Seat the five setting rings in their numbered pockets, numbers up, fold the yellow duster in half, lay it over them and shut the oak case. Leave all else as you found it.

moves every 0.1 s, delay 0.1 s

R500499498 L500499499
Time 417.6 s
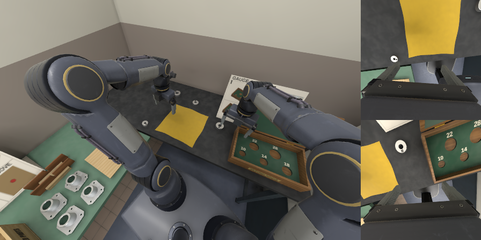C553 R564622333500600500578500438110e558537259 L479618365500600500578500438110e450532298

R503499495 L498500499500499500500
R508500491 L496503500501498500495
R516500483500499500500 L492506501502496500500
R523499474500498500500 L488509503502494499490
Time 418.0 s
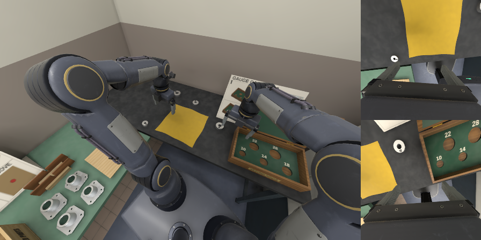C553 R568623329500600499579499438110e559536257 L478620366500600501580500440110e450532298

R529499466501498500500 L484512504502492499500
R532499460501497500500 L480516506503490499489
R535500456500497500500 L477518507504488499500
R534500455499497500500 L476519507504488499494
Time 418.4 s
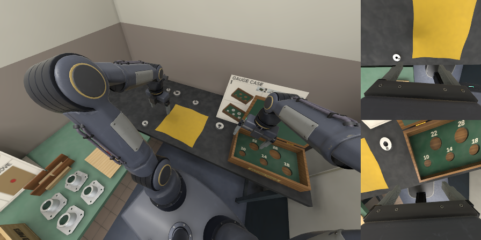C553 R580622314500600500581500442110e566531244 L470626369501600505588501452095e450532299

R533500455500497500500 L476519508504488499500
R531500455500497500500 L476519508503488499495
R530500454 L476519508503488499500
R529501454499498500500 L476519508504489499494
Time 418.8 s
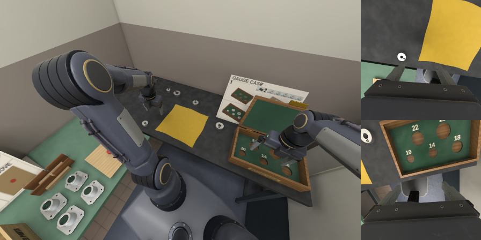C553 R594623295500600500583500445110e573530228 L459635373502600509595501468084e452532303

R528501453500497500500 L476520506504489499500
R527501451500497499500 L475521505504488499500
R526501450500497499500 L477521505504488500500
R525501451499497500500 L479521504503489500500
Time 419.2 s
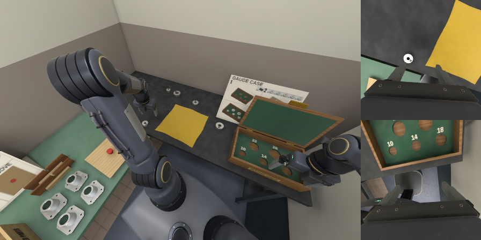C553 R605623276500600501586500448110e576530211 L449644376501599515599501485078e453534309

R524501450499497500500 L479521502503490499500
R523501449500497500500 L480522501503491499497
R519502452 L482520500503493499497
R516502459500498499500 L486516499502494500497
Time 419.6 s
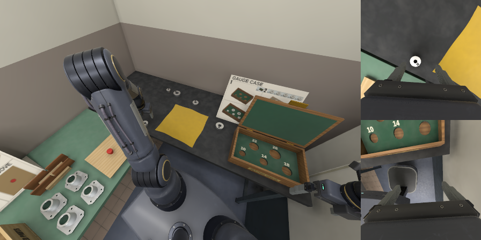C553 R615624255499600501588501452110e575533196 L441653377500598519600500498075e453536316

R512501467499498499500 L490512499501495500500
R508500478e499505486 L494508499501497500500
R505500488 L496505499
R502500495
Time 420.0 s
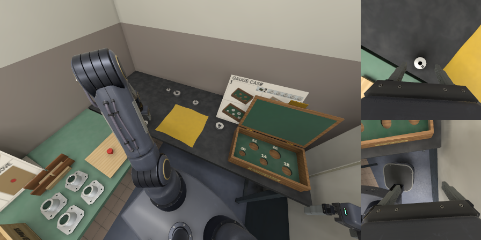C553 R619625245500600500589500454110e573536189 L438657377499598520600500503075e453538319

R500500498500500500500
hold
R500499500
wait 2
L500499499
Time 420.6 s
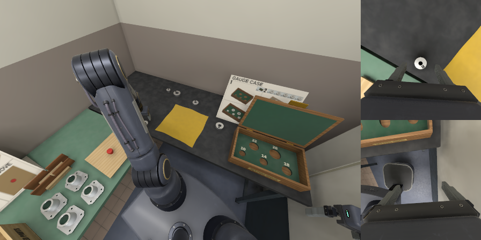C553 R619625245500600500589500454110e573536189 L438657377499598520600500503075e453538319

hold
L500499499
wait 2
L500506500
L499513500500500500494
L499519500
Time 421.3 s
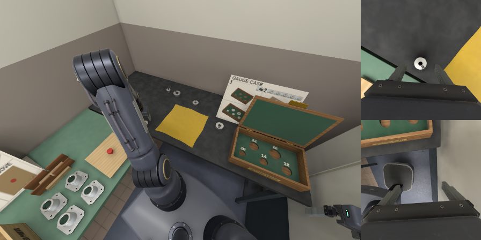C553 R619625245500600500589500454110e573536189 L438660377499598520600500503075e453539321

L499521500500500499485
L500520500
L500515499500500500460
L500507499500500500460
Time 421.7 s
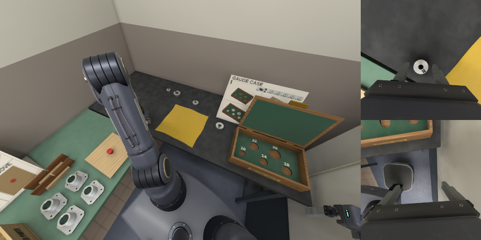C553 R619625245500600500589500454110e573536189 L438668377500598520600500503046e451543327

L500502499501500500460
L500500500500500500490
L500500500500500500490
L500500500500500500490
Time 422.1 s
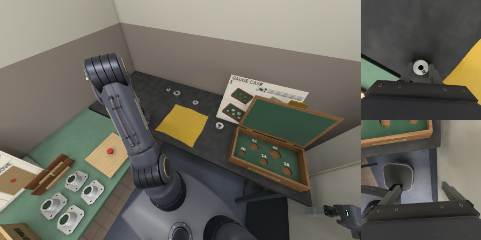C553 R619625245500600500589500454110e573536189 L438669377500598520600500503041e451544328

hold
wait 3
L500492499
L503484499
L512473498500502500500
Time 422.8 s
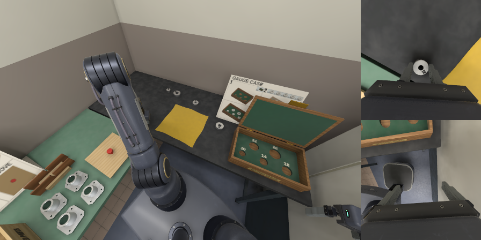C553 R619625245500600500589500454110e573536189 L439666377500598520600500503041e452542325

L523465496500504500500
L534462495500507500500
L542464494500508500500
L547471493500509500500
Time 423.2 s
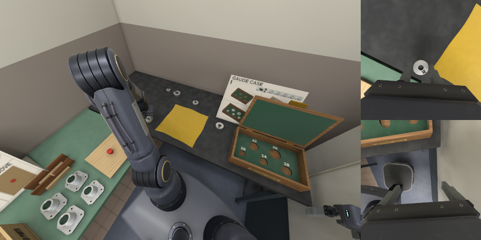C553 R619625245500600500589500454110e573536189 L452651375501598520600500494041e455535312

L551478492500510500500
L554486492500511499500
L556492492500512499500
L558497492500512500500
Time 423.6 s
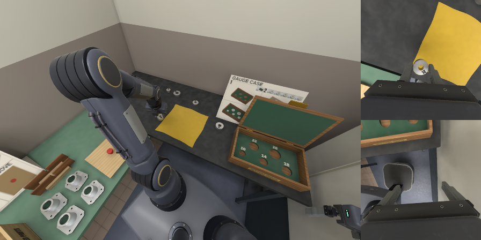C553 R619625245500600500589500454110e573536189 L471645373504598519598500481041e454533307

L558499492500511500500
L557499492500511499500
L556499491500512499500
L558499490500513499500
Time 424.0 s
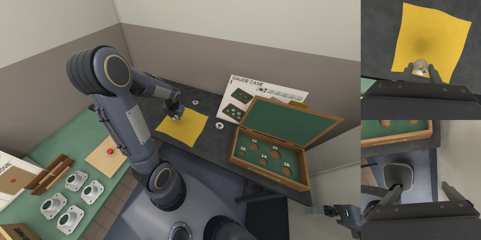C553 R619625245500600500589500454110e573536189 L498645369507598518593500462041e460533312

L558499488500512500500
L555499486500512500500
L554499484500512499500
L555499481500512499500
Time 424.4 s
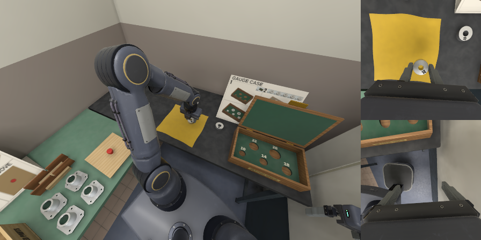C553 R619625245500600500589500454110e573536189 L522645363510598516584500446041e470535318

L554498479500512499500
L552498477500512500500
L552499476500512500500
L552499475501511499500
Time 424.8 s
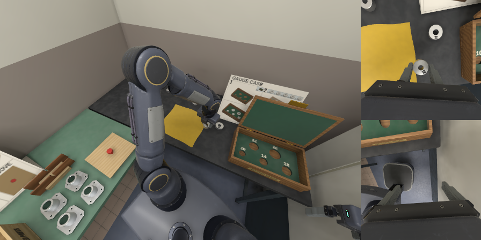C553 R619625245500600500589500454110e573536189 L545645354513598514574500433041e483536321

L550499473500511499500
L549499471500511499500
L548499470500511500500
L547498469500511500500
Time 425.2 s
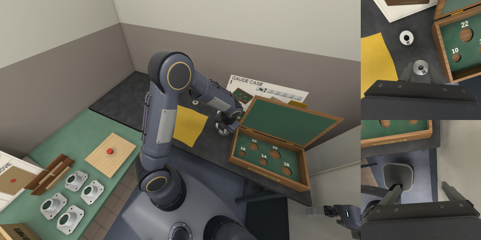C553 R619625245500600500589500454110e573536189 L566645343515598512562500422041e497539320

L547498468500511499500
L547499467500511499500
L547499467500511499500
L547499467500511500500
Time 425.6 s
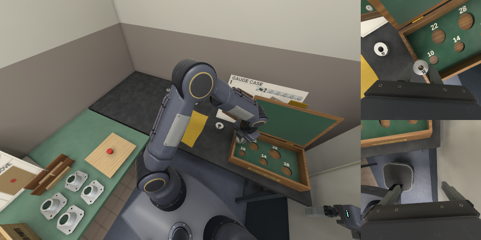C553 R618625245500600500589500454110e573536189 L586645329517598510549500413041e511544318

L547499467500511500500
L545500468500511499500
L544502468500511499500e533523492
L539509472500509499500
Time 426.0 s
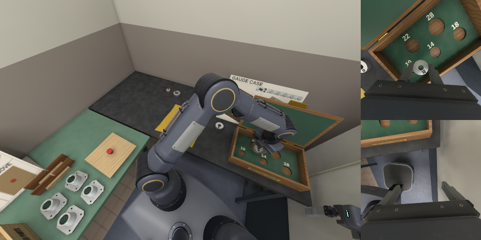C553 R618625245500600500589500454110e573536189 L606645315518598507534500406041e525552314

L531516478500508499500
L518517487500505499500
L508514494500503500500
L502507498
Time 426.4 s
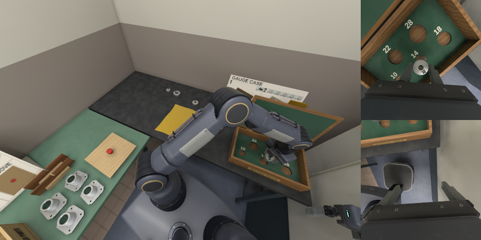C553 R618625245500600500589500454110e573536189 L615652309519598505526500404041e534560311

hold
hold
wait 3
L497498501
hold
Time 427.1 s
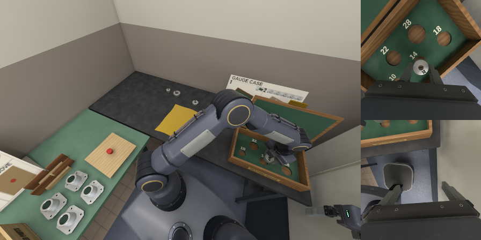C553 R618625245500600500589500454110e573536189 L616653309519598505526500403041e534560311

hold
hold
L499504500
L500511500
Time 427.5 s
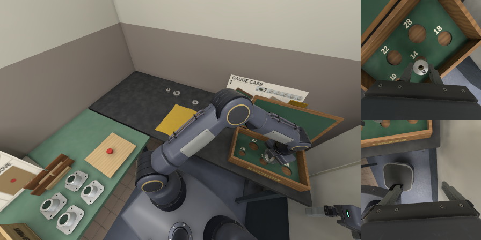C553 R618625245500600500589500454110e573536189 L616653309519598505526500403041e534561312

L500517500
L500519500
L499516500500500499500
L498511500
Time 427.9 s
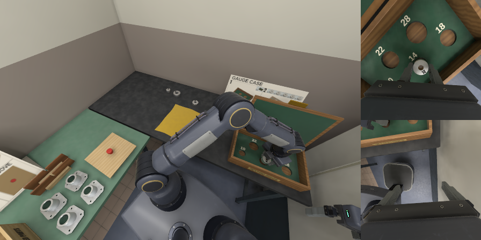C553 R618625245500600500589500454110e573536189 L616661309519598505526500403041e536563312

L498507500
L498506500
L499506500
L499505500
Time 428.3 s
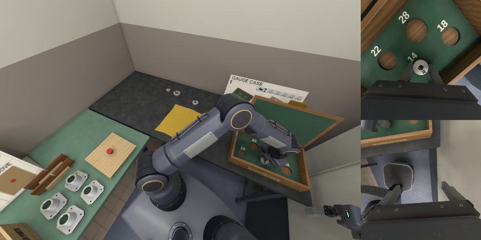C553 R618625245500600500589500454110e573536189 L616665309519598505526500403041e538565312

hold
hold
L498500500500500500515
hold
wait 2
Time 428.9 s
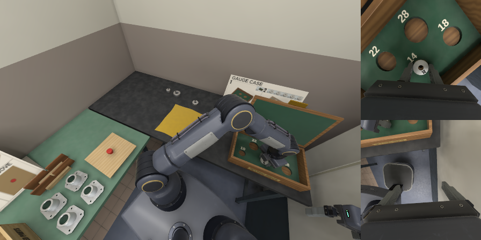C553 R618625245500600500589500454110e573536189 L616665309519598505526500403041e538566312

hold
L499499500
L499498500
L499491500
L498483501
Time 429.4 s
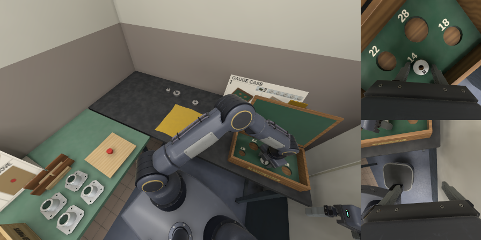C553 R618625245500600500589500454110e573536189 L616665309519598505526500403056e538565312

L495473506500499500500
L489468513500497500503
L480475527501493499500
L471486540501491499506
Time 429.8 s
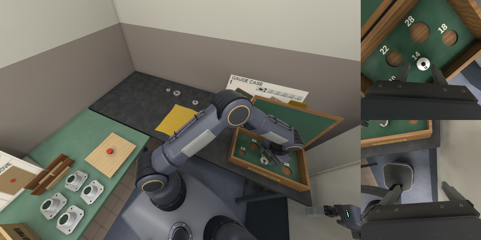C553 R618625245500600500589500454110e573536189 L613654313519598506529500404056e531558314

L467495546500491500500
L466497549500492500504
L466499547501492499500
L466499547501491499503
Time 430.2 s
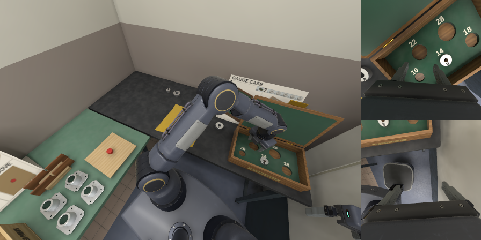C553 R618625245500600500589500454110e573536189 L600652333519598509541500409066e520553322

L466499546501491500500
L466499547501491500504
L465499548501491499500
L466499546500491499503
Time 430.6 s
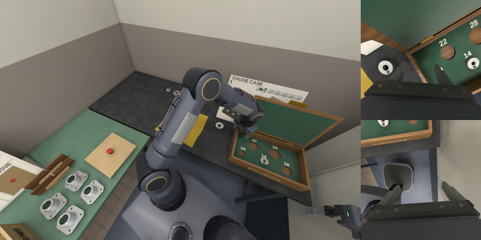C553 R619625245500600500589500454110e573536189 L586652352519597513553501415073e511551328

L465499547500491499500e477501518
L466500546501491500500e479502517
L466499546501491500500
L464499546501490499503
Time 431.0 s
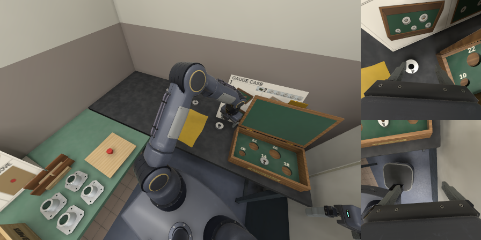C553 R619625245500600500589500454110e573536189 L572652372518597516563501423076e502552335

L464499545501490499500
L465499545501490499500
L465499545501491499500
L464499545501491500503
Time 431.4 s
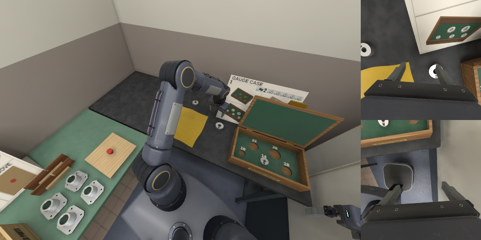C553 R619625245500600500589500454110e573536189 L558652391517597519574500433079e494554341

L463500545501490500500
L464502544501490499500
L467505541501491499500
L469506538501492500500
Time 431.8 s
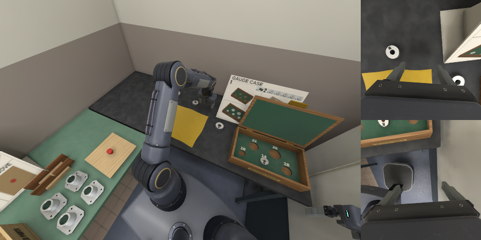C553 R619625245500600500589500454110e573536188 L543653410515596522583500443082e489558346

L471508536501493500500
L475508531500494499500
L481507523500495499500
L487505515
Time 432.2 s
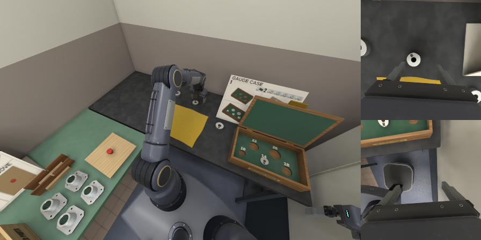C553 R619625245500600500589500454110e573536188 L533656423513596523587500451082e487564351

L494502506501499500500
L498500502
hold
hold
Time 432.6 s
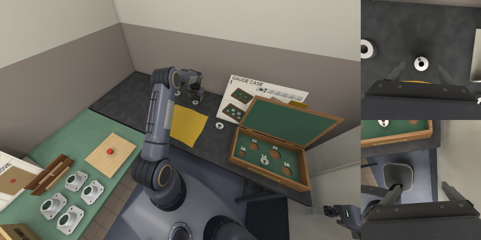C553 R619625245500600500589500454110e573536188 L529658428513596524588500453082e486566353

hold
hold
L500499498
L501499498
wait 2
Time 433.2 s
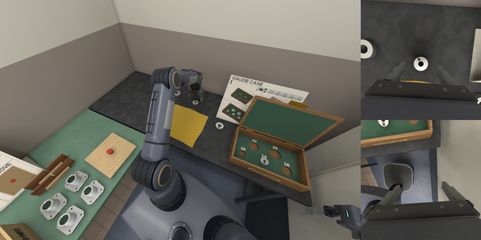C553 R619625245500600500589500454110e573536188 L530658427513596524588500453082e486566353

hold
L500505500
L500512501500500500492
L500518501
L501520501500500500484
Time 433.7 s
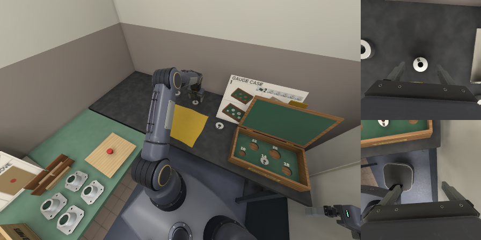C553 R619625245500600500589500454110e573536188 L530661428513596524588500453082e487569354

L501518500
L500514499500500500460
L499507499500500500460
L499501499500500500460
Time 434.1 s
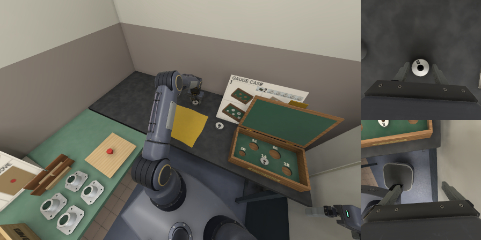C553 R619625245500600500589500454110e573536188 L530668428512596524589500453048e488572356

L500501499500500500490
L500501499500500500490
L500501499500500500490
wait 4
L500493499
L501485497
L506473491500501499500
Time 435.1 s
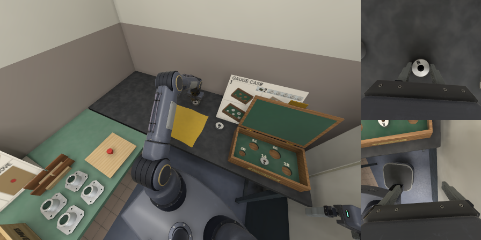C553 R619625245500600500589500454110e573536188 L530667428512596524589500453047e488570355

L512466482500502499500
L518463473500503500500
L523463466500505500500
L527468461500506500500
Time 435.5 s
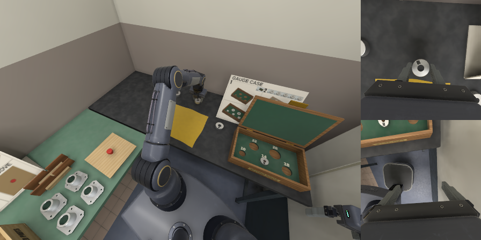C553 R619625245500600500589500454110e573536188 L536654420514596524587500450047e488559347

L529475458500506500500
L531484456500506500500
L532490455500506500500e507487484
L531496455500506500500
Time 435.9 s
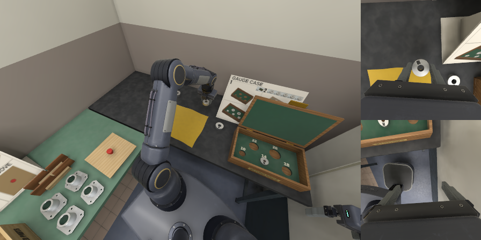C553 R619625245500600500589500454110e573536189 L549645402516596523582500443047e491551339

L532498454500507500500
L532499454500507500500
L532499454499507500500
L533499455499507500500
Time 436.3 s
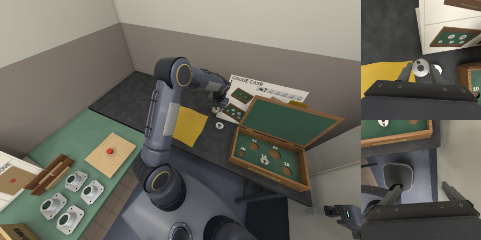C553 R619624245500600500589500454110e573536188 L561644386517596521577500436047e495548335

L534498454500507499500
L533498457500506499500
L535498456500507500500
L535499458500507500500
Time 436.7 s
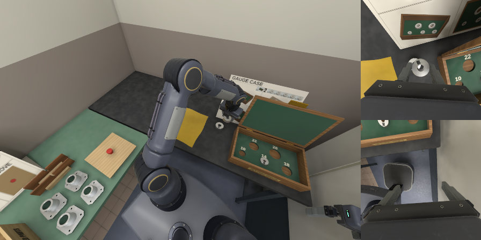C553 R618625245500600500589500454110e573536189 L577644365520596519570500428047e505547327

L536499457500507499500
L536498459500506499500
L537498458500506500500
L537499458500506500500
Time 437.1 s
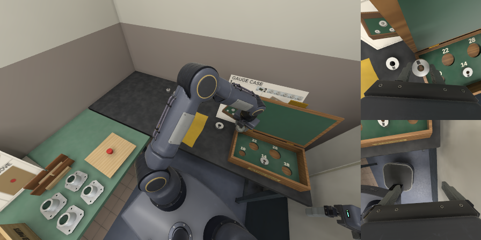C553 R618625245500600500589500454110e573536189 L593644347521596517562500422047e515549321

L537499460500506499500
L538499460500506499500
L538498461500506500500
L538498461500506500500
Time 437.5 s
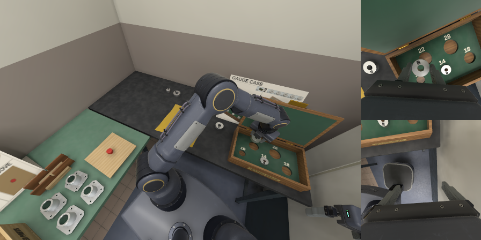C553 R618625245500600500589500454110e573536189 L609645330523596515555500417047e527554314

L538498461500506499500
L538499461500506499500
L538499461500507499500
L538502461500507500500
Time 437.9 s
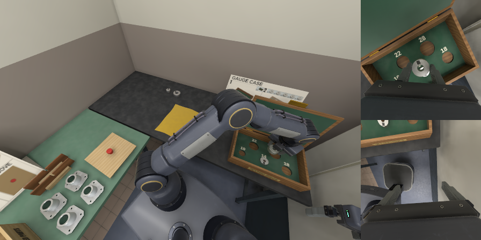C553 R618625245500600500589500454110e573536189 L626644314524596513548500412047e539563305

L536505463500506500500
L529512470500505499500
L521517478500504499500
L512517488
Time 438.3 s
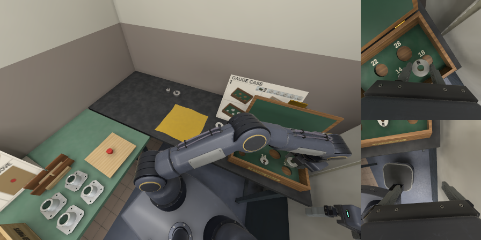C553 R618625245500600500589500454110e572536189 L639649299525596511540500408047e549577296

L506513494
L501506498
L499501499
hold
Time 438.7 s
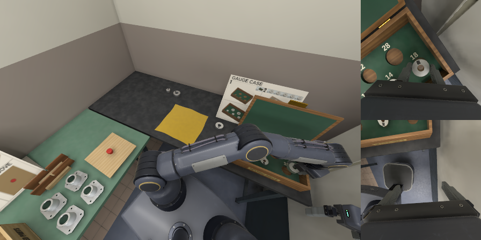C553 R618625245500600500589500454110e572536189 L642654297525596510539500408047e551581295

hold
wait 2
L497498501
hold
hold
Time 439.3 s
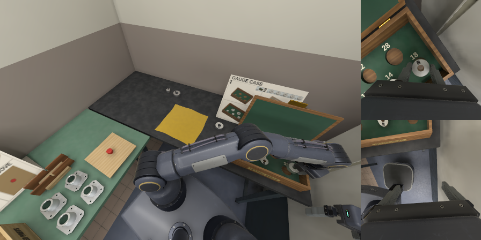C553 R618625245500600500589500454110e572536189 L642654297525596510539500408047e551580295

hold
L499506500
L499513500
L498518500
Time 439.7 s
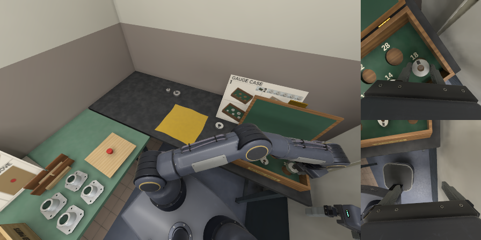C553 R618625245500600500589500454110e572536189 L642657297525596510539500408047e551582295

L498517500
L498515500
L499510500
L499506500
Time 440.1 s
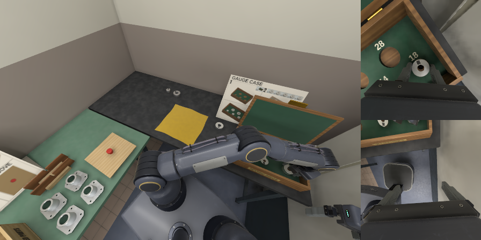C553 R618625245500600500589500454110e572536189 L642664297525596510539500408047e552584295

L498505500
hold
L498500500
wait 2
L499501500500500500515
hold
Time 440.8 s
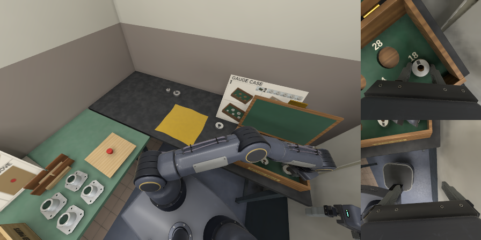C553 R618625245500600500589500454110e573536189 L642665297525596511539500408047e552585295

hold
hold
hold
hold
L498494500
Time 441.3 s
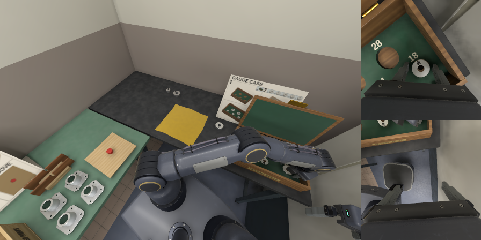C553 R618625245500600500589500454110e573536189 L642666297525596511539500408062e553585295

L498487500
L496478502
L491470507500499500500e491481510
L481470518500496499503e484469517
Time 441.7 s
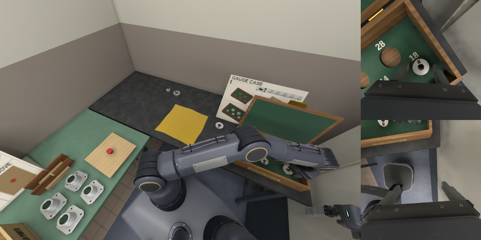C553 R618625245500600500589500454110e572536189 L642661298525596511539500408062e551583296

L470481531500493499500
L462491539500492500504
L459496541500493500500
L459498541501493500503
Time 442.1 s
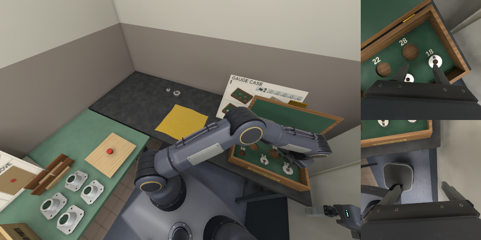C553 R618625245500600500589500454110e573536189 L629653311525596513548500412066e540565307

L459499541501493500500
L459499541500493500503
L459499541500492500500
L459499541501492500503
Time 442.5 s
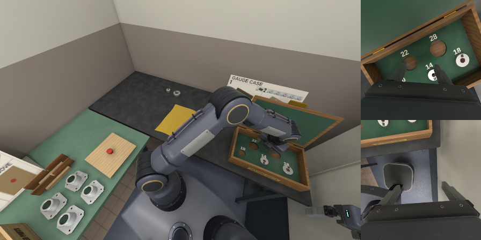C553 R618625245500600500589500454110e573536189 L612652329524596516556500417072e529556315

L460499540501493500500
L459499541501493500503
L459499542501492500500
L460499541500492499500
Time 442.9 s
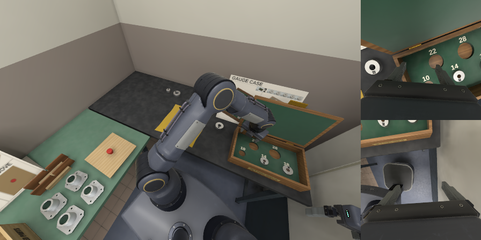C553 R618625245500600500589500454110e573536189 L596652346522595520565501424078e518551321

L460499542500492499500
L459500542501493500505
L459499541501493500500
L459499541501492500503
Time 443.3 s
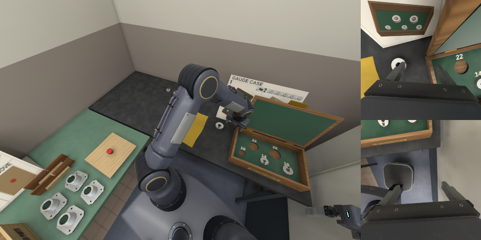C553 R619625245500600500589500454110e573536189 L579652364521595523573501432083e508548327

L460499541501492500500e476500516
L460500542501492500500
L460499541500492499500
L460499541500492499500
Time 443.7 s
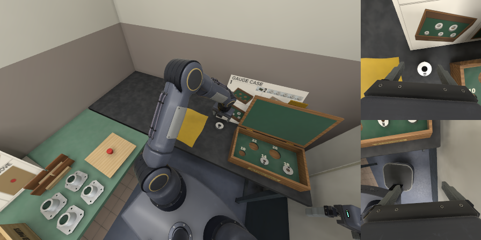C553 R619625245500600500589500454110e573536189 L562652381518595526581501441086e498549334

L461499541501493500500
L461499541501493500503
L460499541501492500500
L460499541501492500504
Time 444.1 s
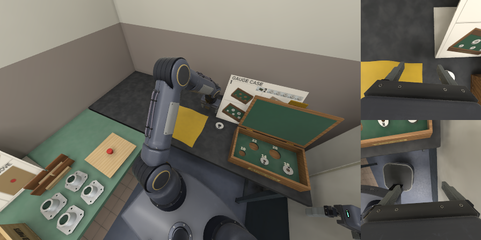C553 R619625245500600500589500454110e573536189 L546652399516595528587501450086e490551339

L461499542501492499500
L460500543501492499500
L461500541501492500500
L460499542501492500500
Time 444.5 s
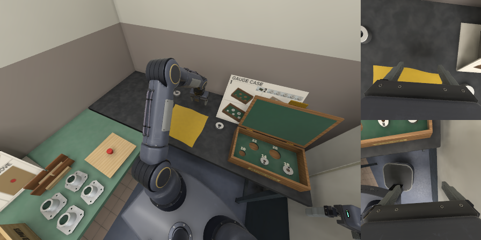C553 R619625245500600500589500454110e573536188 L530652417513594531592500460090e484556345

L462498541501492499500
L460500541501492500503
L461501541501492500500
L462503540501493500500
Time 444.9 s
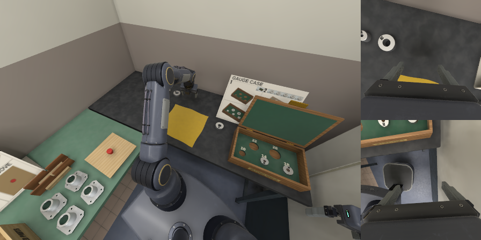C553 R619625245500600500589500454110e573536188 L513652435509594533596500471090e479564352

L465505537501493499500
L468507533501494499500
L469508532501494500500
L476507525501495500500
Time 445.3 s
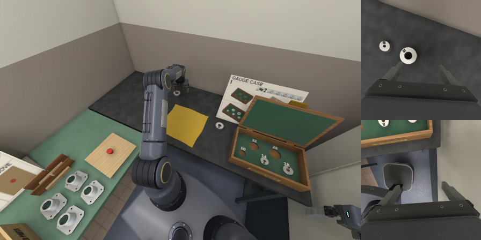C553 R619625245500600500589500454110e573536188 L499655450507594534598499481093e476576359

L484505517501497500500
L491503509501498500500
L496501503
hold
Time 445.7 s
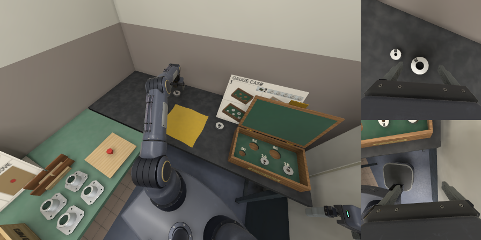C553 R619625245500600500589500454110e573536188 L493658457506593535599500485093e475583362

hold
hold
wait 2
L501498498
L502498498
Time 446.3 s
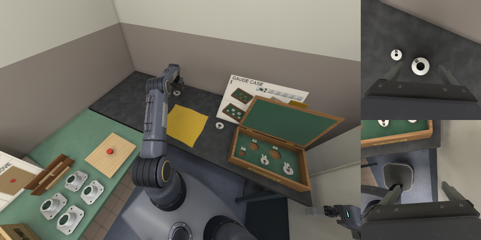C553 R619625245500600500589500454110e573536188 L493658457506593535599500485093e475582362

hold
hold
hold
L499506499
L499513499499500500493
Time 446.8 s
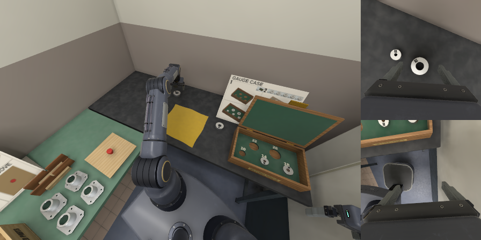C553 R619625245500600500589500454110e573536188 L493657457505593535599500485093e476582362

L499519499
L499519499500500500485
L499517499
L499513499500500500460
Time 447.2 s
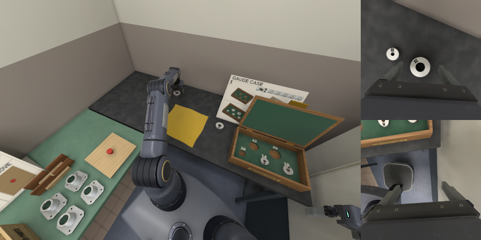C553 R619625245500600500589500454110e573536188 L493666457505594534599500485080e476587363

L500508499500500500460
L500502499501500500460
L500500499500499500490
L500500499500499500490
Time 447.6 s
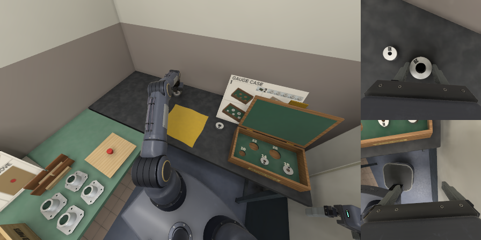C553 R619625245500600500589500454110e573536188 L493668457505594535599500485059e476588364

L500500499500500500490
hold
hold
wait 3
L500492499
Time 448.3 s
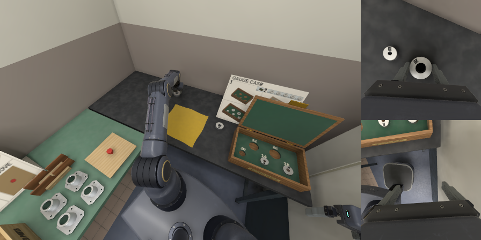C553 R619625245500600500589500454110e573536188 L493668457505594535599500486059e476588364

L502483497
L507470490501501500500
L512462480500503500500
L519459470500505500500
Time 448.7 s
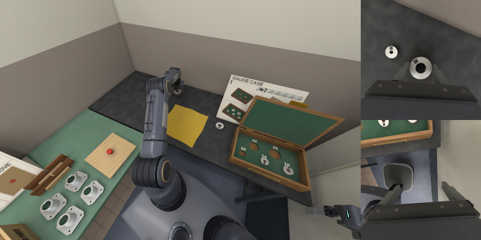C553 R619624245500600500589500454110e573536188 L495661454506594535599500484059e476583362

L523462464500506500500
L527469459500506500500e498458475
L530474455500507500500
L531484453500507500500
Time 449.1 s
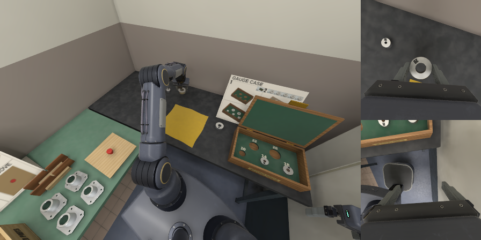C553 R619625245500600500589500454110e573536188 L506646437509594534597500475059e475560349

L532491452500507500500
L532496452500507500500
L532498452500508500500
L531498452499508500500
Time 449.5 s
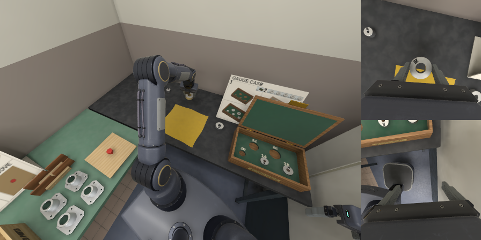C553 R619625245500600500589500454110e573536188 L520644417512593534593500465059e477549340

L532498451499508499500
L533498452500508499500
L534499453500508500500
L536499455500508500500
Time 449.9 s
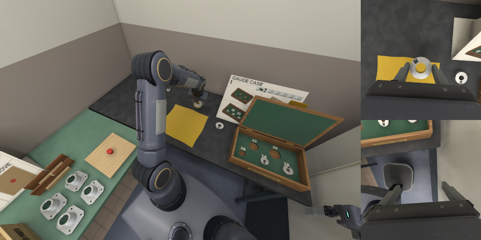C553 R619625245500600500589500454110e573536189 L534644397517594531589500454059e481543332

L537498457500508500500
L539498456500508500500
L539498458500508500500
L541499460500508500500
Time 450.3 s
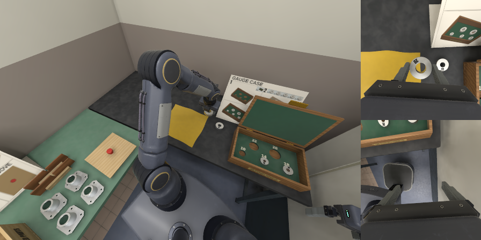C553 R619625245500600500589500454110e573536189 L550644379520593530583500444059e488541327

L543499460499508500500
L544498461500508499500
L545498463500508499500e524505495
L546498464500508500500
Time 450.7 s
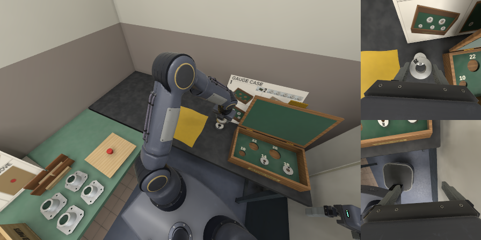C553 R619625245500600500589500454110e573536189 L569644363523594527576500435059e498541324

L547499466500507500500
L546498468500507499500
L548498468500507499500
L547498470500507500500
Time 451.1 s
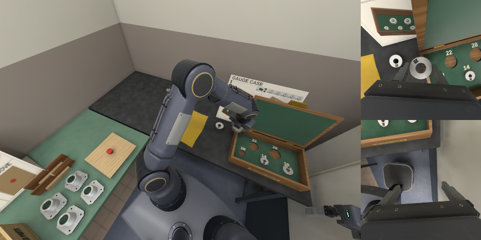C553 R618625245500600500589500454110e573536189 L589644349526594524569500427059e510545320

L548498470500508500500
L548498470500508499500
L548498470500508499500
L548498471500507499500
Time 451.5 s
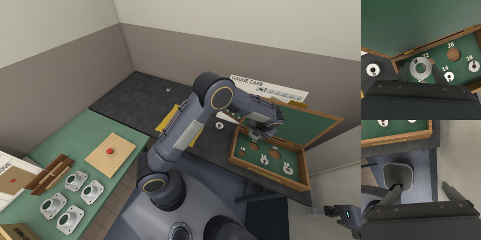C553 R618625245500600500589500454110e573536189 L610644337528594521560500420059e524553316

L549499470500507499500
L546503472500508499500
L542508474500508499500
L534515479500506499500
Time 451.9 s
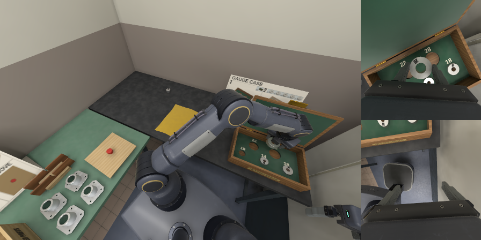C553 R618625245500600500589500454110e573536189 L628646326530594518552500414059e535562312

L524520485
L513520492501502499500
L505515497
L501507499
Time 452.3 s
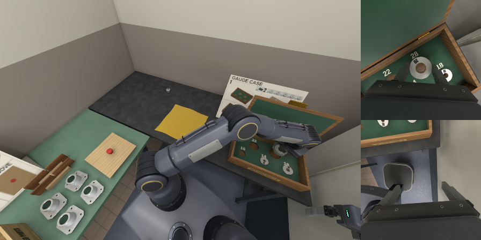C553 R618625245500600500589500454110e572536189 L637655320531593517547500412059e545574308

hold
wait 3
L498498500
L497498501
hold
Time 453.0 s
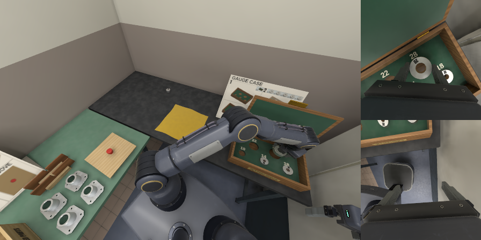C553 R618625245500600500589500454110e572536189 L638656320531593517547500412059e545575308

hold
hold
L498504499
L498511499
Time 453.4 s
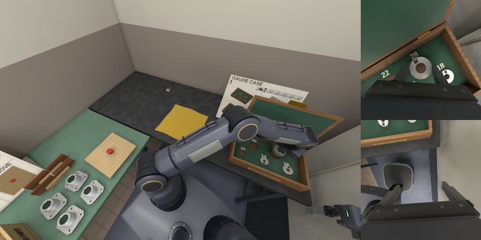C553 R618625245500600500589500454110e572536189 L637656320531593517548500412059e545575308

L498516500
L499515500
L499512500
L499507499
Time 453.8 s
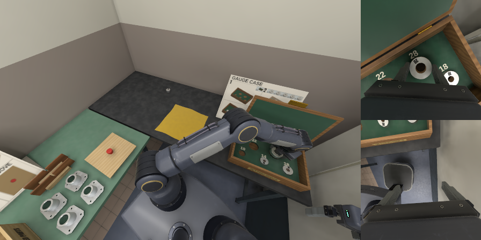C553 R618625245500600500589500454110e572536189 L637663320531593517548500412059e546578308

L498505500
L498505500
L498502500
hold
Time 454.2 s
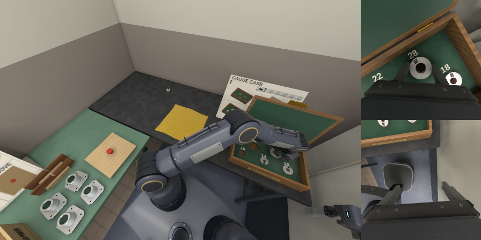C553 R618625245500600500589500454110e572536189 L637665320532593517547500412059e547579308

hold
L498501500500500500515
hold
hold
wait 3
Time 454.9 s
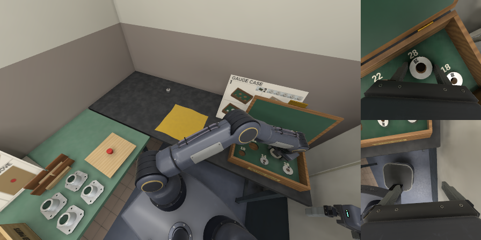C553 R618625245500600500589500454110e573536189 L637666320532593517547500412074e547579308

L499495500
L499487499
L497475500499499500500
L493465501e490483505
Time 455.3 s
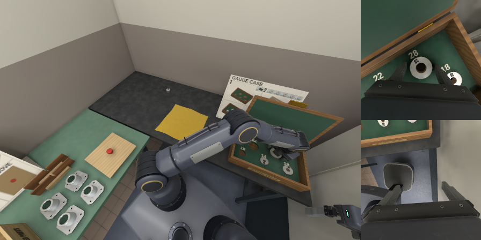C553 R618625245500600500589500454110e572536189 L637662320532593517548500412074e546576308

L483460504499497501500
L468461508499493502500
L455471511498490502505
L447483514498490502500
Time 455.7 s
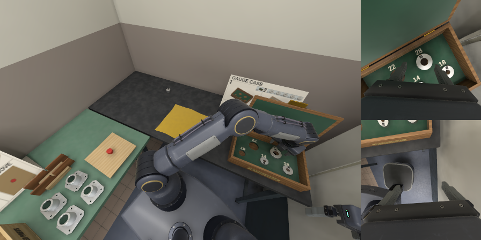C553 R618625245500600500589500454110e573536189 L628647323529594517554499416074e536562311

L442493516498490502508
L441498516498490502500
L443499519498489502507
L446500524498488503500
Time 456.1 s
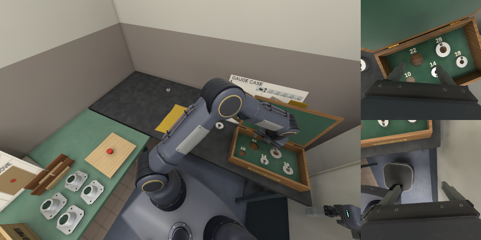C553 R618625245500600500589500454110e573536189 L605644329524595519566498424085e521549314

L451500530497488503500
L455500538497488503500
L460502543498488503503
L464506545498488503500
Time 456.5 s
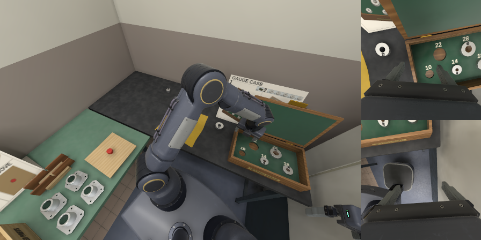C553 R619625245500600500589500454110e573536189 L585645343517597519578498437088e510545319

L469510544498489502500
L473515540498491502500e492509521
L476519534499492501500e496511521
L478523530499493501500e499512518
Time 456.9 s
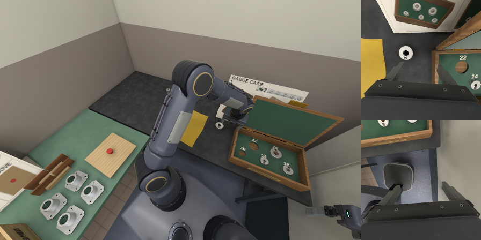C553 R619625245500600500589500454110e573536189 L573650361511598518586499450088e507548328

L482521524499494501500
L488515518499496501500
L493508510
L496503504500499500500
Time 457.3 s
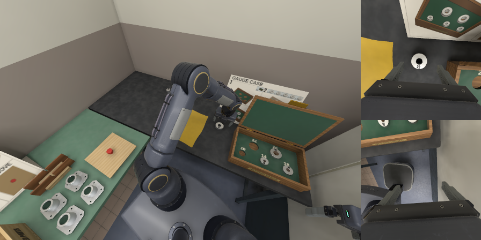C553 R618625245500600500589500454110e573536189 L567658371509598517590500456088e507552332

hold
hold
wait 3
L500499499
hold
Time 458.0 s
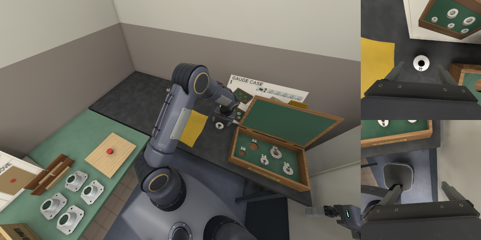C553 R619625245500600500589500454110e573536189 L566658371509598517590500457088e507552332

hold
hold
L500506499
L501512500501501500492
L501517500
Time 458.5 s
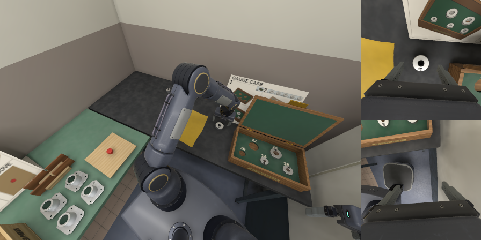C553 R619625245500600500589500454110e573536189 L567659371509598517590500457088e508552333

L501519500501500500484
L500518500
L499513500500500500460
L498507500500500500460
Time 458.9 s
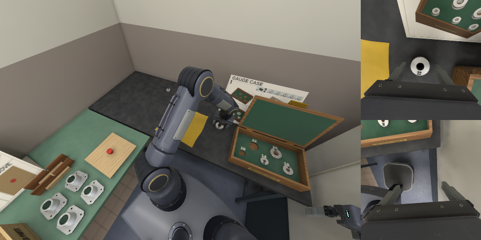C553 R618625245500600500589500454110e573536189 L567668371508598518590500456065e512557334

L499501500500500500460
L500500499500500499490
L500500499500500499490
L500500499500500500490
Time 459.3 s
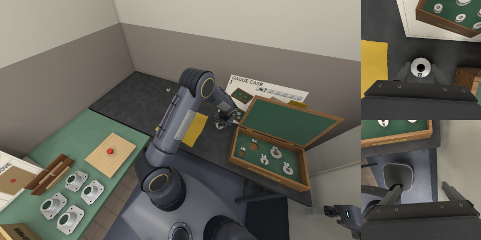C553 R619625245500600500589500454110e573536189 L567669371509598518590500456053e512557334

hold
hold
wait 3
L500494499
L500486498
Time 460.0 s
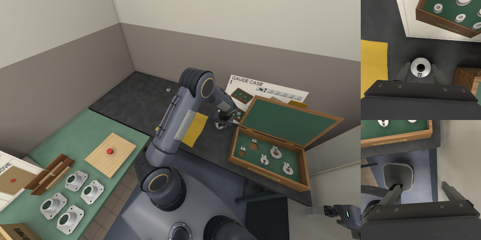C553 R619625245500600500589500454110e573536189 L567669371508598518590501457053e512557334

L503473495500501499500
L506464489500502499500
L511458482500503500500
L516459475500505500500
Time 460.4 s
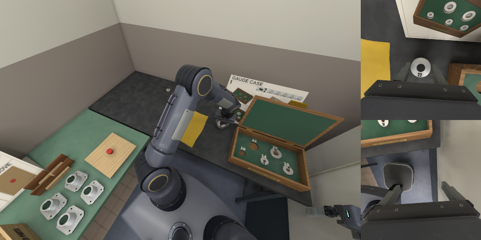C553 R618625245500600500589500454110e573536188 L569657368509598518589500455053e508550329

L522465468500506500500
L525475463500507500500
L530486460500509500500
L533495462500510500500
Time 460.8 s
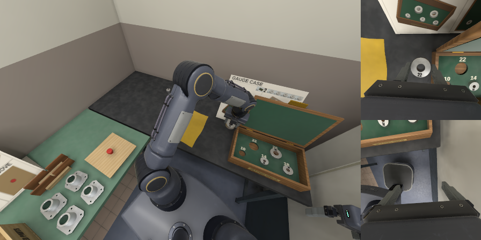C553 R618625245500600500589500454110e573536189 L579645354511598517585500447053e510547322

L538499465499509500500
L542499470499508499500
L544501473500508499500
L542504476500508499500
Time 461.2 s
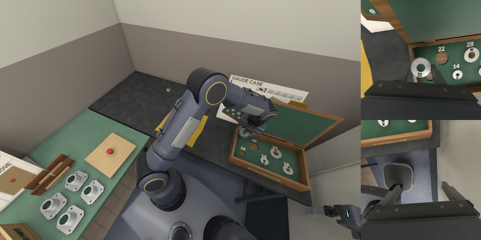C553 R618625245500600500589500454110e573536189 L596645340513598515577500436053e522552318

L535511481500506499500
L526516486500505499500
L515516492
L507512496500502500500
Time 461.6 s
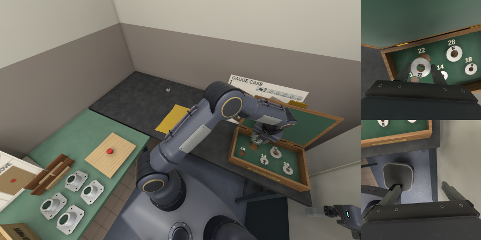C553 R618625245500600500589500454110e573536189 L610650333514598513571499430053e531560316

L501505499
hold
hold
hold
hold
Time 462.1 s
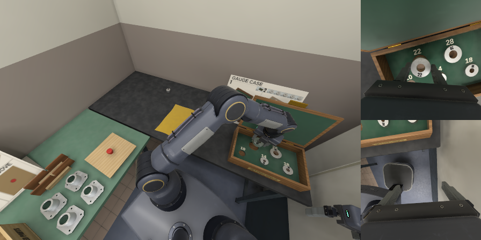C553 R618625245500600500589500454110e573536189 L611653332514598513570500429053e533561316

L498498500
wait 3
L498504500501500499500e501503503
L498510501502500499500
L498517501
L499519500
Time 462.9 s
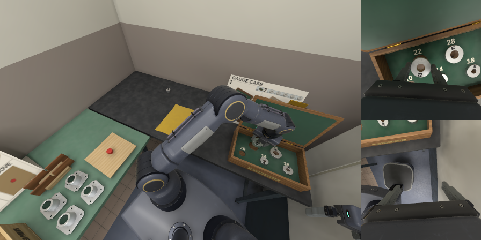C553 R618625245500600500589500454110e573536189 L611656333515598515570500429053e533562317

L499517499
L499511500
L498508500
L498507500
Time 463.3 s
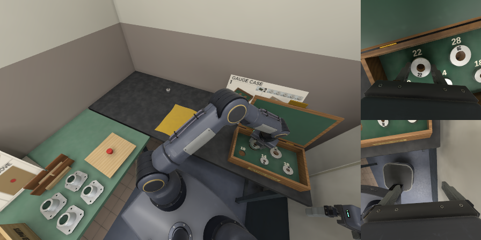C553 R618625245500600500589500454110e573536189 L611663333515598515570500429053e535565317

L499505499
L499504500
L499501500
hold
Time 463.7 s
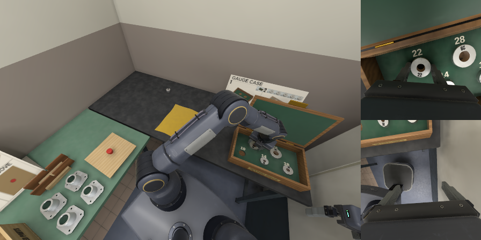C553 R618625245500600500589500454110e573536189 L611665333515598515570500429053e536566317

hold
L498501500500500500515
hold
hold
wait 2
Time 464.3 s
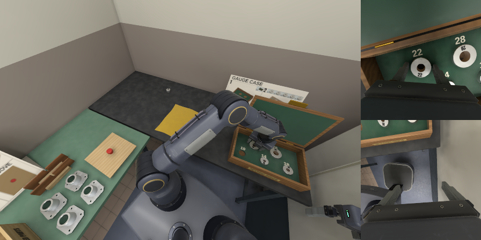C553 R618625245500600500589500454110e573536189 L611666333515598515570500429068e536566317

hold
L499494499
L499487499
L497477501
L493466505501499499500
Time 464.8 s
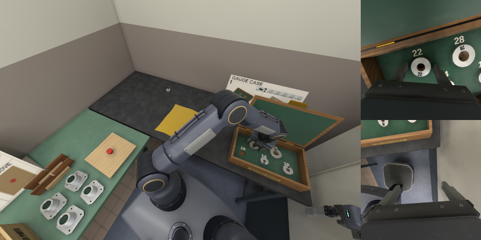C553 R618625245500600500589500454110e573536189 L611663333515598515570500429068e534564317

L484463513502497499500
L471467524502494499500
L461478533503493499500
L457489536503493499500
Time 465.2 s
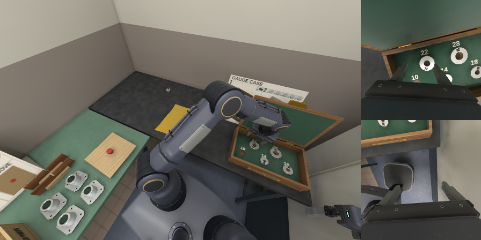C553 R618625245500600500589500454110e573536189 L603649340515597518574501433068e524554318

L454495537503493499500
L454499538503492500500
L455499537503492500500
L454499538503492499500
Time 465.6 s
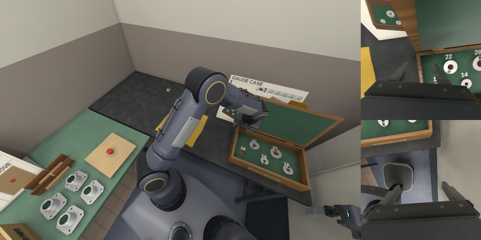C553 R618625245500600500589500454110e573536189 L584647356514596524581503442068e512547322

L454499538503492499500
L453499538503492499500e474493511
L455499537503493499500
L455499538503493499500
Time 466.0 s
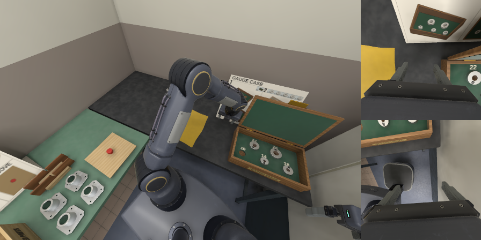C553 R619625245500600500589500454110e573536189 L566647372513595530587504451068e501544326

L456499538503492499500
L456499539503492499500
L456499540504492499500
L456499540504492499500
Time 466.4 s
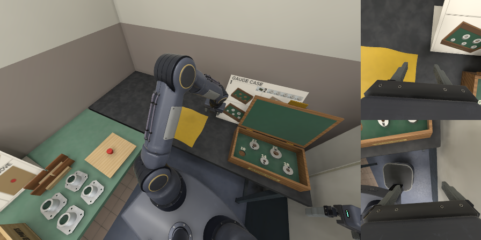C553 R619625245500600500589500454110e573536189 L547647388510593535592504461068e493544329

L459499539503493499500
L458499541503492499500
L458499541503492499500
L459498542504492499500
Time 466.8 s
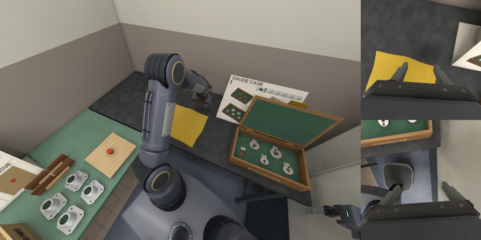C553 R619625245500600500589500454110e573536189 L532647403508592539596504471068e488545333

L459498542504492499500
L460499542504492499500
L460499543504492499500
L461499543503492499500
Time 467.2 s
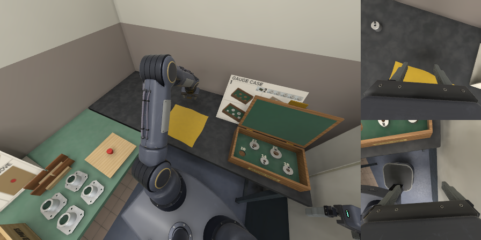C553 R619625245500600500589500454110e573536189 L513647423504589545599504484068e481550340

L460499544503492499500
L460499544504492499500
L461500543504492499500
L461502543504492499500
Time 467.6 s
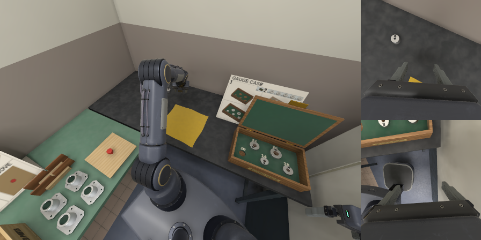C553 R619625245500600500589500454110e573536188 L497647442500587550600503496068e477559349

L463506540504493499500
L467510536503493499500
L469514533503494499500
L473517530503495499500
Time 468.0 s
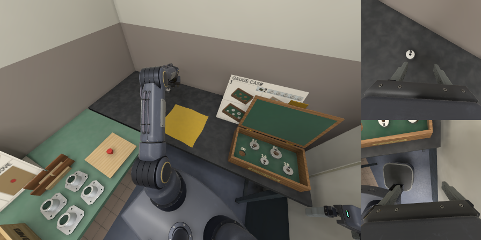C553 R619625245500600500589500454110e573536188 L482651459495585553600501506068e473572357

L478515524503496499500
L485511516502497500500
L491506509501498500500
hold
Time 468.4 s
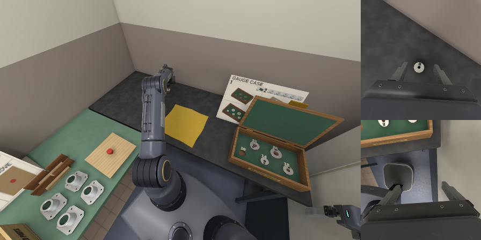C553 R619625245500600500589500454110e573536188 L474657468493584555599500512068e471583362

hold
hold
hold
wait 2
L501499498
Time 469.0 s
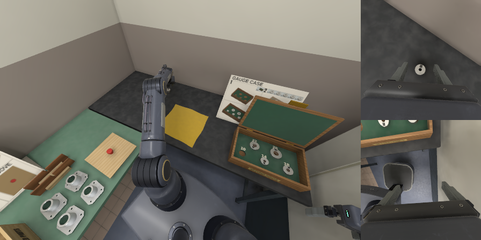C553 R619625245500600500589500454110e573536188 L473657469493583555599500512068e471583362

hold
hold
hold
L500505498
L500512498500499499494
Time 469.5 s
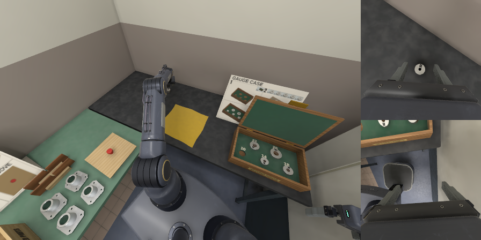C553 R619625245500600500589500454110e573536188 L473657468493583555599500512068e472583362

L500518499
L499519499500500500486
L500517499
L500513499500501500460
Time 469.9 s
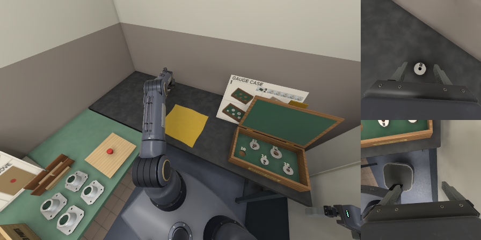C553 R619625245500600500589500454110e573536188 L473665468493584554599500512063e472588363

L500506499500500500460
L500501499500499500460
hold
hold
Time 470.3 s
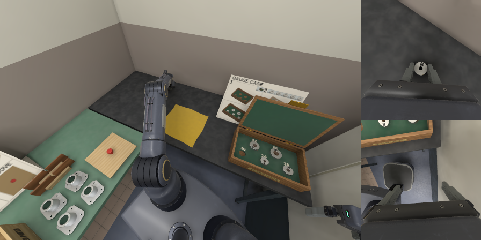C553 R619625245500600500589500454110e573536188 L473668468493584554599500513034e472589364

L501492498
L503484497500501500500
L509471492501503500500
L517464485500505500500e498467488
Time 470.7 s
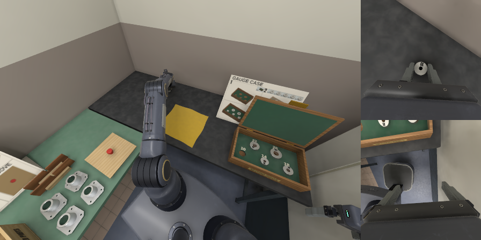C553 R619625245500600500589500454110e573536188 L474665468493584554599500512034e472587363

L527460478500507500500
L534464474500508500500
L539469470500509500500
L542476467500510500500
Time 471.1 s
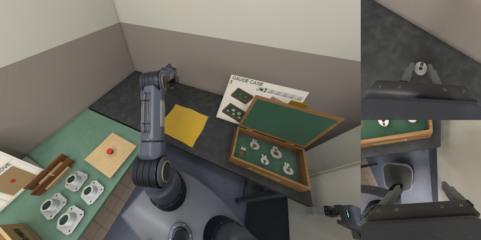C553 R619624245500600500589500454110e573536188 L487649458499583555600500501034e474567354

L543485466500511500500
L545491465500512500500
L546496464500512500500
L546499464500512499500
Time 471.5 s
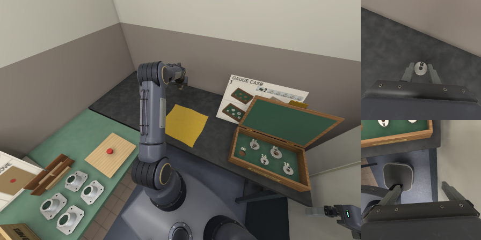C553 R619625245500600500589500454110e573536188 L505643444508583555599500485034e477556346

L547499463499512499500
L547499463499512500500
L545499462500512500500
L544499460500513500500
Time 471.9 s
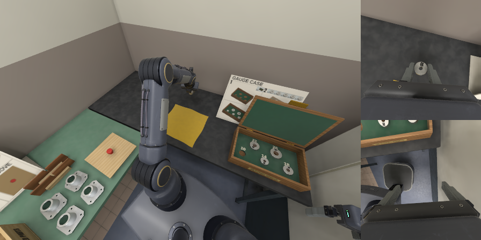C553 R619625245500600500589500454110e573536188 L525643429518584552595500468034e482551341

L542498457500513500500
L540499456500513500500
L538499455500512500500
L536499454500512500500
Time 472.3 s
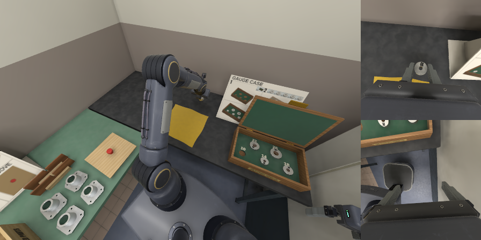C553 R619625245500600500589500454110e573536188 L542643412527584548587500451034e487546335

L535499452500512500500
L533499451500512500500e508492487
L531499451500511499500e508493487
L530499449499511499500e510492484
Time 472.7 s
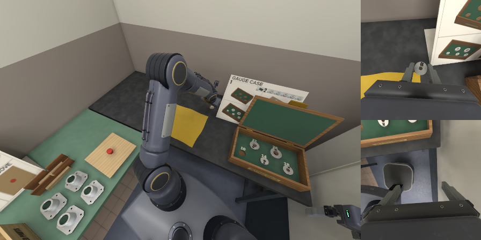C553 R619625245500600500589500454110e573536189 L557643392534584543578500437034e491542328

L529499447499512500500e513492482
L526499448500511500500e513493481
L525499447500511500500
L524499447500511500500
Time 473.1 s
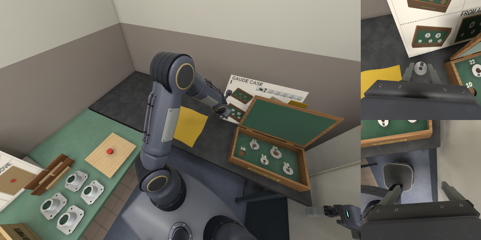C553 R619625245500600500589500454110e573536189 L569643370541584536566500425034e496539320

L524499447500512500500
L524499445500512500500
L524499445500512500500
L523500447500511500500
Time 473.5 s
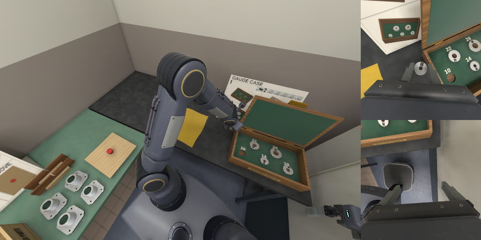C553 R619625245500600500589500454110e573536189 L579643347546584529553500415034e502537311

L521505450500511500500
L520511452499511499500
L516518462499509499500
L510523475500505500500
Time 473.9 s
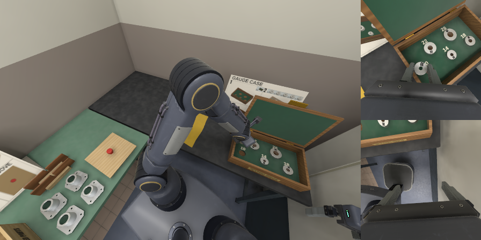C553 R619625245500600500589500454110e573536189 L589647327551584521539499408034e511538303

L505521486500503500500
L502515493
L500508497
hold
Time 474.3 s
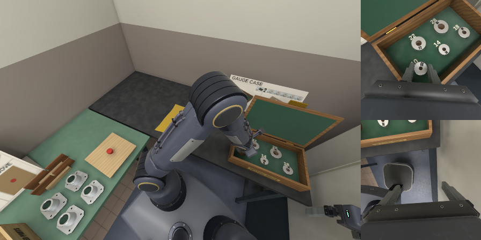C553 R619625245500600500589500454110e573536189 L591655321551584519535500406034e519541297

L498499500
hold
hold
hold
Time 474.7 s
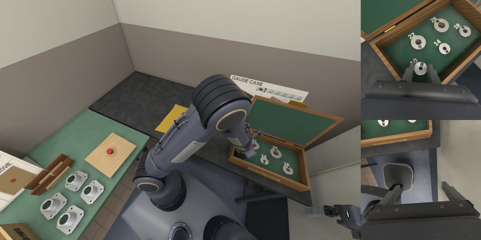C553 R619625245500600500589500454110e573536189 L591655322551584519535499406034e519541297

L498499500
hold
L498499500
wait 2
L498505500
L498511500
L499514500
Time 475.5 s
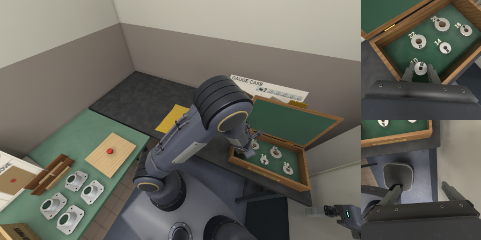C553 R619625245500600500589500454110e573536189 L591658322551584519535499406034e521543295

L499514500
L498511500
L498508500
L498506500
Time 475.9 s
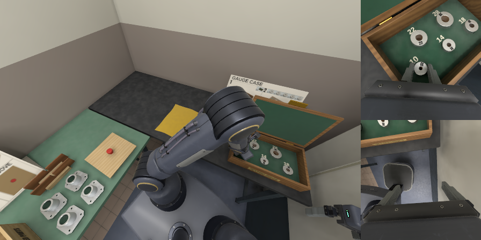C553 R618625245500600500589500454110e573536189 L591663322551584519535499406034e525545293

L498505500
L498503500
hold
hold
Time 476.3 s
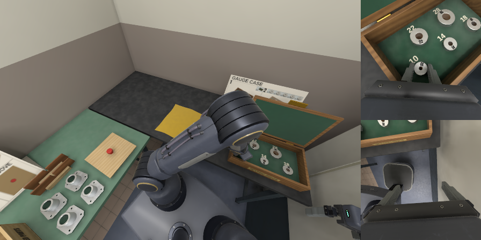C553 R619625245500600500589500454110e573536189 L591664322552584519535499406034e527547291

L499500500500500500516
hold
hold
hold
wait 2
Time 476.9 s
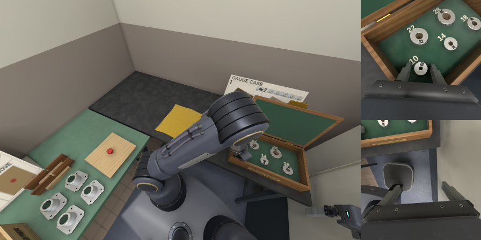C553 R619625245500600500589500454110e573536189 L591665322551584519535500406050e528547291

R496500503500499500500 L498495500
R493502509500497500500 L498489500
R488505518500494500494 L498479500
R482508527500491500500 L496468501
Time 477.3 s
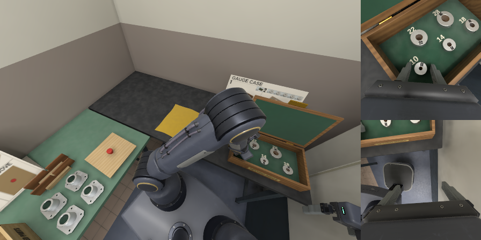C553 R616626249500600500590500457110e573535192 L591660322552584519535500406050e523544294

R477510536500489500489 L491459505500502501500
R473511543500488500500 L485454510500503502500
R471512546500488500484 L476458516500505504500
R471512545500488500500 L466468521501508506500
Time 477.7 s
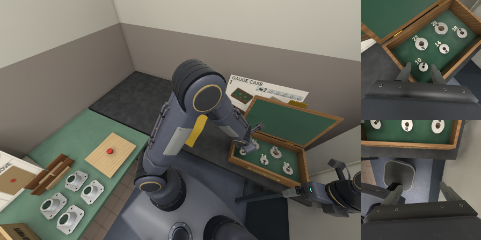C553 R606631266500600500596500473094e575531207 L585643326550585517531501405050e502536310

R470512545501487500495 L458480527501509506500
R471511545501487500500 L455491529500509506500
R470511546501486500494 L453497530500510507500
R470511545501486500500 L454500530500510507500
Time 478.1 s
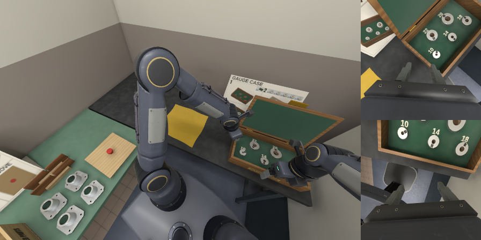C553 R595636285500600499600500492083e574530226 L567637337544589511518504402050e481537321

R469511545501485500494e490504545 L452501530501510507503
R470510544500485500500 L453501530501510507500
R469509545501484500493 L452501531501510508500
R469508544501483500500 L454501530501509508500
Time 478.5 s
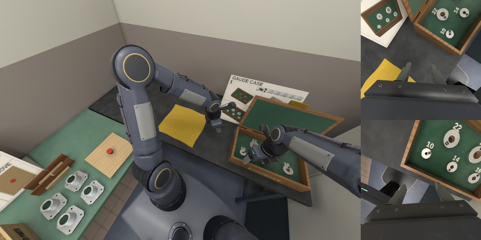C553 R582641304500600499599500514070e570533245 L548638350535593506503506400053e467538323

R469507543501482500496 L453500529501509507500
R470506540500482500500 L453500528500510507500
R470505537501482500496 L451500529501510508500
R472503534501482500500 L453500529501510508500
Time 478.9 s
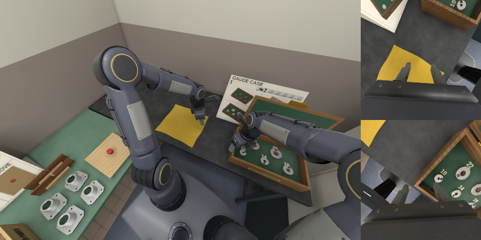C553 R569644322500600500592500540062e566538259 L528638363526596503489506401053e459538322

R473501532501482500500 L453499529501511508500
R473501531500483500500 L452500529501511507500
R470500533500484500495e486516525 L452500528501510507500
R467499536500484501500e484519527 L451501527501510508500
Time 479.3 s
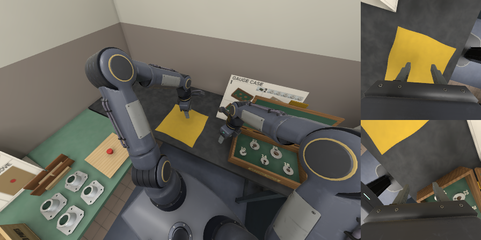C553 R557645336501600500579500562057e562544270 L507638376516599500473505404053e456540323

R465501538501483501497 L454506526501510508500
R464506539501483500500 L457512525501509507500
R466511537501484500500 L462519523501508506500
R469515533500486500500 L466525520501506505500e494515520
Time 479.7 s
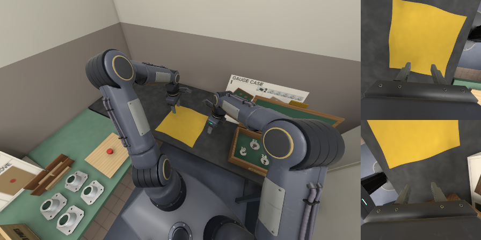C553 R544646351500600500564500577054e557552279 L491642385508600500461503408053e454542326

R475519527501489500500 L473528515501505504500e494517521
R478522523501491500500 L477529512501505504500
R482521518501492500500 L482525510501504503500
R488515512500495500500 L488518506500502502500
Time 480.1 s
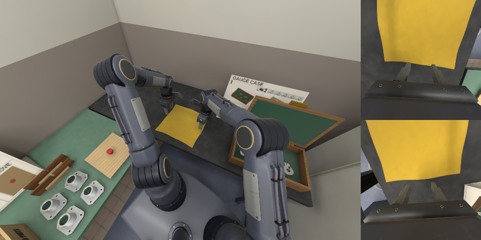C553 R533655362500600500551500586054e550565290 L480654392502600500454501411053e452548334

R494508506501497500500 L493510503
R498503502
L500499499
hold
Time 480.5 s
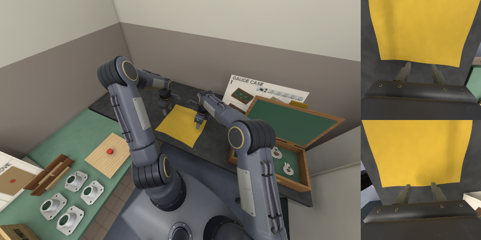C553 R531658365500600500547499588054e548571294 L477658394501600500453500412053e452551337

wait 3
R501498497 L502499498
L502499497
R500498498
hold
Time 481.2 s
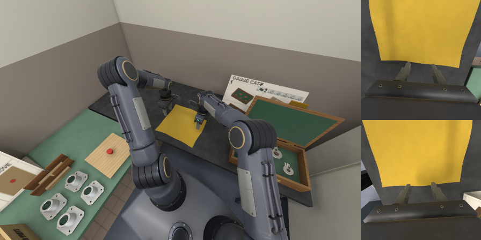C553 R531658365500600500547499588054e548571293 L478658393500600500453500412053e452551337

hold
R501506497 L500505499501501500500
R503513496500501500500 L501512498
R504520496499502500500 L501519497500502501500
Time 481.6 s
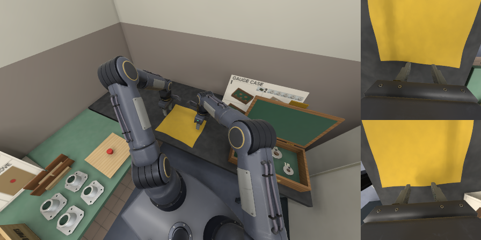C553 R531661364500600500547500588054e548571294 L478661393501600500452501412053e452552338

R504523496 L502522496500502501500
R503522496500501501500 L501520496
R502515497 L500514497501501500500
R500511497500501500500 L500510498
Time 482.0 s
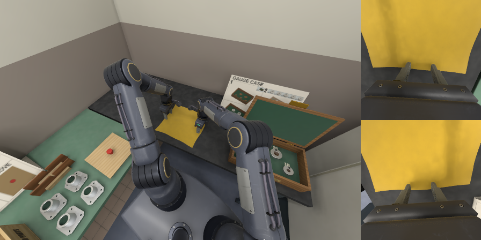C553 R533670363499600500549500587054e549575295 L478669392500600500450500413053e453556342

R500509498500500500491 L500508499500500500492
R500505499 L500505499
R501501499500500500490 L500501499500500500483
hold
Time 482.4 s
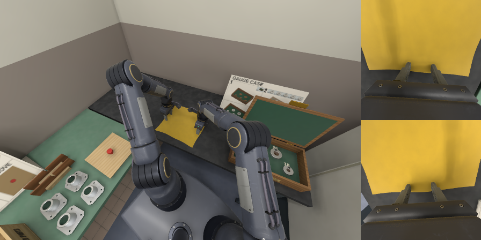C553 R533672364500600500549500587050e549576296 L478672393500600500450500413051e453557343

R500501499500499500490 L500500499500499500490
R500501498500499500490 L500500499500499500490
R500501498500499500490 L500500499500499500490
R500501498500499500490 L500500499500499500490
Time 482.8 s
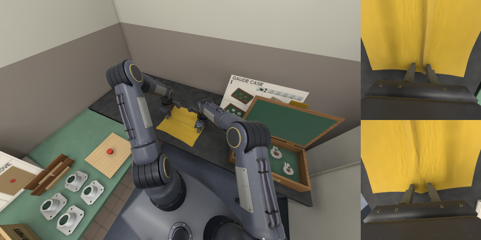C553 R533672364500600500549500587028e549576296 L478672393500600500451500413025e453557343

R500501498500499500490 L500500499500499500490
R500501498500500500490 L500500499500500500491
R500501498500500500492 L500500498500500500492
R500501499500499500492
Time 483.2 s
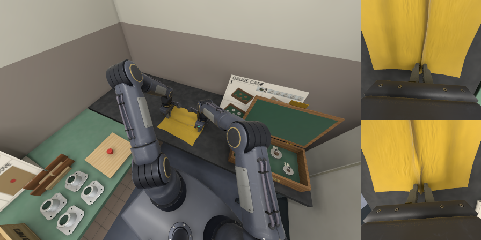C553 R533672364500600500548500588009e549576296 L478672393500600500452500412006e453557343

L500500500501499500495
R501501499500500500495
R501501499500500500500
R501501499500499500500
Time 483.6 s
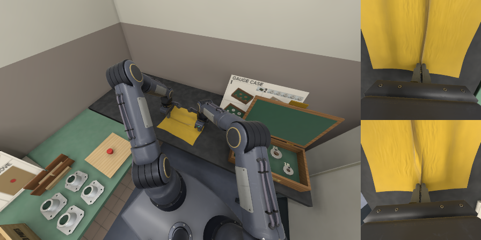C553 R533672364500600500547500588003e549576296 L478672393499600500452500412002e453557343

L501500500500499500500
hold
hold
R501495499 L500494500
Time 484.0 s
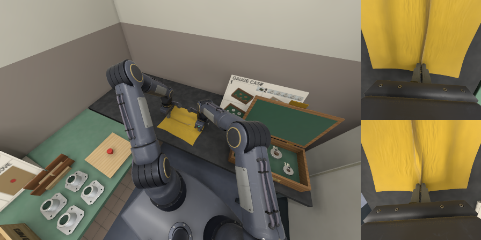C553 R533672364500600500547500588003e549576296 L478672393499600500453500412002e454557343

R501488499 L500487500
R500476499 L500476499
R500466498 L500467498
R500460498 L501460498
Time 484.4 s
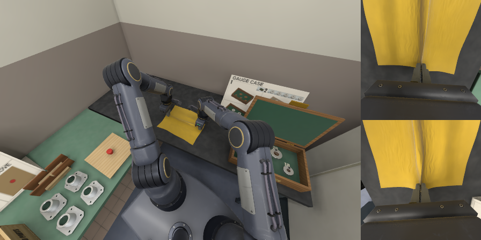C553 R533663363500600500547500588003e549571294 L478663392500600501453500412002e453552338

R501459498 L502458499
R504459499 L504458499
R507456499 L507457499
R510456498 L510457499
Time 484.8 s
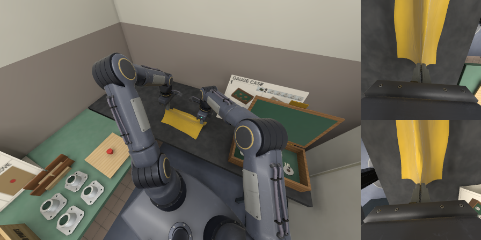C553 R534646363500600500547500589003e551565290 L480646393500600501453500412002e453546331

R513455499 L513455499
R514461499 L513460498
R513466499 L512466499
R509476498 L509475499
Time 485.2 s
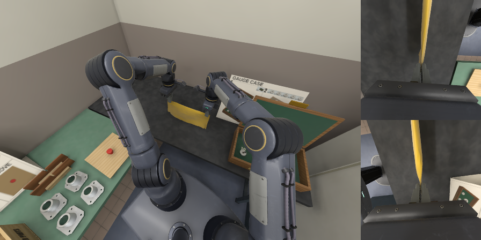C553 R539629364500600500547500588003e553560287 L485629393500600501453500412002e454542326

R506484498 L506484499
R503492498 L503492498
hold
hold
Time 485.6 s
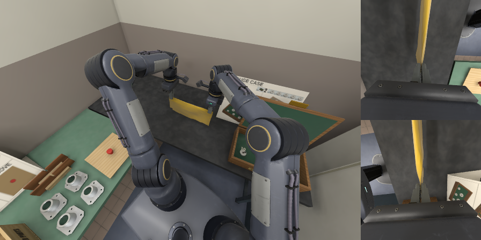C553 R541625363500600500547500588003e554560286 L486625393500600500453500412002e454541325

hold
hold
hold
R500500498 L499500499
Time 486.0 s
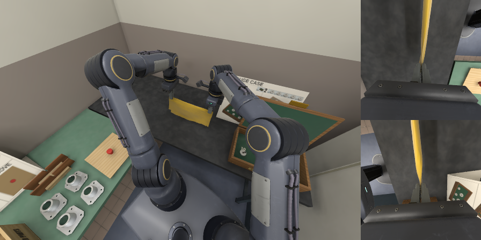C553 R541625363500600500547500588003e554560286 L486625393500600500453500412002e454541325

hold
R500500499
hold
hold
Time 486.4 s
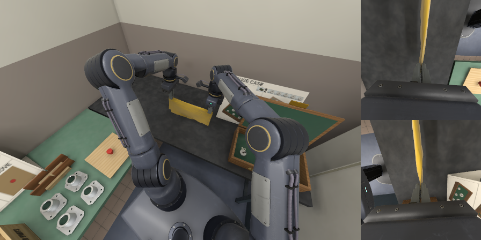C553 R541625364500600500547500588003e554560286 L486625393500600500453500412002e454541325

R500499498
hold
hold
hold
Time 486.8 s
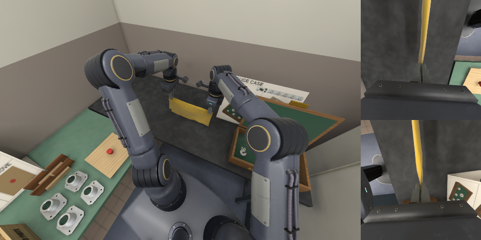C553 R541625363500600500547500588003e554560286 L486625393500600500453500412002e454541325

hold
hold
R507498496501500500500 L507498496501500499500
R516497494503500499500 L516496493503500498500
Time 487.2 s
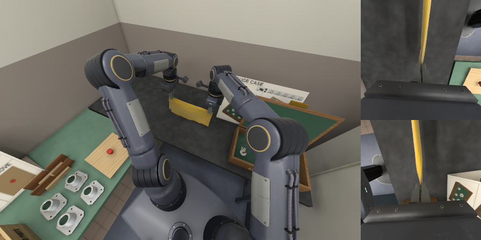C553 R542625363500600500547500589003e555559285 L487625392500600501453501412002e455541324

R529495491505499498500 L528494489505500498500
R539493488507499497500 L537493486507499497500
R546492486508499496500 L544492484508499496500
R549491485509499495500e518477472 L548491483509499495500
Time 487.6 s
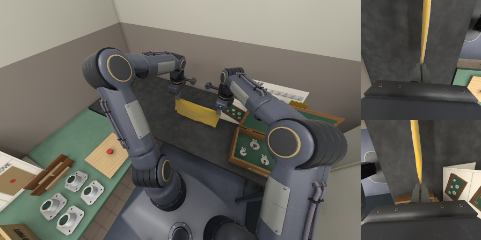C553 R556623359504599509545490589003e562550277 L502623388504599510454511412002e456538321

R551492484509498495500e518479472 L549492482509499495500
R552493483508498495500 L550493481508498495500
R552494483507499496500 L551493480507499496500
R552495482506500496500 L551495480506499497500
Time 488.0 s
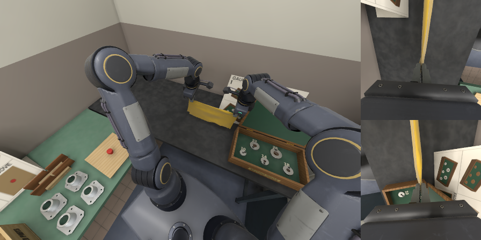C553 R578620353510597521542477588003e570542265 L522620380510597521457524413002e460537320

R551496481505500498500 L550496480505499498500
R550497480503499498500 L549497479503500498500
R550497479502499499500 L550498478502500499500
R549498479502500499500 L549499479502500499500e528508516
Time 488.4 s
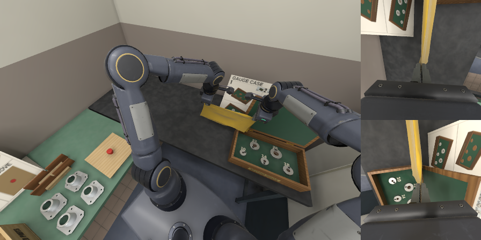C553 R599619345512596526541471587003e579540256 L543619372512596526458529414002e469538325

R550499478502500499500 L549499478502500499500
R549499479502500498500 L548499478502499498500
R550499478502500498500 L550499478503499498500
R550500478502500499500 L550499478
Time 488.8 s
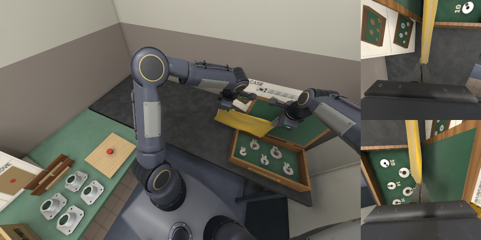C553 R620619336514595529540468586003e587540249 L564619363514595530460533414002e483541329

R549499479502500499500 L549500478502500499500
R549499479502500498500 L548500479502500499500
R549500479503500498500 L548500479503500499500
R548502480 L547503479503500498500
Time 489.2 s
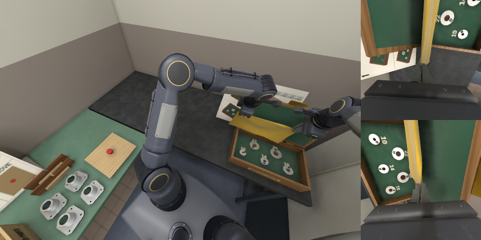C553 R641620328515594532539465585003e594542244 L585619354514594532460535415002e500546329

R540510483502500499500 L539510483
R530519487 L530519487501500499500
R520526492e512511506 L520526492
R513530494e511511508 L513531493
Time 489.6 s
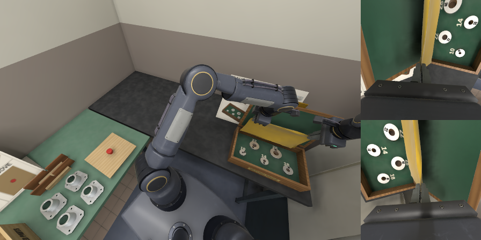C553 R654625322516593533539463584003e599545243 L598625349515593534461537416002e511551327

R505531492e509508504 L505532492
R500529487e507505499 L499530488e509509503
R494526482e504501495 L494525483
R490522479e501498492 L490522479
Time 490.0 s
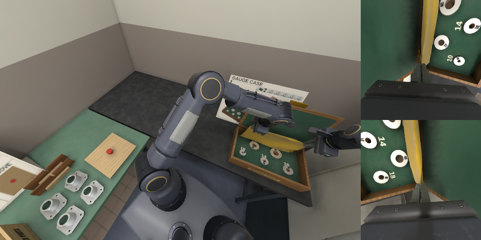C553 R656640317516593533539463584003e603548243 L600639344515593534461537416002e518555327

R489520477 L488520477
R488520478 L488520477
R489520479 L489520479
R489520478 L488521479
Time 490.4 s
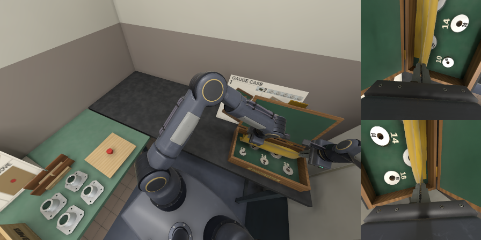C553 R652649308516593533539463584003e603547239 L596648335516593534461538416002e519555325

R488519478 L488520478
R488519478 L488520478
R490516480 L490517480
R491514481 L490514482
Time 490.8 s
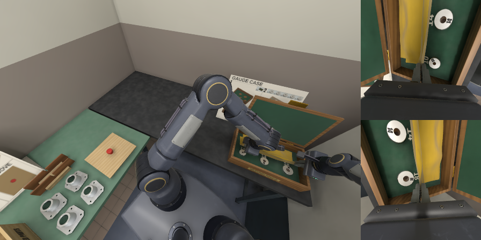C553 R647657299516593533539463584003e604547235 L592657326516593534461538416002e522554322

R491511484 L491511484
R492509486 L492509486
R493507487 L492507487
R494505489 L493505489
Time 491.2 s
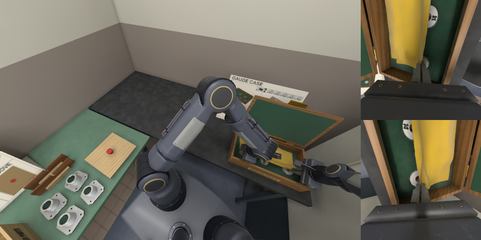C553 R644661293516593533539463584003e605547233 L588661320516593534461537416002e524554319

R496503493 L495503494
L498501498
hold
hold
hold
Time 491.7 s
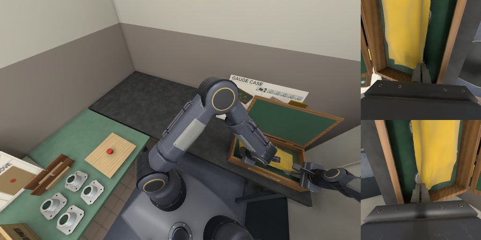C553 R644662292516593533539463584003e605547232 L588662318516593534461537416002e524554318

hold
R498498501 L498499501
hold
L498499501
hold
R499499500
hold
R499499500500500500520 L499499500500500500520
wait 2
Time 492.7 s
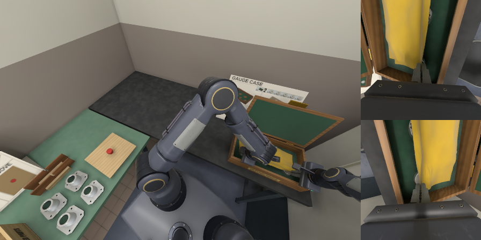C553 R643662292516593533539463584003e605546232 L588662318516593534461537416002e524554318

hold
hold
hold
R498497498 L498497498
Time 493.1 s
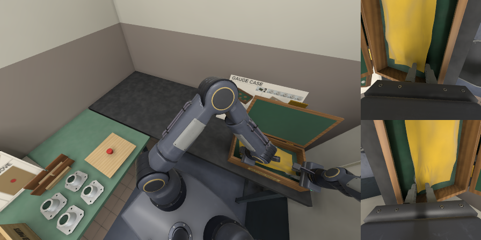C553 R644662292516593533539463584023e605547232 L588662318515593534461537416022e524554318

R496494496 L496494495
R495490494 L495491493
R496487493 L495488493
R497482494 L497482495
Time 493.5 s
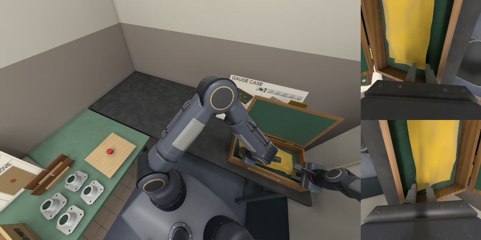C553 R643660290516593533539463584023e603544229 L586659316516593534461537416022e522552317

R497474496 L498474496e487491502
R497467498 L498467497e484489502
R498463499 L497463498e482488501
R498467499 L498467499
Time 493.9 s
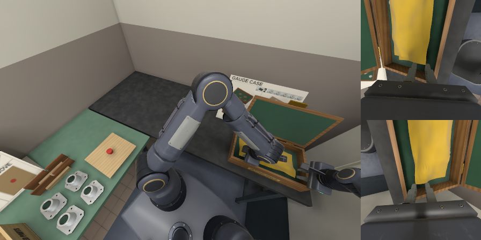C553 R642648289516593533539463584023e596539223 L586648315516593534461537416022e516547317

R498476499 L498477499
R499486499 L499487500
R499494500 L499494500
hold
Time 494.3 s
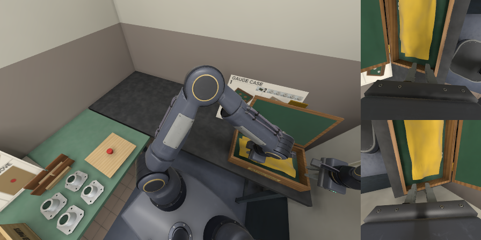C553 R642640288516593533539463584023e593537221 L586639315516593534461537416022e513545317

R498499500
hold
hold
R493499496500504501503 L499494500500496496500
R486499493500509502510 L500487500500491492500
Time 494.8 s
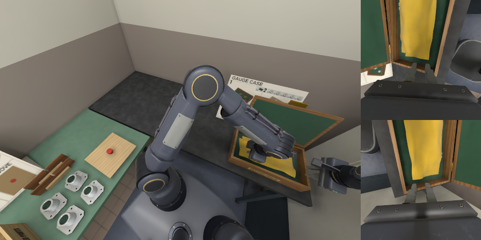C553 R642640288516593533540463584023e592537220 L586639315516593534461537416022e512545317

R479499489499513503500 L501482501500487490500
R476500487498516504516 L502482502500486489500
R476500486498518504500 L504482503500486488500
R478500486499519504506 L505483503499486488505
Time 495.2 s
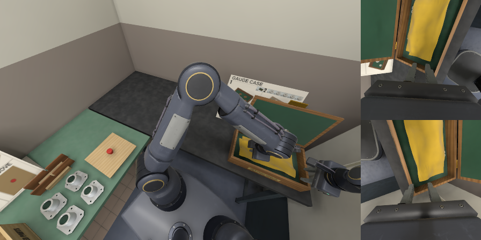C553 R635640284517594529555466577039e588535219 L587633315522590537480541411022e509542315

R480500484499519505500 L508481505499486489500
R482500483498518505506 L511479508500487489513
R484500484498518505500 L515478511500487489500
R485500483498518505507 L518478513500486488521
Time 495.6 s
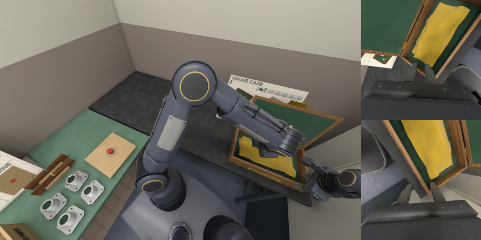C553 R627640278518596522575472560051e583533215 L591626318529586541505542409022e506539312

R488500483498518504500 L521480514500486488500
R490500482498518504503 L523481515500486488509
R491500482499518505500 L523481516500486489500
R493500481499518505500 L524480516500486488508
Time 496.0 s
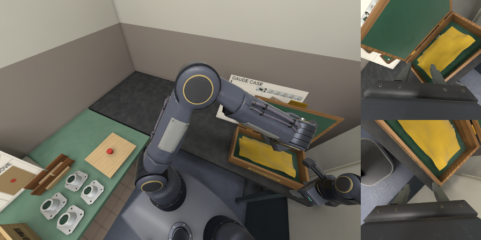C553 R621640270516598515591479535061e579532210 L601616325534581548534538414052e510540309

R496500480498518505500 L524480516500486488500
R498500480498518504500 L523481516500486488508
R500501480498518504500 L523481516500486488500
R501501479499518505500 L523480516500486488508
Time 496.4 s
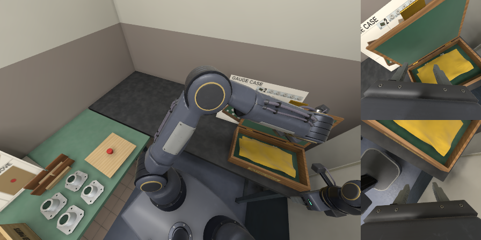C553 R620641262513599509599486510061e578532207 L611608331536575555556530423068e516543307

R504500479499518505500 L523480516500486488500
R506500478498518504500 L522480516500486488508
R507501479498517504500 L522481516500486488500
R510501478498518504500 L522481517500486488508
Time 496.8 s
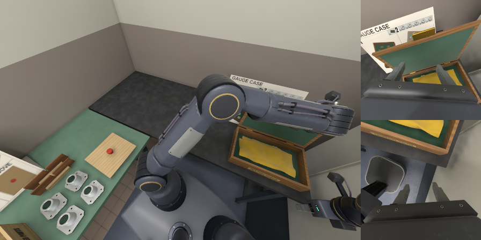C553 R622641254508600504599492487061e577532206 L620601337536570562573520435084e522546305

R512501477498518504500 L522481516500486488500
R513500477499518504500 L521481515500486488504
R511500481499514504500 L516485512500489491500
R509500486499510503500 L511489509500493494500
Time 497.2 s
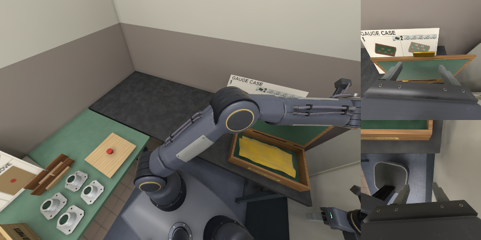C553 R628642243502600501591498459061e579532207 L631593345534564569588504453096e533555301

R504500493499506501500 L505494505501497496500
L500498501501499498500
hold
hold
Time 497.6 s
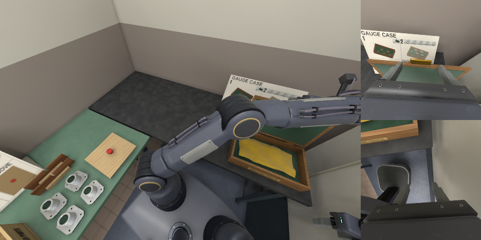C553 R630642241500600500588500453061e579532208 L633591346533562571591500458096e535557300

L501503504500500500497
L503507509
L505511515500501500500
L506512516
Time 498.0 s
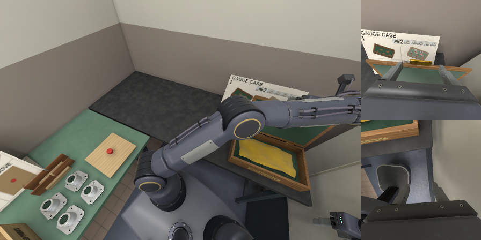C553 R630642241500600500588499453061e579532208 L634593348533562571591500458096e536559301

L505511514500501500493
L503508510500501500460
L501503506500500499460
L499500502500500499460
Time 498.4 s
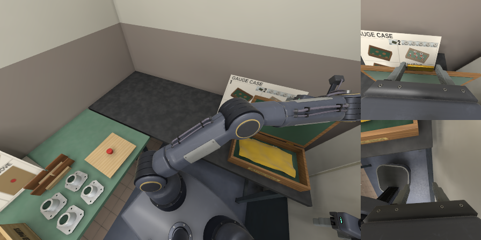C553 R630642241500600500588499453061e579532208 L637598354534562571590500456070e539563304

L499500501500500500490
R499499500 L499500501500500500490
L499500501500500500490
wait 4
L496500495499499500500
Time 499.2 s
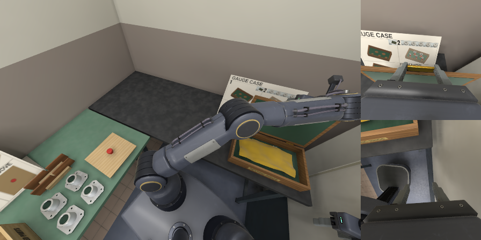C553 R630642241500600500588499453061e580532208 L637598354534562571590500457070e539563304

L492499488497499501500e495494501
L486498475495499502500e490488499
L481499466493499502500
L477502456492499503500
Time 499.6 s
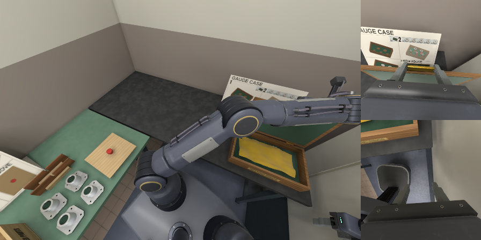C553 R630642241500600500588499453061e579532208 L633597346532566568590500457070e535558303

L475507452491499504500
L474512450490499504500
L475517451490500504500
L476522454490500504500
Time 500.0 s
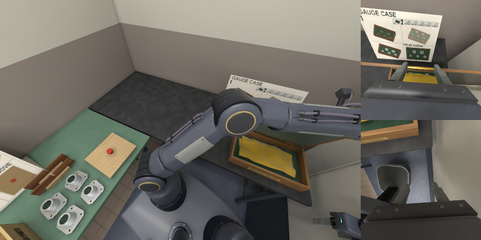C553 R630642241500600500588499453061e580532208 L624600326529575560590500457070e529550299

L477526456490499504500
L478530459490499504500
L479535461490500504500
L480539464491499504500
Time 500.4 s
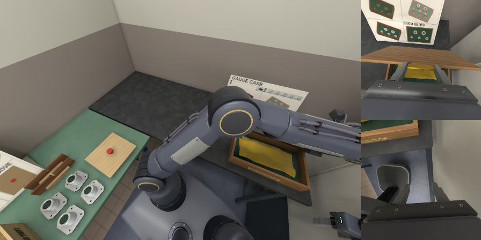C553 R630642241500600500588499453061e580532209 L615612309524583550590500457070e526547297

L482542467491499504500e505504502
L484545471491500504500
L486547475491499504500
L489547481491499504500
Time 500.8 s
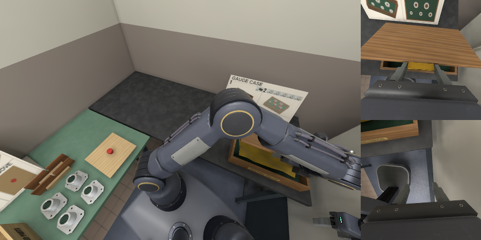C553 R630642241500600500588499453061e580532209 L609630296519589540590500457070e529549297

L491544485492499504500
L493536491494499503500
L495527495495499502500
L496521497496499502500
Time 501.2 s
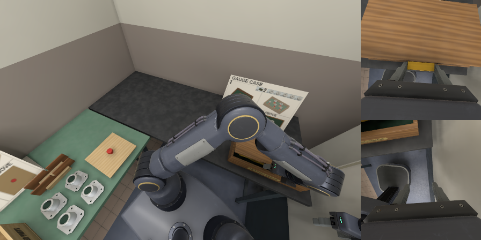C553 R630642241500600500588499453061e580532209 L607645291515593532590500457070e533554297

L497518498497499501500
L497516499497499501500
L497515499497499501500
L498515500497499501500
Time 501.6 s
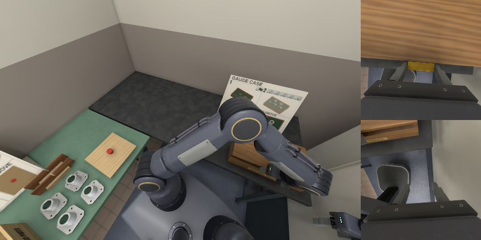C553 R630642241500600500588499453061e579532209 L606652290514595529590500457070e535556298

L498512500497499501500
L498507501498499501500
hold
hold
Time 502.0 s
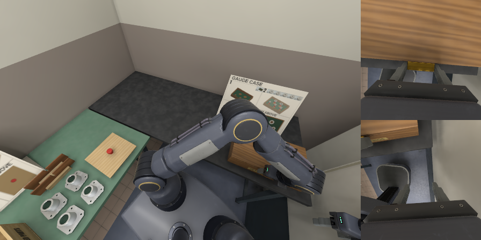C553 R630642241500600500588499453061e579532208 L606656289513595527590500457070e537558299

L498499501500499500520
hold
hold
hold
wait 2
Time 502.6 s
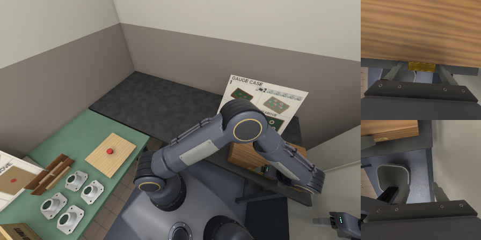C553 R630642241500600500588499453061e579532208 L606656290513595527591500458090e537558299

L499499499
L498493498
L497485497e495496503
L493475498
L488468501
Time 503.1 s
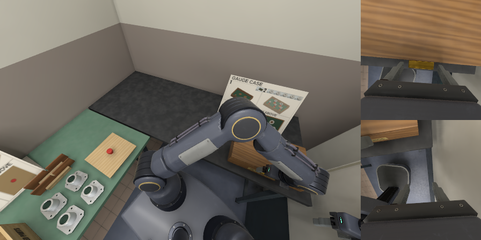C553 R630642241500600500588499453061e579532208 L605650289513595527591500458090e534556300

L482460507
L477458512
L476459515
L479465513
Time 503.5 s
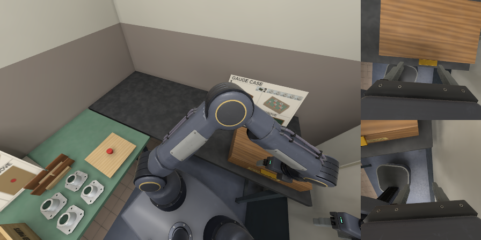C553 R630642241500600500588499453061e580532208 L597634293513595527591499458090e522546303

L485475509
L489483505
L494491503
hold
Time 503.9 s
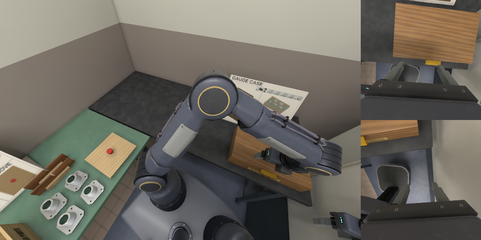C553 R630642241500600500588499453061e580532208 L593626296513595527591500458090e516542305

hold
hold
hold
hold
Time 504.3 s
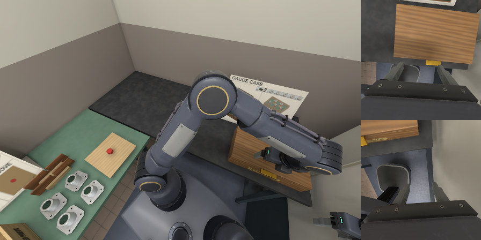C553 R630642241500600500588499453061e580532208 L593626296513595527591500458090e516542305

hold
hold
hold
hold
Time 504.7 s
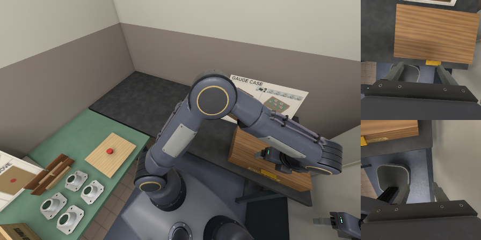C553 R630642241500600500588499453061e580532208 L593626296513595527591500458090e516542305

done
